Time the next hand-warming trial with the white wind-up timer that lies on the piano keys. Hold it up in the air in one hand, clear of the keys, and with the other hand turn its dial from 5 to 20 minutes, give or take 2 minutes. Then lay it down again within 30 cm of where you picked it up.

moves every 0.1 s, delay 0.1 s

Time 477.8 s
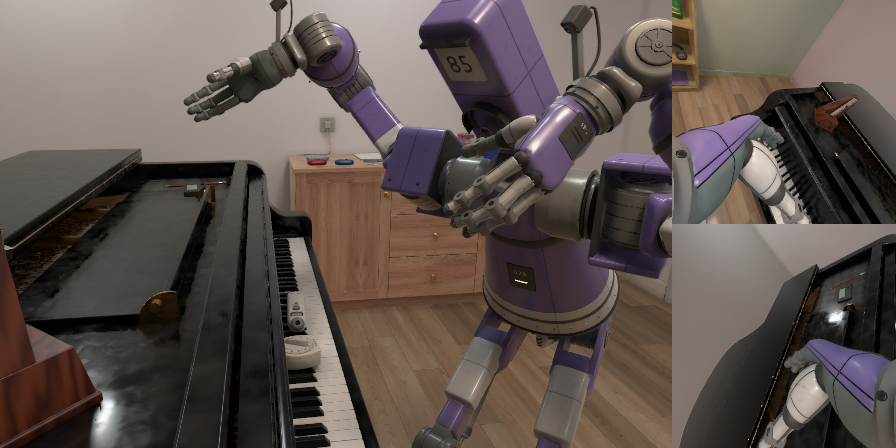C516 R441504481430530435447540575096t515488623i521606624m504606625r487607622e507503560 L535525397428548550530457585096t515512623i521394624m504394625r487393622e626543369

hold
R500498500 L500497500
R501492501e501492501 L501491501e496496501
R501484501e502483502 L501484501e494491502
R501477501e502477501 L501478501e494485502
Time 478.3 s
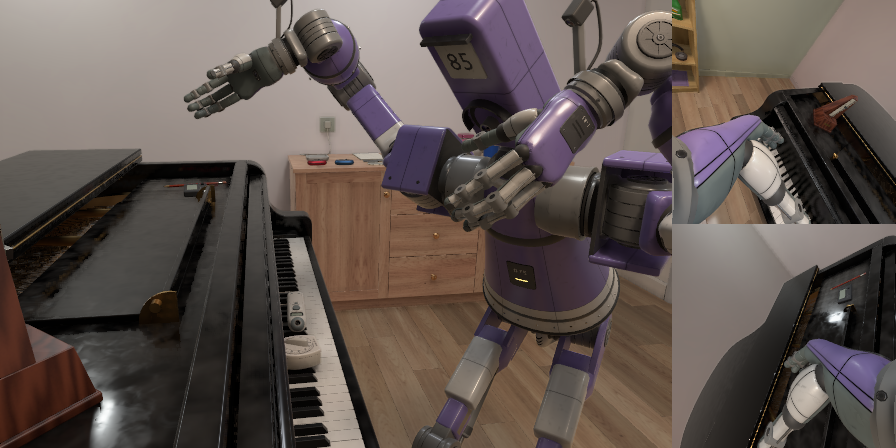C516 R442501482430530435447540575096t515488623i521606624m504606625r487607622e508502560 L535523397428548550530457585096t515512623i521394624m504394625r487393622e625542370

R500473501e503475500 L500474501e492481503
R500472500e503474500 L500472500e493480503
R500477500e502476500 L499476500e497481503
R500480500e502478501 L500481499e499483503
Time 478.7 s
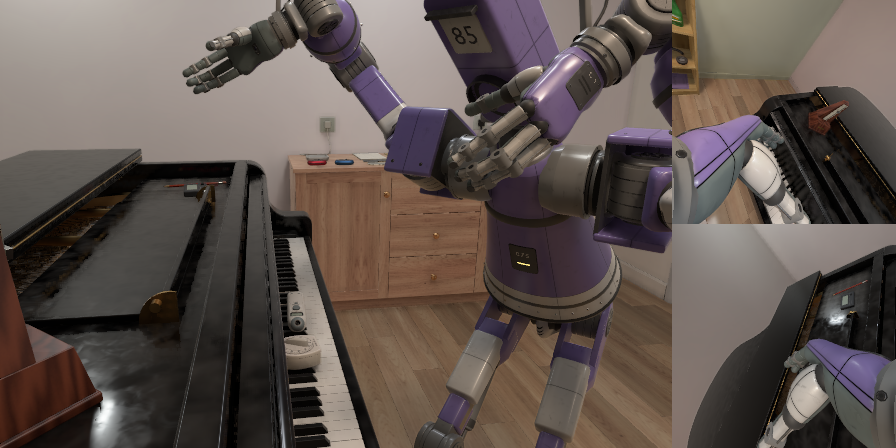C516 R442490482430530435447540575096t515488623i521606624m504606625r487607622e509492560 L536512397428548550530457585096t515512623i521394624m504394625r487393622e622535371

R500479500e502478501 L500480500499500500500e498483502
R500477500e502477500 L500477500e497481503
R500479500e502477500 L499478500e497482502
R500480499e502477500 L499480499e498483502
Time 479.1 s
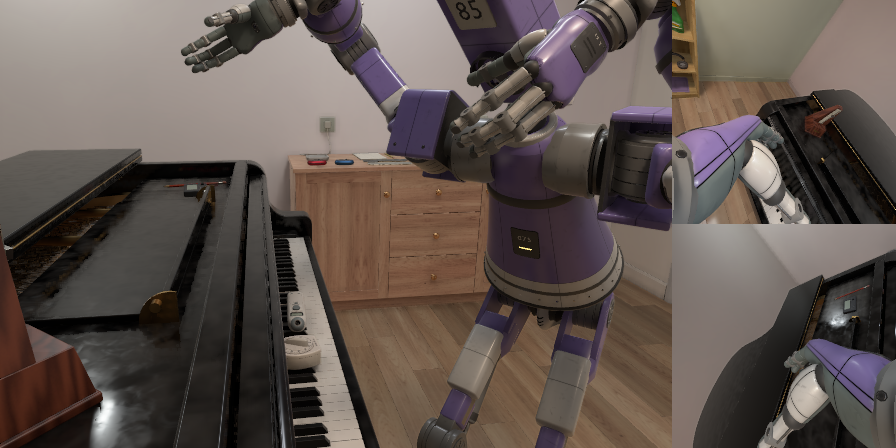C516 R442480482430530435447540575096t515488623i521606624m504606625r487607622e510480560 L536502397428549549530458585096t515512623i521394624m504394625r487393622e621525372

R499480499e502477500 L500481499e498484502
R499483499e501479501 L500484499501500500500e499486502
R499491499e500484501 L499490500e499492502
L499497500e498498501
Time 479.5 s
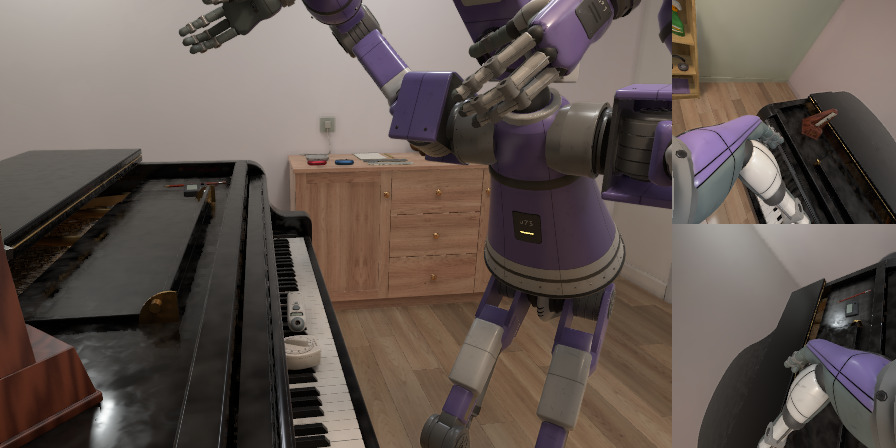C516 R442474482430530435447540575096t515488623i521606624m504606625r487607622e510471560 L535495397428548550530457585096t515512623i521394624m504394625r487393622e620519373

hold
hold
hold
L500499500
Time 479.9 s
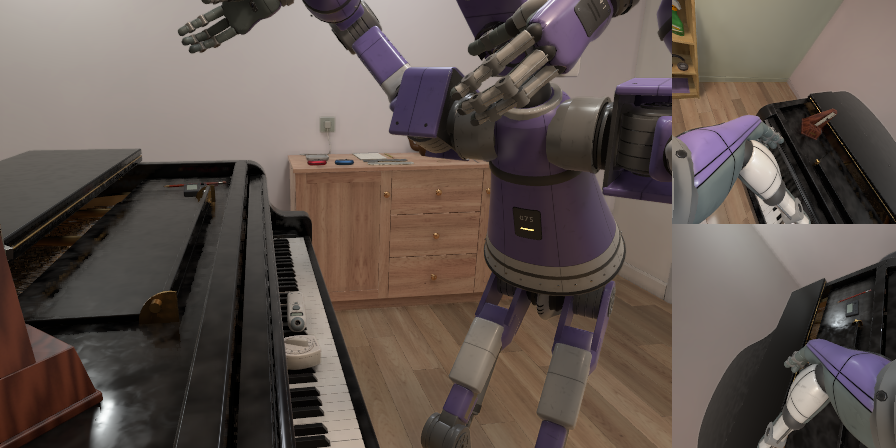C516 R441474481430530435447540575096t515488623i521606624m504606625r487607622e510471560 L535495397428548550530457585096t515512623i521394624m504394625r487393622e620520373

hold
Li501500500r500507501
Li502500500m501500500r500533498
Lm502500500r502562474
Li502500500r502556453
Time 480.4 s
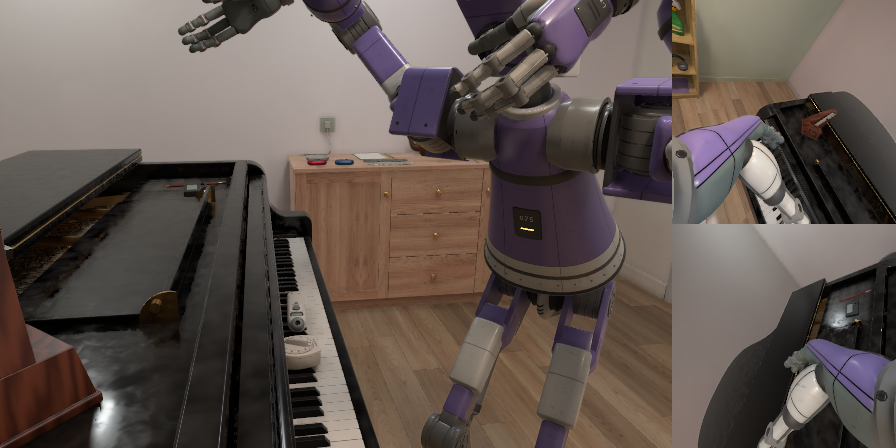C516 R442474482430530435447540575096t515488623i521606624m504606625r487607622e510471560 L535495397428548550530457585096t515512623i523395624m505394625r486427619e620520373

Lr504532449
Lr502508471
hold
Lr500500495
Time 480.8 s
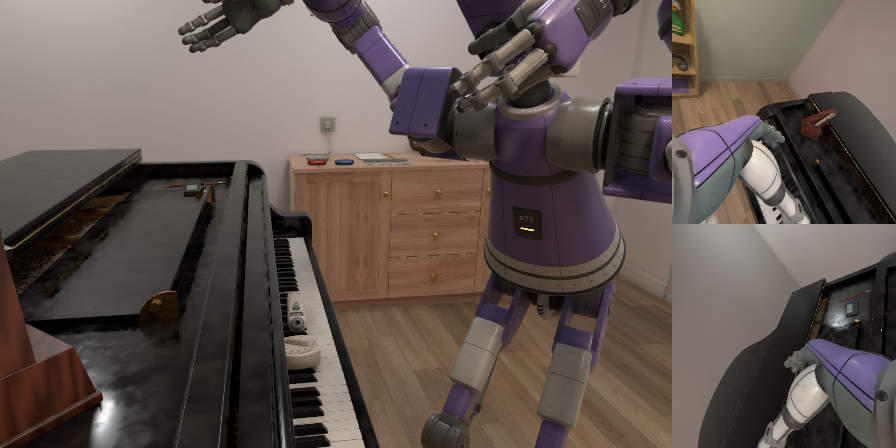C516 R442474482430530435447540575096t515488623i521606624m504606625r487607622e510471560 L535495397428548550530457585096t515512623i524395624m506394625r490460570e620520373

Rm500499500 Lr500500496
Ri498500500m500488501r500494501
Ri496500500m500457488r500467498
Ri495500500m502442464r502438474
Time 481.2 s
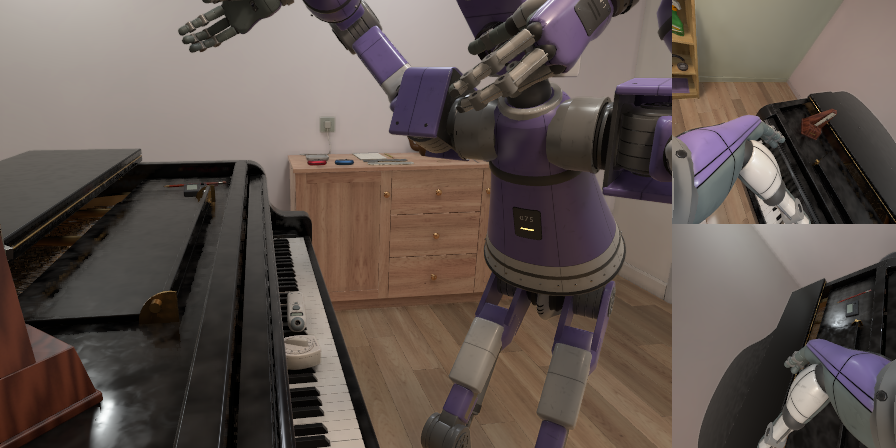C516 R442474482430530435447540575096t515488623i520606624m504600626r487603622e510471560 L535495397428548550530457585096t515512623i524395624m506394625r490460567e620520373

Ri496500500m502454454r502443453
Rm502478464r504468449
Rr502492471
Rm500498493
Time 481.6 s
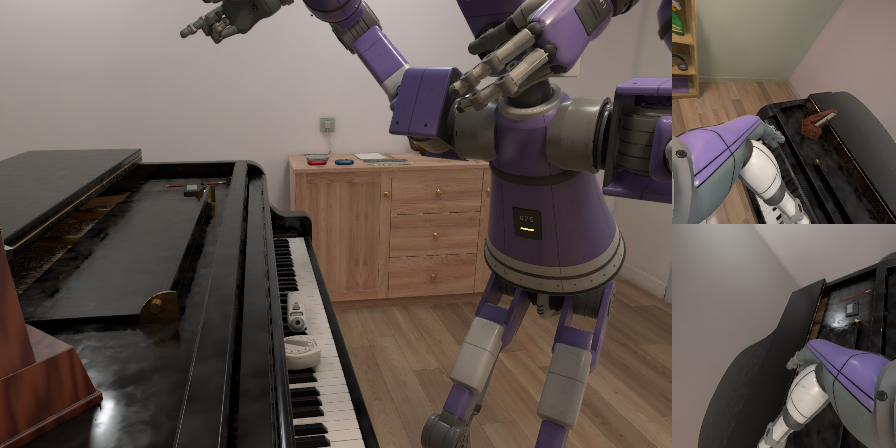C516 R442474482430530435447540575072t515488623i515605624m506544579r490540571e510471560 L535495397428548550530457585096t515512623i524395624m506394625r490460566e620520373

Rm500500495r500500495
R501502500500500499500t500505501i500490501 L498504502t500495501i500505501m500505500
R503506499500501497500t500510501i500485501 L493513506499500501500
R505510499499502495500t500511501i500484501 L486524511498500501500m500505500
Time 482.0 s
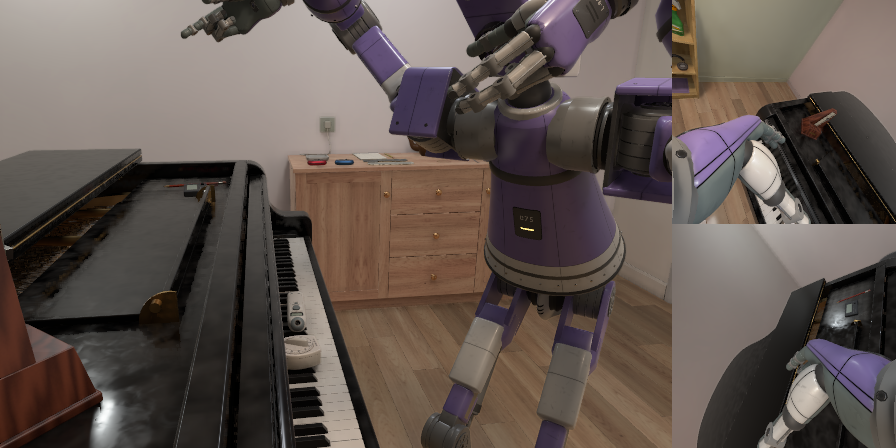C516 R442474482430530435448541575066t515490624i515600625m506544574r490540567e510471560 L535496397428548550530457585096t515510624i524397625m506396625r490460566e620520373

R507514500499503493500t500513500i500487500 L481533515498500501500
R509517500498503492500t500512500i500486500 L478539519497501502500t500499500
R511520501498504490500t500513500i500487500 L477543522497501503500
R512521500498504489500t500513500i500488500 L477544522497500503500
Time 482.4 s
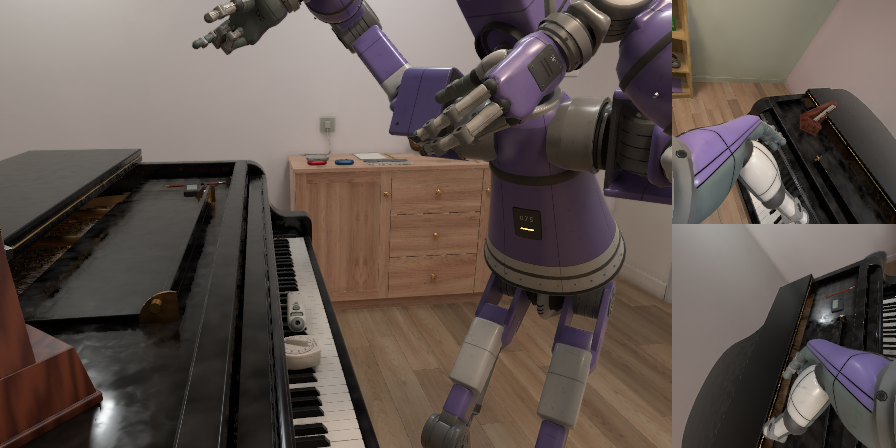C516 R446482482431537438457548576039t515507624i515579625m506544574r490540566e510471560 L525513405427548548532462587092t515507624i524400625m506399625r490460566e616530374

R512521500498505489500t500512500i500488500 L477544523497500503500
R512522500498505489500t500510500i500493500 L478544524496499503500
R512522501498504488500t500509500 L479543524496499503500
R512522501498504488500t500509500i500497500 L480543526497498502500
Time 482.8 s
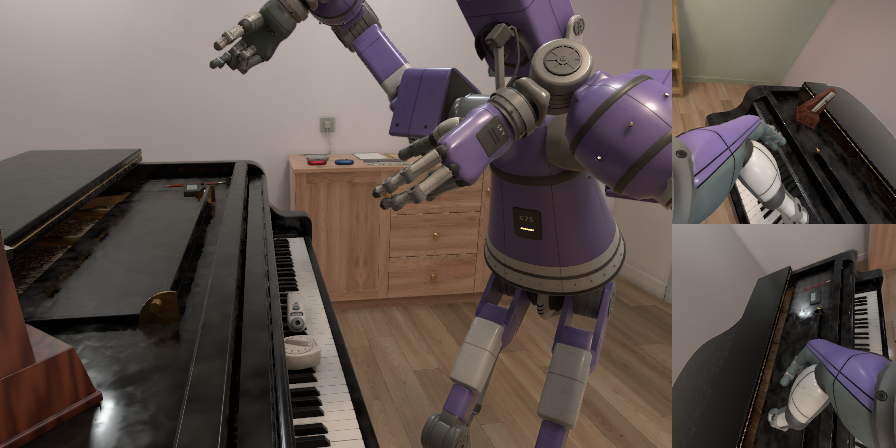C516 R451492482434546441471557577021t515520624i516569625m506544574r490540566e509470559 L516531415424547545533468589092t515506624i524400625m506399625r490460566e610542377

R512521500498504489500t500505499i500491498m500500499r500500499 L482542526497498502500e481525513
R512522500499504489500t500499500i499499500m501500500r500499500 L483543528496497502500e480526515
R512522500498505488500t500501500i499500500 L484544529496496502500e478528518
R512521500498505488500t501513498i501491498m500500499r500500499 L486541530496495502500e476528522
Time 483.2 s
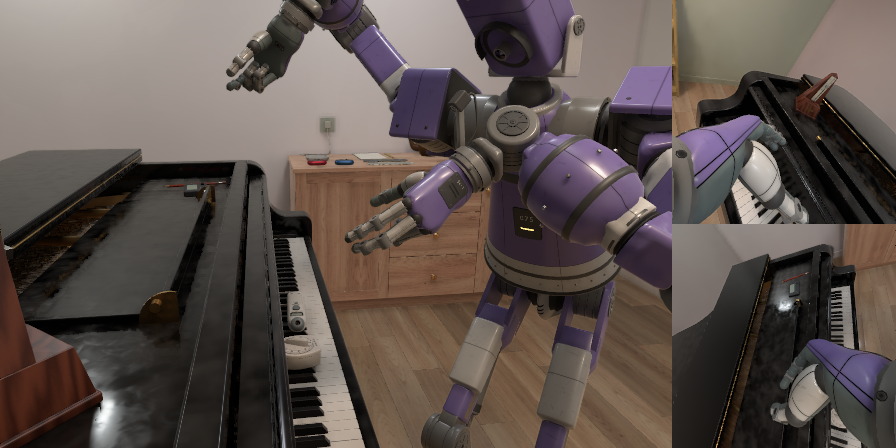C516 R456501482438555444485562577016t515524624i515566625m507544574r490540566e508471558 L509549426421547540530473592092t515506624i524400625m506399625r490460566e601554383

R512522500498504488500t500501500i500500501m500500501r500501500 L487543532495494501500e475529526
R511521501499504489500t500503500i500498500m499500500 L488540532495493501500e474526528
R512521501499504489500t499495501i499506501m500500501r500500501 L488541533495492501500e473526532
R512521500498504489500 L489541534495491500500e475531539
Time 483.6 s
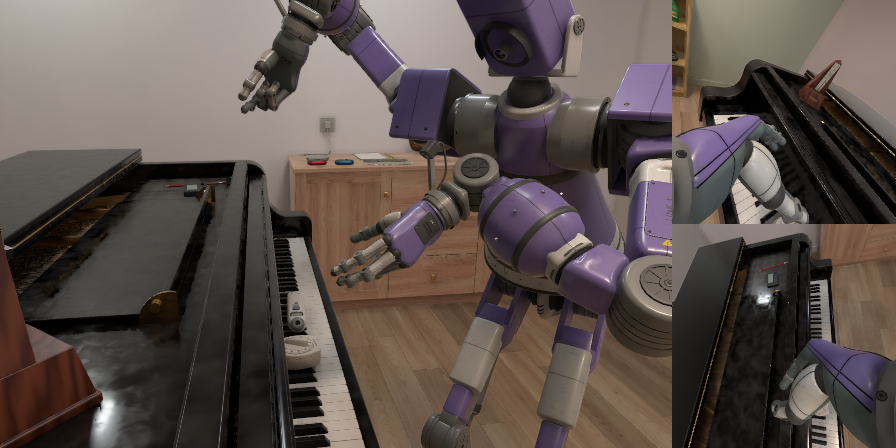C516 R461510482444563446501565576010t515529624i515563625m506544574r490541566e506472558 L503567439417548529522480596092t515506624i524400625m506399625r490460566e590565395

R512520500498505489500 L490540535494490500500e482539552
R511520500498505489500 L490540535494489499500e490544562
R511520500499504489500 L489541533494487498500e495541568
R510519500499503489500 L489541531493486498500e499535571
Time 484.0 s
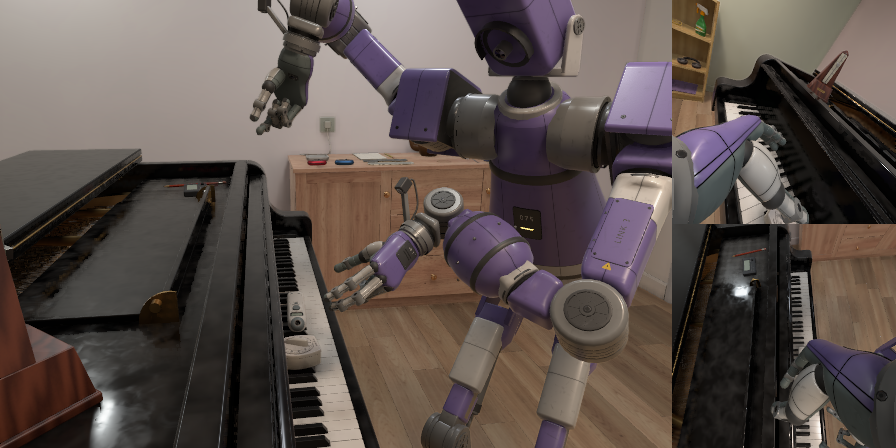C516 R467519482451570448516566573013t515527624i515566625m507544574r490540566e503474558 L499584453415552511506488599092t515506624i524400625m506399625r490460566e585582419

R509517500499503490500 L488540529492486498500e502526571
R508514500499503492500 L489535522493487498500e501516560
R507511500499503494500 L491527514495490498500e499507543
R504507499499502496500 L494516506497494499500e500503526
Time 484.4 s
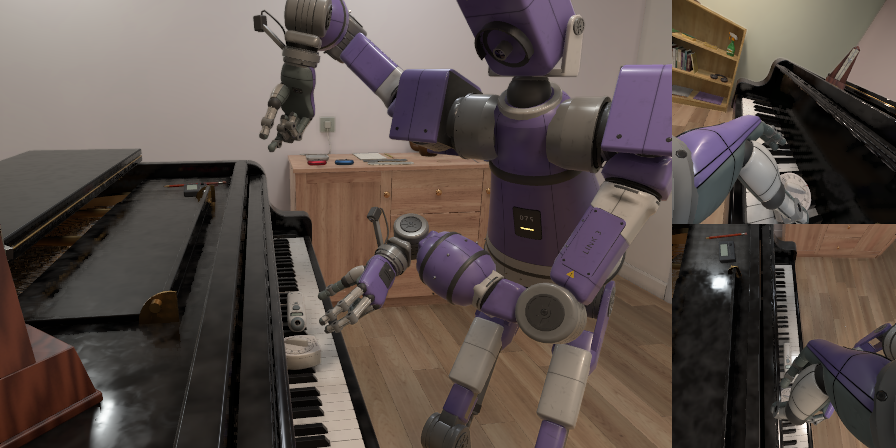C516 R470525482458575449527564571013t515527624i515566625m507544574r490540566e501476557 L494599462417554491488498599092t515506624i524400625m506399625r490460566e585589444

R502503499 L496510503498496499500e502502517
L498505501e502502510
hold
R500500500
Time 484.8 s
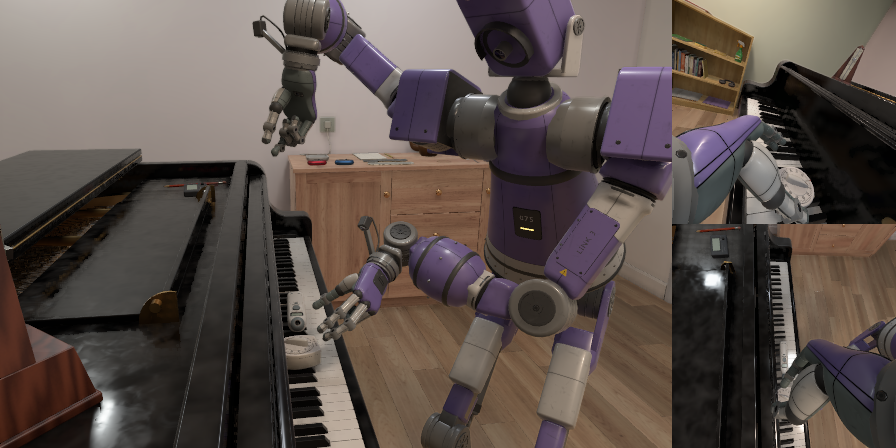C516 R471526482459575449529564571013t515527624i515566625m507544574r490540566e501477558 L493601463417555487484500599092t515506624i524400625m506399625r490460566e586590449

hold
hold
L497506499
L493513498
L489519497
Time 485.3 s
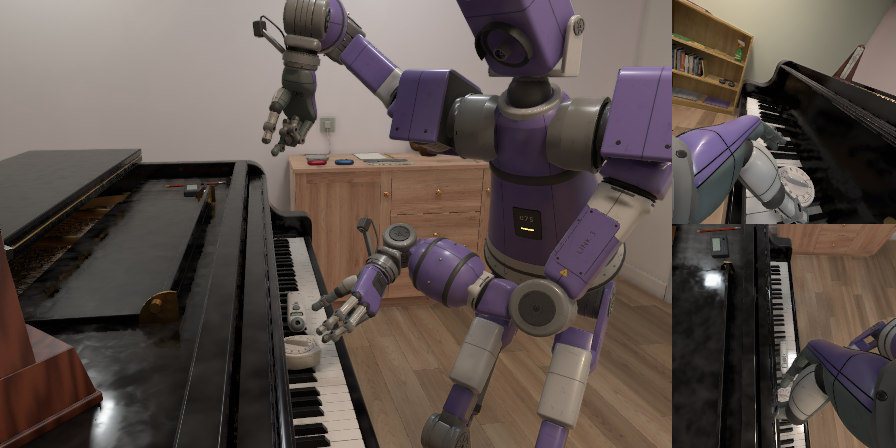C516 R471526482458575449529564571013t515527624i515566625m507544574r490540566e501477558 L492604462417555487484500599092t515506624i524400625m506399625r490460566e585590449

L487522497
L488521497
L491517498
L494513498
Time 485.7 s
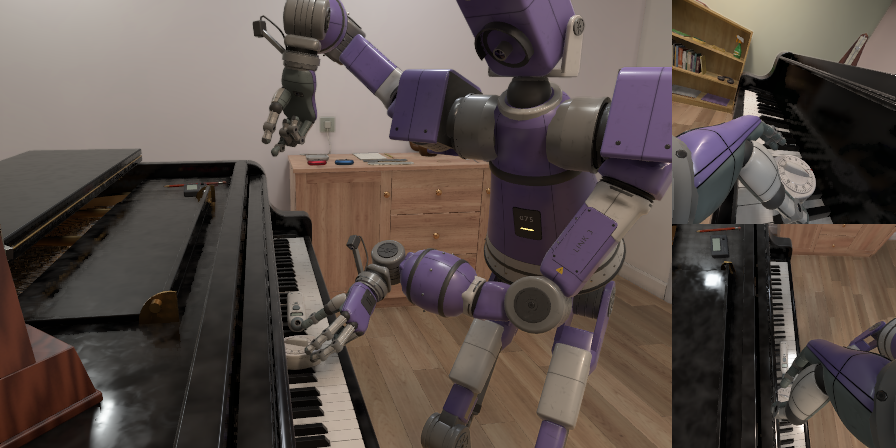C516 R471526482458575449529564571013t515527624i515566625m507544574r490540566e501477558 L487612461417555486484500599092t515506624i524400625m506399625r490460566e584589451

L496510498
L497507499
L498504500
hold
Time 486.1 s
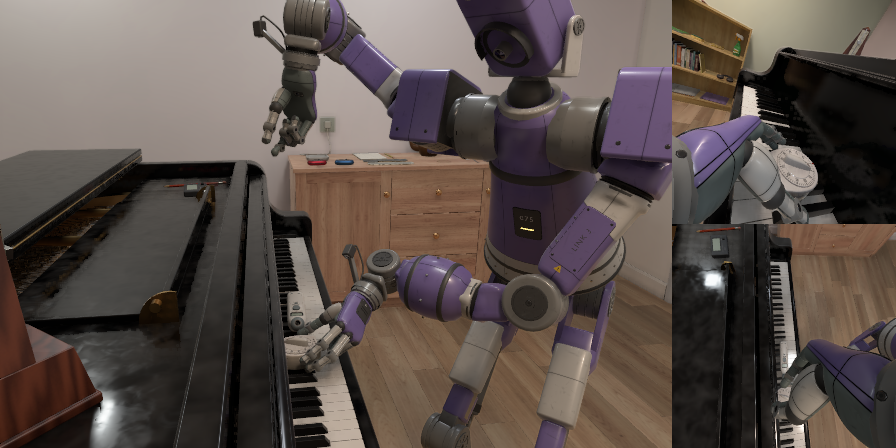C516 R471526482458575449529564571013t515527624i515566625m507544574r490540566e501477558 L486615461417555487484500599092t515506624i524400625m506399625r490460566e583589452

hold
hold
L497503499501500501500
L494505499t500496500i500503500m500503500
L495504499t500494500i500505500m500505500e495497498
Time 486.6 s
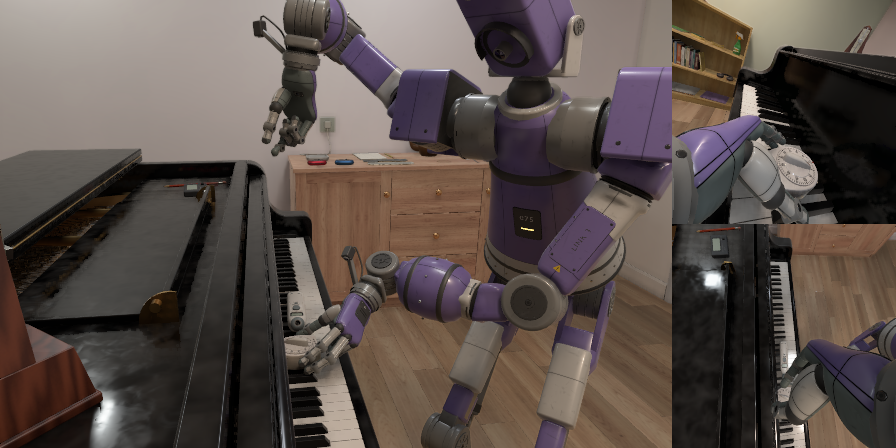C516 R471526482458575449529564571013t515527624i515566625m507544574r490540566e501477558 L484617460417554487484499599090t515506624i524400625m506400625r490460566e583588452

Lt500494500i500505500
Lt500494500i500505500m500505500
Lt500494500i500505500m500505500
Lt500494500i500505500m500505500
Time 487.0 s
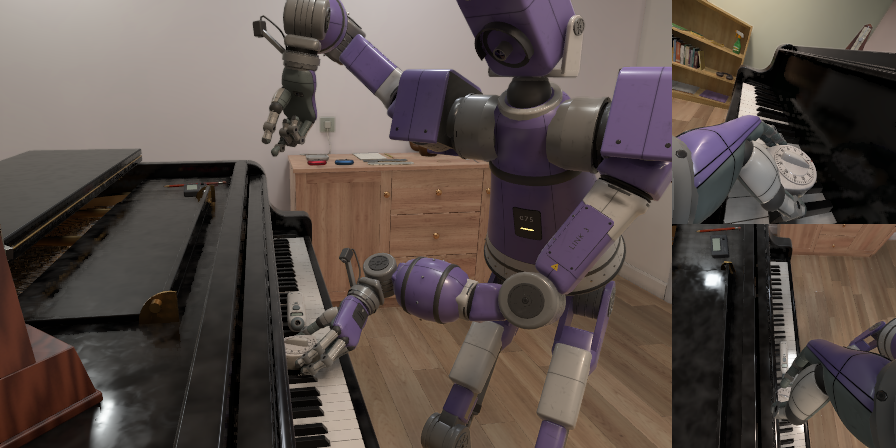C516 R471526482458575449529564571013t515527624i515566625m507544574r490540566e501477558 L484617460417554487484499599076t515498624i524407625m506406625r490460566e582588452

Lt500494500i500505500m500505500
Lt500494500i500505500m500505500
Lt500495500i500505500m500505500
Lt500500501i500499500m500505500
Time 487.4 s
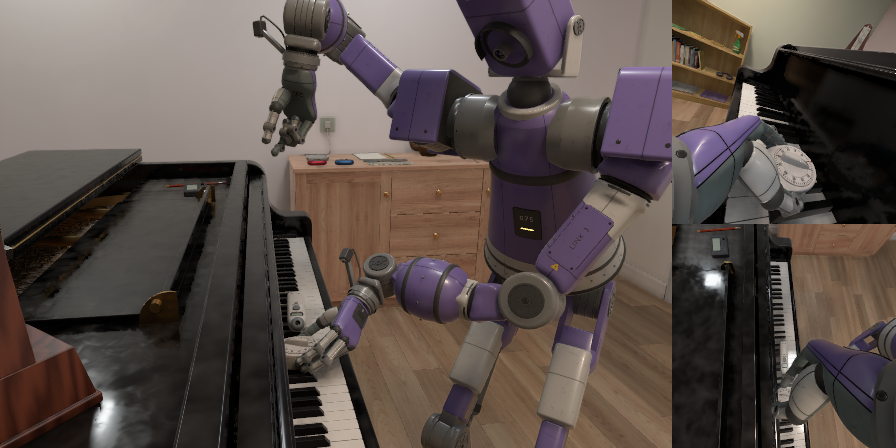C516 R471526482458575449529564571013t515527624i515566625m507544574r490540566e501477558 L484617460417554487484499599067t515493624i524411625m506412625r490460566e582588452

Lt500498500i500501500m501500500
Lt501483499i499507500m500506499r500500498
Lt502468496i499515500m500512498r500500497
Lt503460492i499520499m500519497
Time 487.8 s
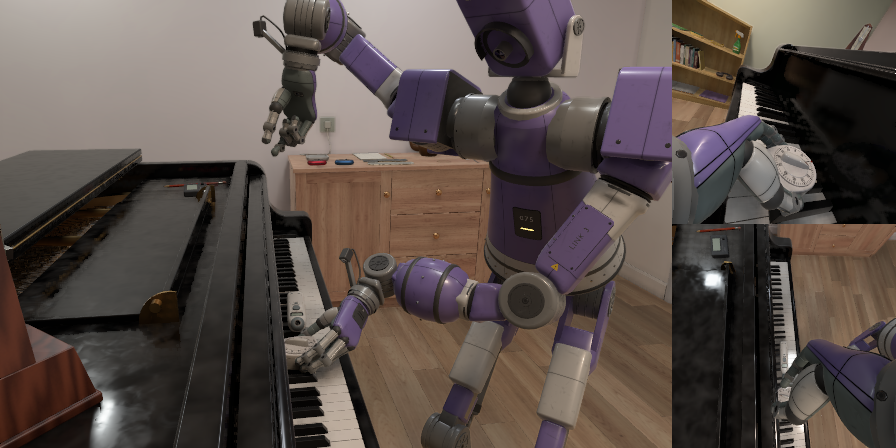C516 R471526482458575449529564571013t515527624i515566625m507544574r490540566e501477558 L484617460417554487484499599064t515492624i524412625m506413625r490460565e582588452

R501501500500500499500 L500499500r500500497
R503507499500501496500 L500492500i498522498m500520496r500500497
R507514498500503492500 L500484500499501500500t503462491
R511522496500505488500 L500477500498503500500r500500497
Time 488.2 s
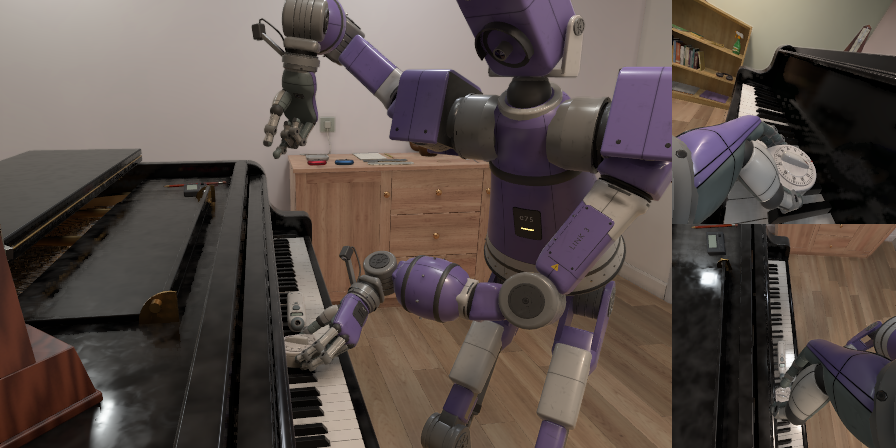C516 R472529482462577449533563570013t515527624i515566625m507544574r490540566e500478557 L484614460417554487485500599063t515491625i524412625m506413625r490460561e582588451

R515528496500507484500 L500474499496505499500
R517532496500507482500 L502475499494509498500r500499497
R517533496500508481500 L505478499491512497500e504500476
R517532496500508482500 L509480500489514496500e505499473
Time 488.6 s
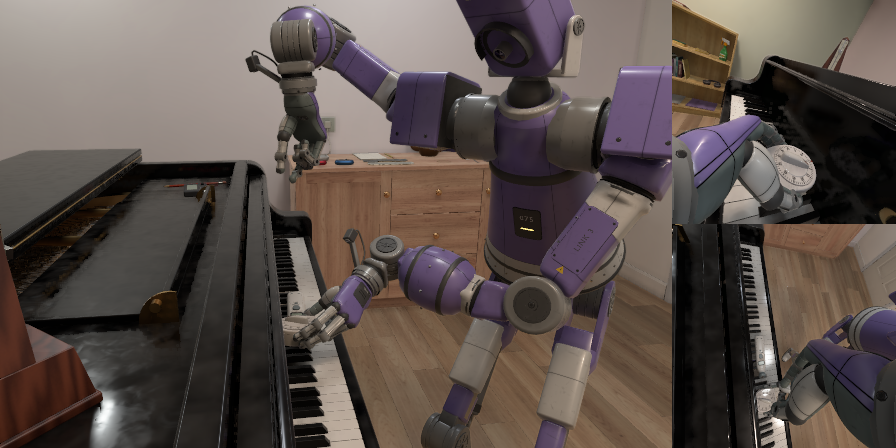C516 R479542480477585453555552566013t515527624i515566625m507544574r490540566e494482554 L485604460417556493497508600063t515491624i524412625m506413625r490459558e583588445

R517531497499508482500 L511480501487514495500r500499498e505499474
R517531498499507482500 L512480503487513494500e503498478
R516531498498508481500 L513478505486512494500
R515530497498508482500 L513477506486511493500r499499499e502498489
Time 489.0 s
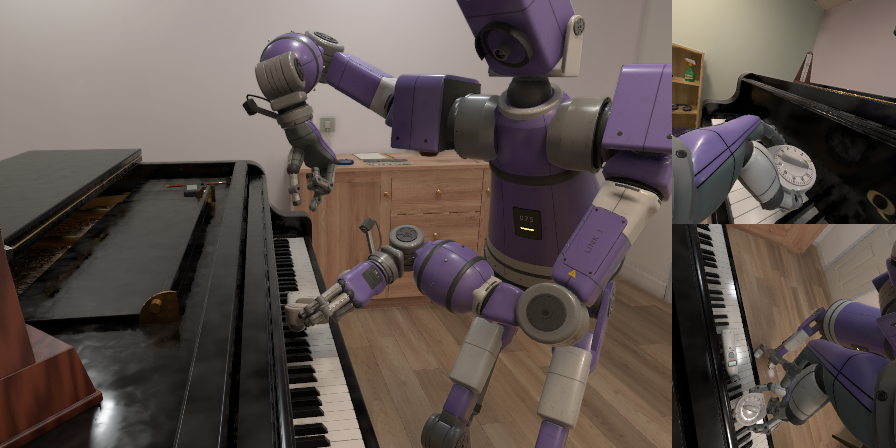C516 R487555479494588453573536558013t515527624i515566625m507544574r490540566e488491554 L490595462421561497517526595063t515491624i524412625m506413625r490458556e584587435

R514529496498509482500 L512477507486510493500e504501496
R511526494497509484500 L512477508487509493500e504503501
R508523494497509485500 L511479508488508494500e503503503
R505516494497507489500 L508483506490506495500e500501501
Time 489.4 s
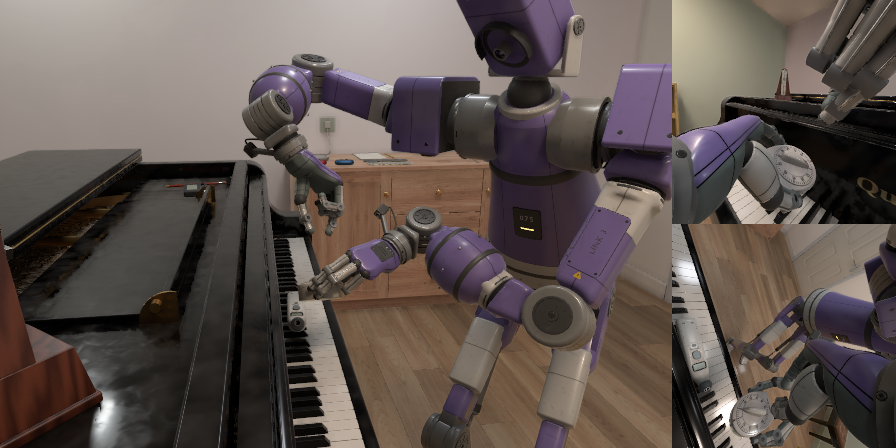C516 R492566477509586449587519546013t515527624i515566625m507544574r490540566e484502555 L496586465427568495533541585063t515491624i524412625m506413625r489457556e586588434

R502511496498506492500 L505489504493504497500
R500506497498504496500 L503493503496503498500
R500503498
hold
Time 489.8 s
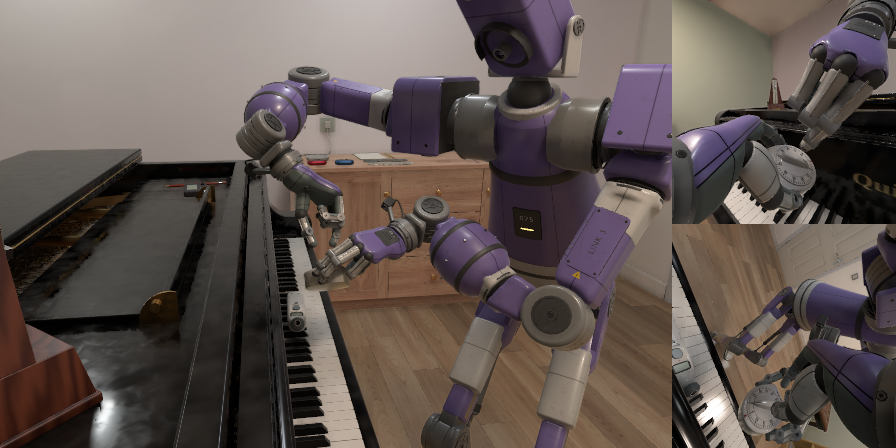C516 R493569475512584446590513541013t515527624i515566625m507544574r490540566e484506555 L497583466430571494538545580063t515491624i524412625m506413625r489457556e585588434

R500500500500500500500 L500499500500500500500
hold
hold
R502505497499500500500
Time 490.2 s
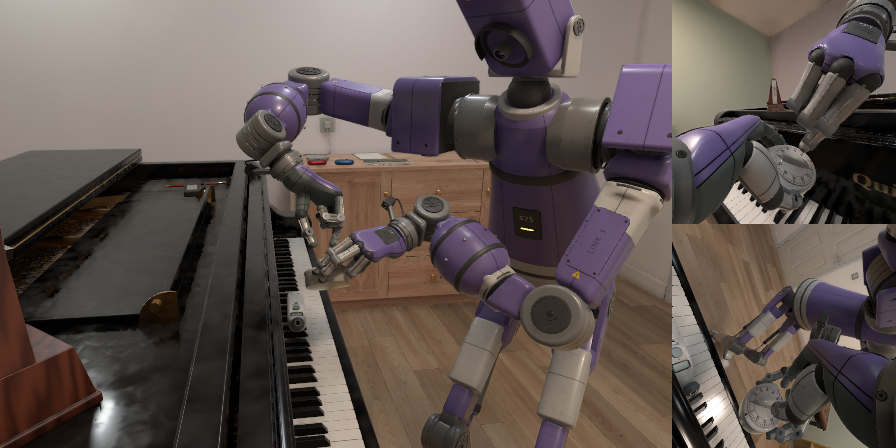C516 R493569475512584446591513541013t515527624i515566625m507544574r490540566e484506555 L497583466430571494538545580063t515491624i524412625m506413625r489457556e585588434

R503510493498501501500
R503515491498502501500
R503517490498501501500t500503500i500499500
R503514491t500504500i500498500
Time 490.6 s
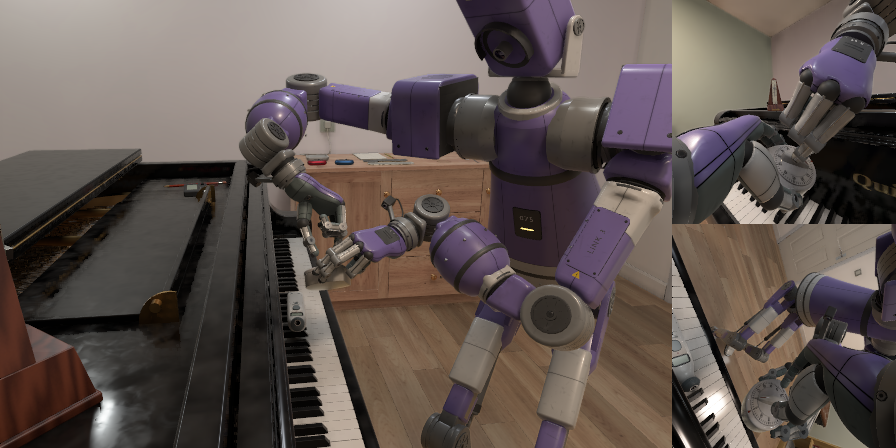C516 R494575472510582444591515539012t515527624i515566625m507544574r490540566e482511554 L497583466430571494538545580063t515491624i524412625m506413625r489457556e585588434

R502509494t501515496i502487496m500500498r500500498
R501505496t500503500i500497500m499500500r500500499
Rt501509498i501492498m500500499r500500499
R500501499t502517494i502487495m500500497r500500497 Lt505461491i499521498m499519496
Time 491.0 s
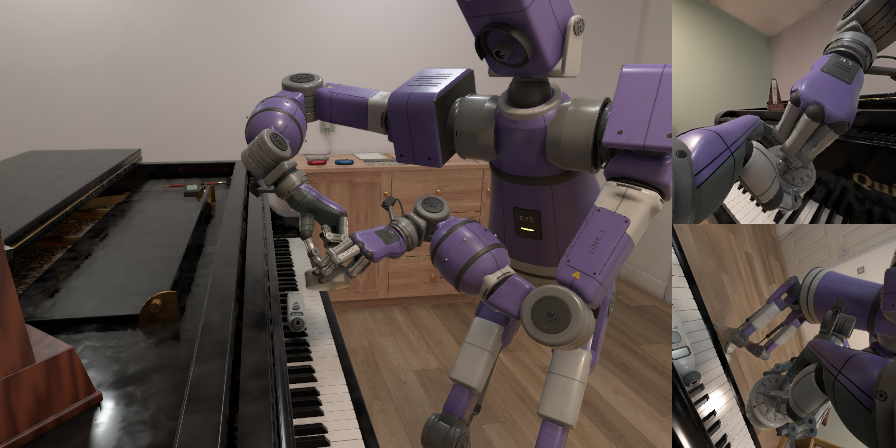C516 R495577470510582444591515539002t515534623i516559624m506544574r490540565e481510552 L497583466430571494538545580063t514491624i524412625m506413625r489457556e585588434

Rt502521492i503482492
Rt502516494i503487495m500500497r500500497
Rt502513495i502489496m500500497r500500497
R501501500500501499500t502510497i501492498m500500497
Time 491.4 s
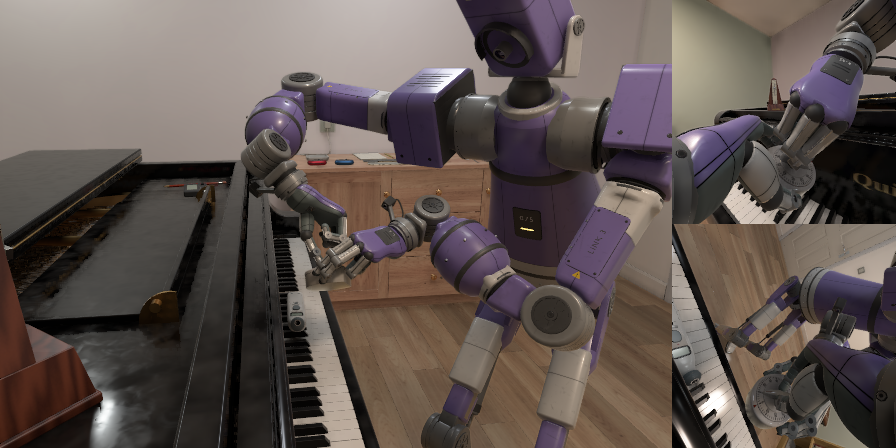C516 R495577470510582444591516539000t515537623i517557623m506544570r490540562e481509552 L497583466430571494538545580063t514491624i524413625m506413625r489457556e585588434

R501501500501505497500t501507498i500494498m500500497r500500497
R500501500502510493500t501505499i500496499m500500497r500501497 L500499500500499501500
R500500499502517489500t501503499i500498499m500500497e505509510 L500499501499498501500
R500500499503523485500t502502500i500501500m500500497e506498509 L500500501499498501500e503503509
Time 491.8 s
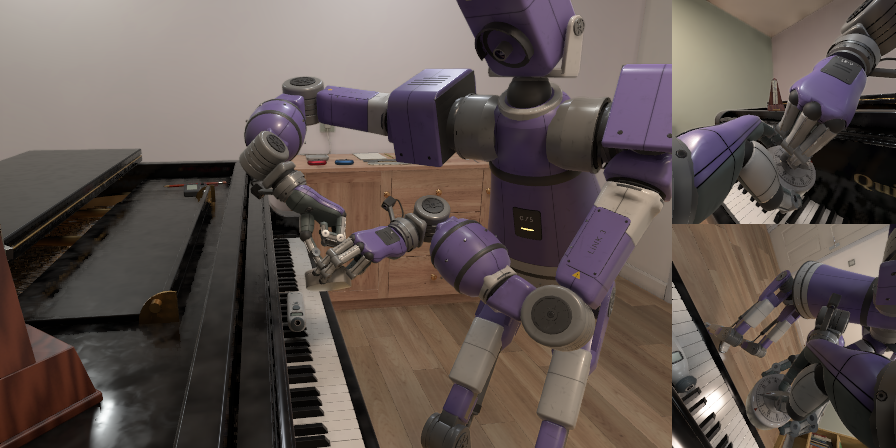C516 R495577470510582444596506526001t514535623i516558624m507544566r490541558e482512554 L497583466429570492537546581063t514491624i524412625m506413625r489457556e585588434

R500500499503527481500t503501500i500502501m500500499r500501500 L500500502500498502500e506506512
R499501499503530479500m500500501r500501501 L501500502500498502500t507461491e506507512
R498500499504532479500t504503499i499500500r500500501 L500499502500497502500
R498501499504533478500t504502500m500500502r500500501 L500500502499497502500
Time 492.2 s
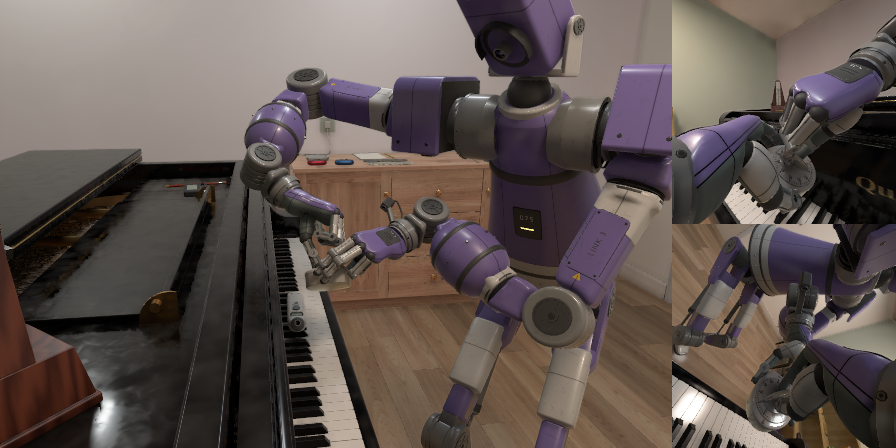C516 R494577469510582444597478485003t513534623i516560625m507544566r490542558e485505557 L497583466428569490533547582063t515491624i524412625m505413625r489457556e587590438

R498501499504532478500t504501500i499501500m500500502r500499501 L500500502499497502500
R498501499504532478500t505502500i499500500r500500502 L500500502500497502500
R498501500504532479500t505504499i500498500r500500501 L500499502500497502500
R499501500504532479500m500500499r500500499 L501499502499498503500e504503509
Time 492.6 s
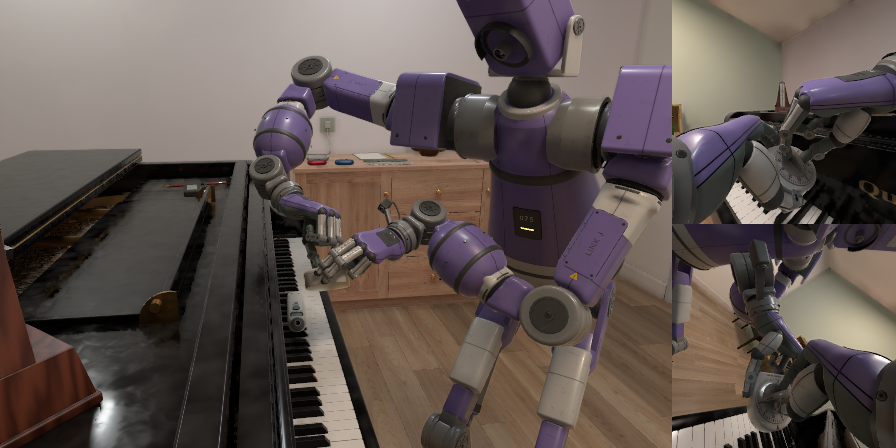C516 R494577469510582444570454445003t513534624i516560624m507544567r490542560e488501560 L497583466427567486528548583063t516491624i524412625m505413625r489457556e587590440

R499502500504532478500r500500498 L501499501499498503500
R499502500503531479500 L501500501500497502500e505504512
R499502500503528481500t504502500i499499500 L500500501500497502500e503503510
R500502501503524484500t504501500i499500500m500500501r500500501
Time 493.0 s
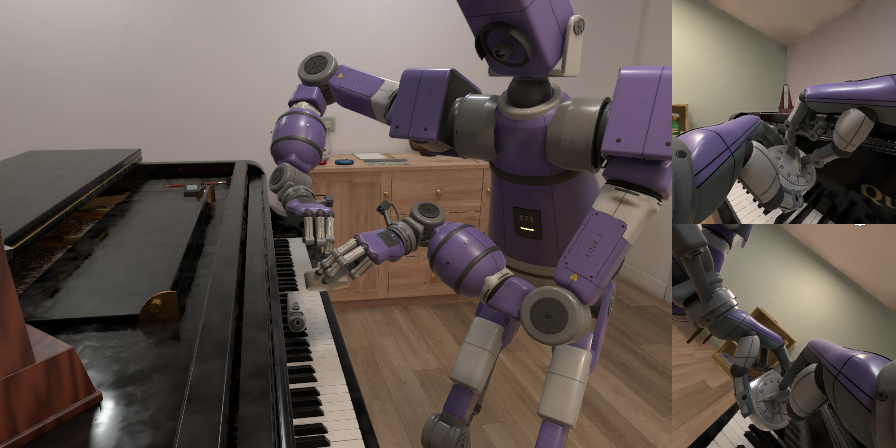C516 R493577469510582444525443422003t513534623i516560625m507544566r490542558e493500564 L497583466425564483524549584063t516491624i524412625m505414625r489457556e589591444

R500502500503518488500r500500502 L500499501500499501500t504461491m500518497
R500501500502511493500t503500500i500501500m500500502r500500503 L500499501500499501500
R500501500501505496500i500501500m500500503
Rt503500500i500502500r500499502
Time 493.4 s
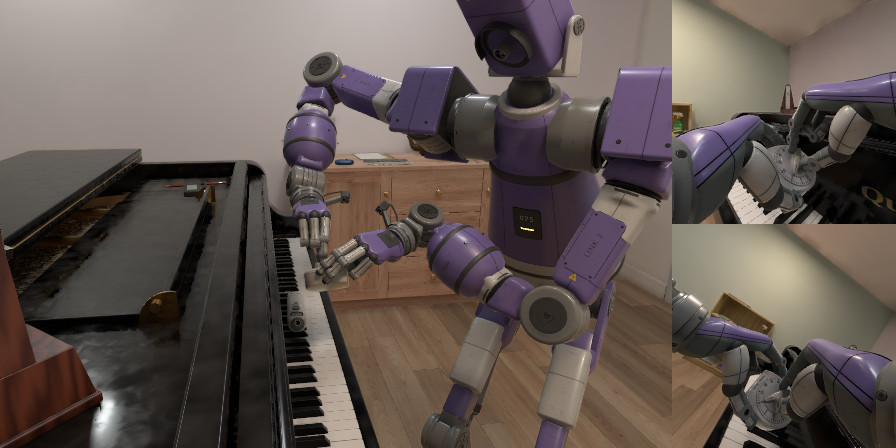C516 R493577470510582444504444417004t513533624i516561625m507544568r490542561e495500567 L497583466425564483523550584063t515491624i524412625m506413625r489457556e589591445

Rt504502500i500499500
Rt504505499i500496499m499500500
R500501499500500501500t503505499i500495499m500500499r500501499
R500501499499496504500t501501500i500499500r500500499
R500500500499492506500t500499500i500501500m501500500
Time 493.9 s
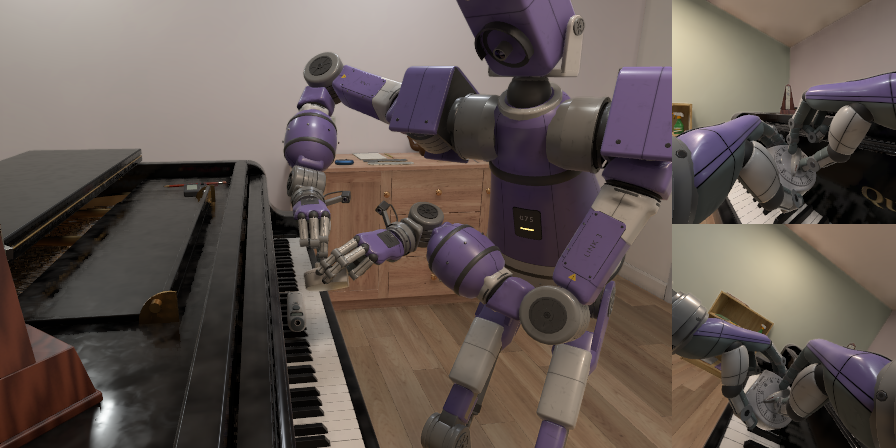C516 R493577470509582444506443418003t514533624i516560625m507544569r490541561e495500566 L497583466425564483523550584063t515491624i524412625m506413625r489457556e589591445

R499495503499493504500t500498500i500503500m500500501
R497489508t500497500i500503500r500500501 L500500500
R493481516t500497500i500504500 L499506497503499502500t502461491
R489476522t501492500i500508500m500500502r500500502 L496512494507498504500
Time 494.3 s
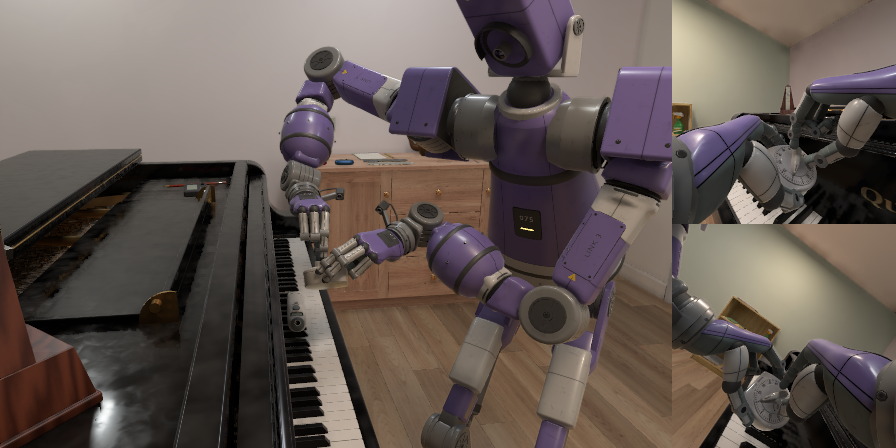C516 R492573473510582444513443419008t513531624i516563625m507544570r490541562e497494566 L497584466424563483522549585063t517491624i524412625m506414625r489457556e589592445

R483475526t501489501i499510501r500500503 L492519491511497506500
R479478527m500500502r500499503 L489523489514496508500
R480484523m499500503r500500503 L486526489516495508500e502501500
R484490517i500502500r500500502 L485525491517493507500e492496496
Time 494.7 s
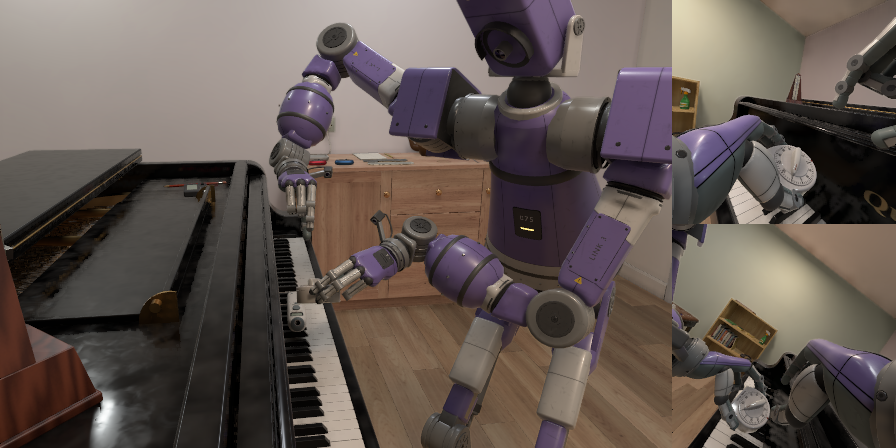C516 R484564484510582444513443419023t514520625i515573626m507544572r490540565e503482564 L492593462419557490512534593063t516491624i524412625m506414625r489457556e592593445

R491496508t501499500 L483523493517492506500e484492495
R497499503m500500501 L483522495516491505500e483492501
L485520498516489503500e482491507
L487518499515488502500e483491513
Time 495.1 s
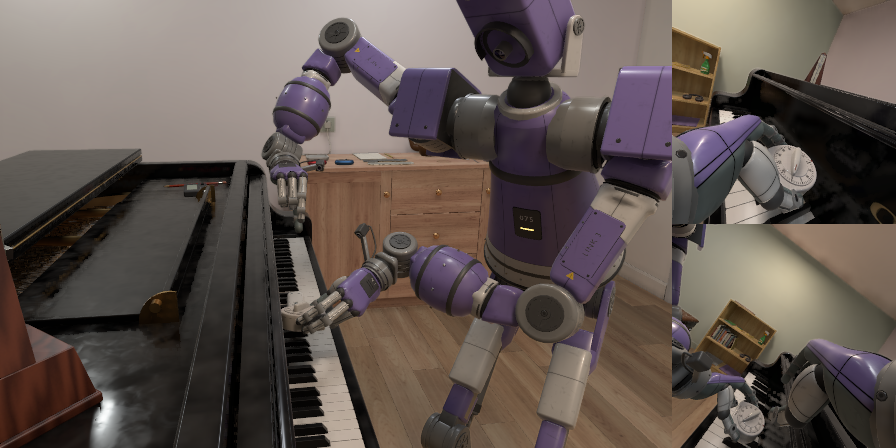C516 R482563486510582444513443419024t515520625i515574626m506544574r490541566e504481564 L485602460416553492498511599063t516491624i524412625m506414625r489457556e585589446

L492517500512489501500e489494516
L497519501510490500500e495498517
L500519501506494500500e498500511
L500518500
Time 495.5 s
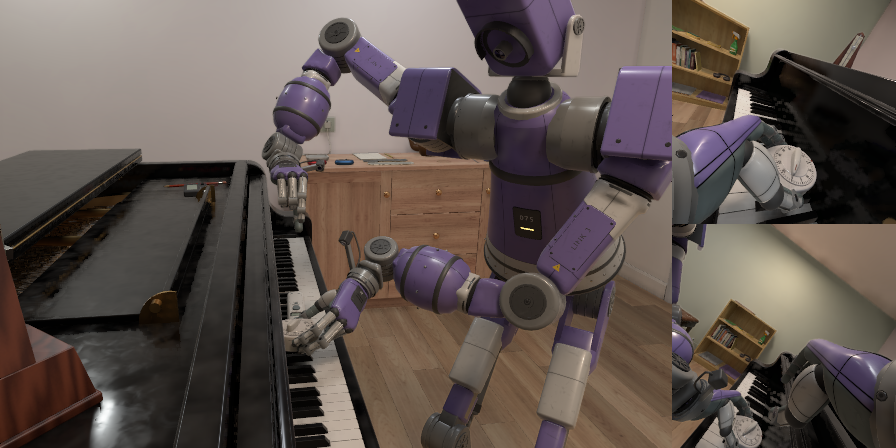C516 R482563486510582444513443419024t515520625i515574626m506543574r490541566e504482564 L483610460417554488484497599063t516491624i524412625m506414625r489457556e582588452

L500512500
L500507500
hold
hold
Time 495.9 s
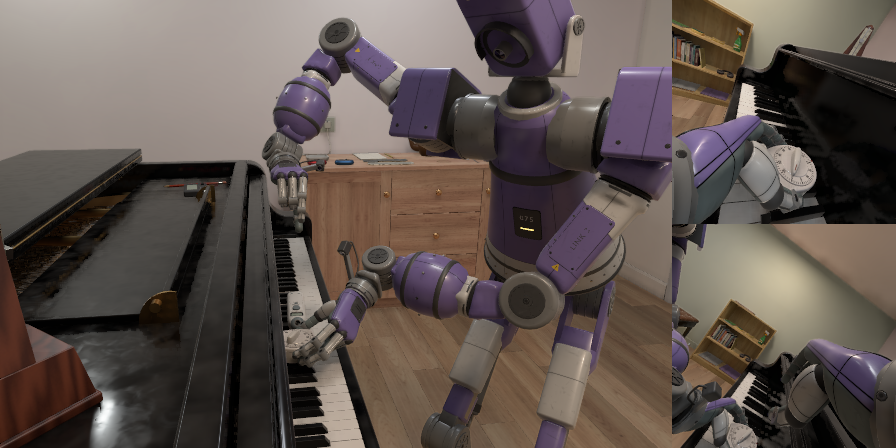C516 R482563486510582444513443419024t515520625i515574626m506543574r490541566e504481564 L483614460417554488484496599063t516491624i524412625m506414625r489457556e582588452

hold
L500502500500500499500
L500504500
L500506500500501498500
L500507500
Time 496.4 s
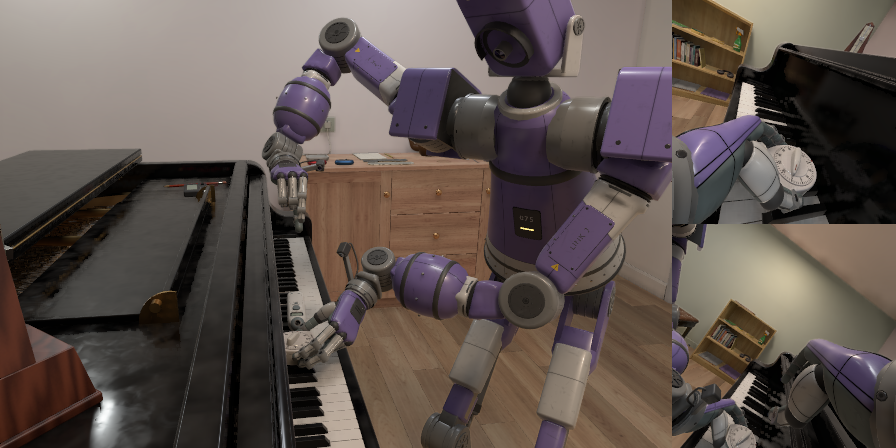C516 R482563486510582444513443419024t515520625i515574626m506543574r490541566e504481564 L483615460417555489484497599063t516491624i524412625m506414625r489457556e582588452

L500507499
L500504500t501461491
L500502500
hold
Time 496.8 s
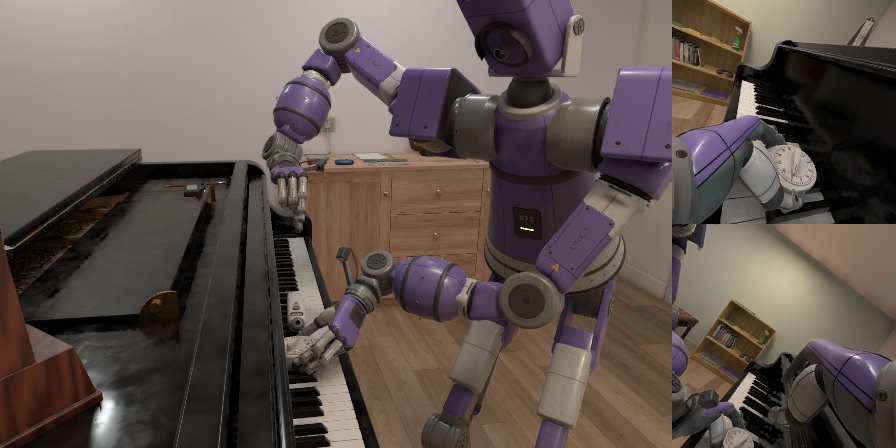C516 R482563486510582444513443419024t515520625i515574626m506543574r490541566e504481564 L483617460418556489485497599063t515491624i524412625m506413625r489457556e582588453

hold
hold
Lt502480498i499510500m500510499
Lt501500500i500500501m500501500
Lt500501500i500499500m500499500
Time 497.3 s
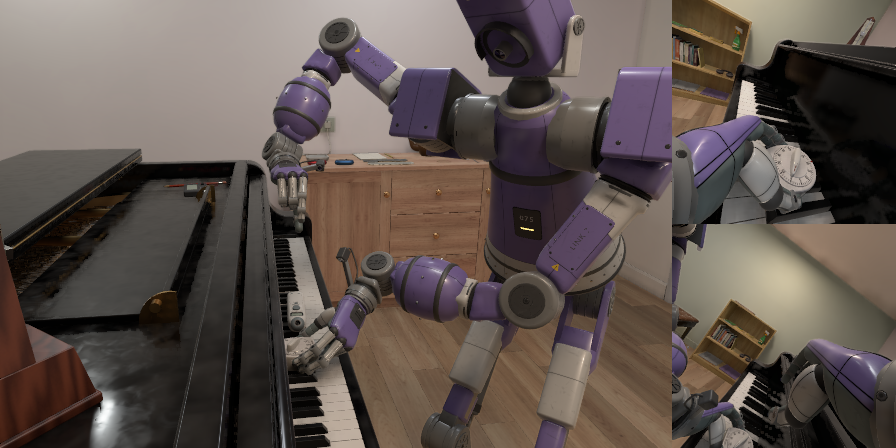C516 R482563486510582444513443419024t515520625i515574626m506543574r490541566e504481564 L483617460418556489485497599065t514492624i524412626m506413626r489457556e582588453

Lt500501500i500498500m500498500
Lt500501500i500498500m500498500
Lt500501500i500497500m500497500
Lt500510500i500493500m500491500r500501504
Lt501512500i500489500m500483500r501502506
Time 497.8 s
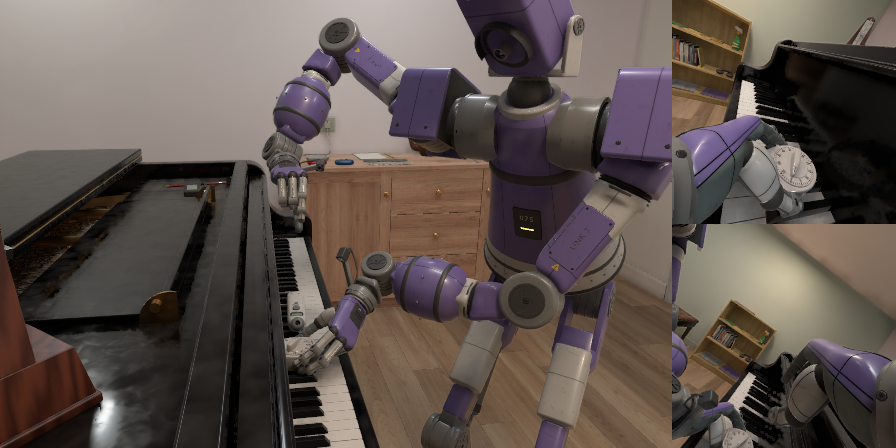C516 R482563486510582444513443419024t515520625i515574626m506543574r490541566e504481564 L483617460418556489485497599072t514496624i524407626m506411625r489457556e582588453

Lt501509500i500492500m500481499r501503507
Lt501503500i499498500m501480498r500501506
L502497498t500502500i499500500m501477497r500500504
L505490497i499500500m501475496r500500503
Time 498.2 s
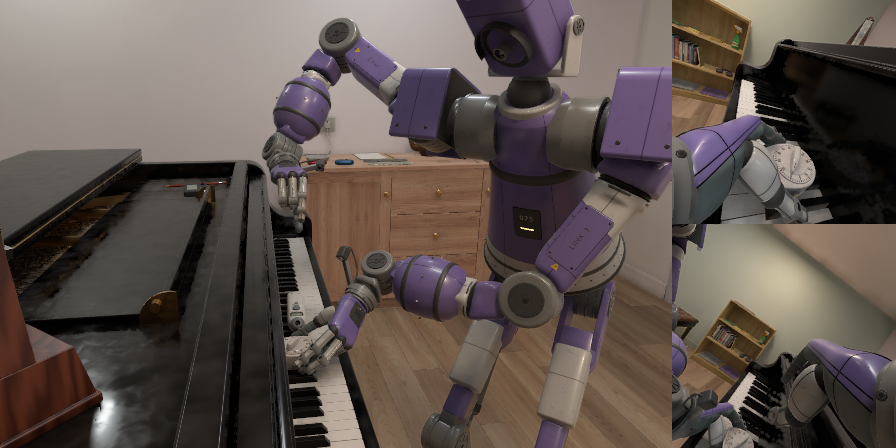C516 R482563486510582444513443419024t515520625i515574626m506543574r490541566e504481564 L483616461417556490485496599087t515506624i524400626m506406626r490460564e582588453

L509481497t500501500m501474495
L512473502m500501500e505503493
L515466503m500513502e504502493
L516462502m500516503e504502493
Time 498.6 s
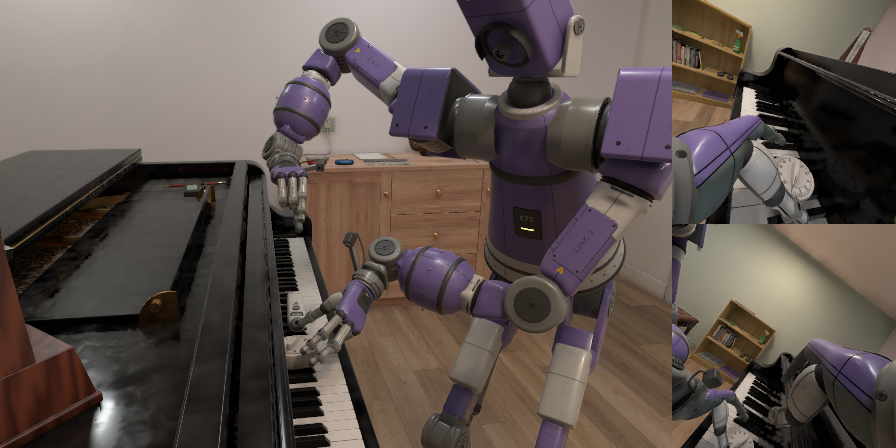C516 R482563486510582444513443419024t515520625i515574626m506543574r490541566e504481564 L488606461418556489485497599096t515507624i523399626m506389624r490460566e584589450

L515465502e503501496
L512473501e501501497
L508483501m500502500
L503493500
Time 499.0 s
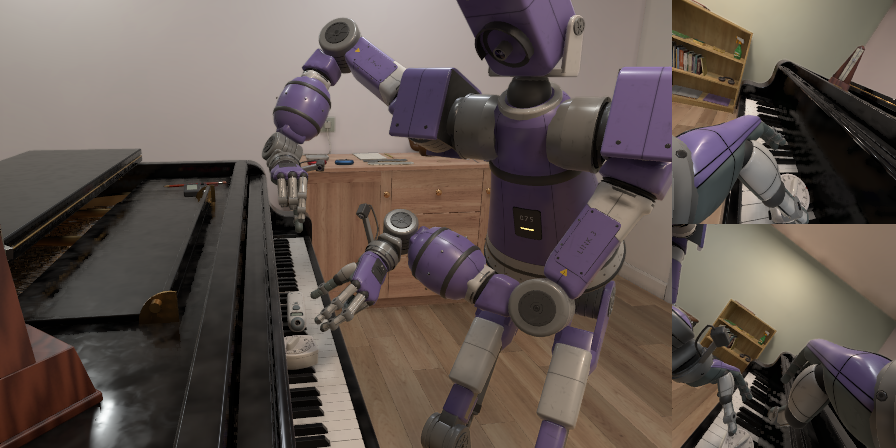C516 R482563486510582444513443419024t515520625i515574626m506543574r490541566e504482564 L493594461418556489485497599092t515507624i523399626m506399625r490460566e585590449

hold
hold
hold
hold
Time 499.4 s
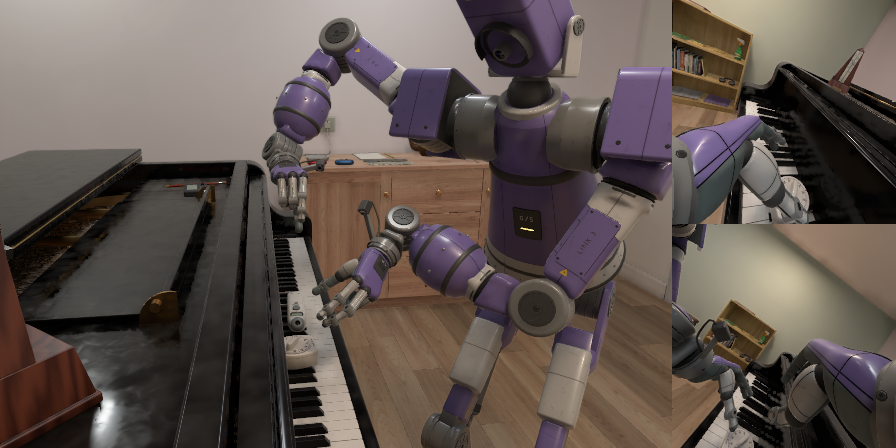C516 R482563486510582444513443419024t515520625i515574626m506543574r490541566e504482564 L493594461418556489485497599092t515507624i523399626m506400625r490460566e585590449

hold
hold
hold
hold
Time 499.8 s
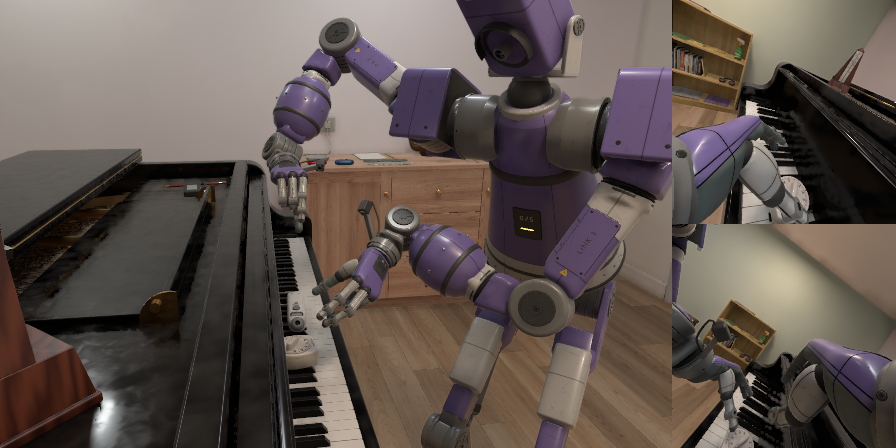C516 R482563486510582444513443419024t515520625i515574626m506543574r490541566e504481564 L493594461418556489485497599092t515507624i523399626m506400625r490460566e585590449

hold
hold
hold
hold
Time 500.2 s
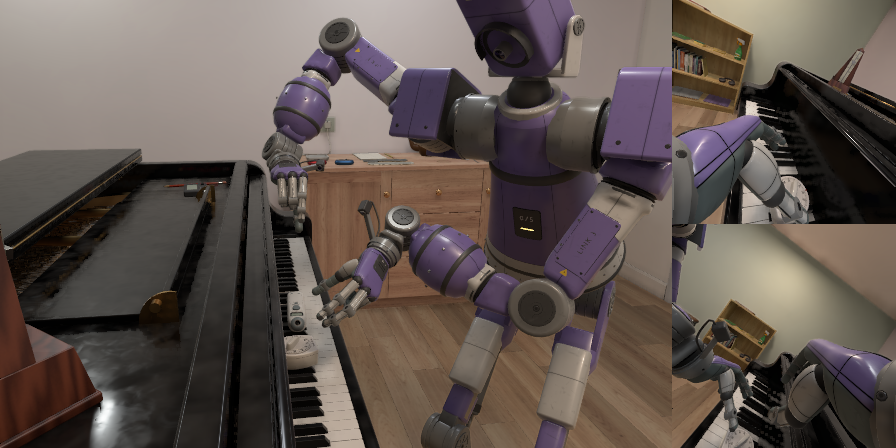C516 R482563486510582444513443419024t515520625i515574626m506543574r490541566e504481564 L493594461418556489485497599092t515507624i523399626m506400625r490460566e585590449

hold
hold
hold
hold
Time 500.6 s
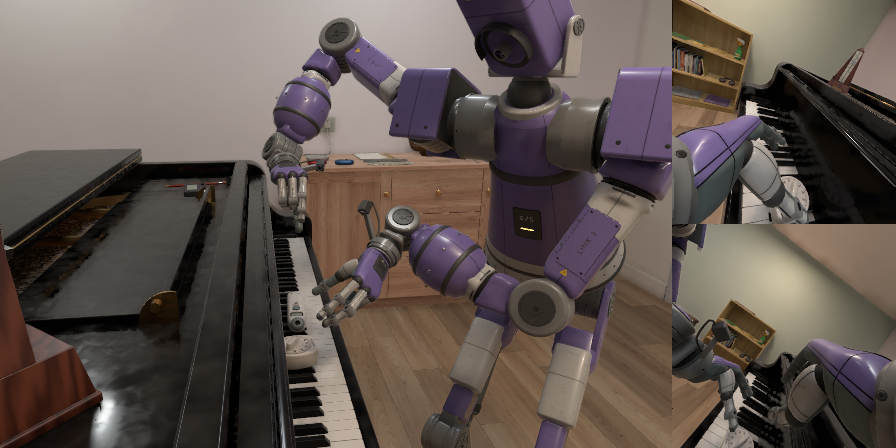C516 R482563486510582444513443419024t515520625i515574626m506543574r490541566e504481564 L493594461418556489485497599092t515507624i523399626m506400625r490460566e585590449

done
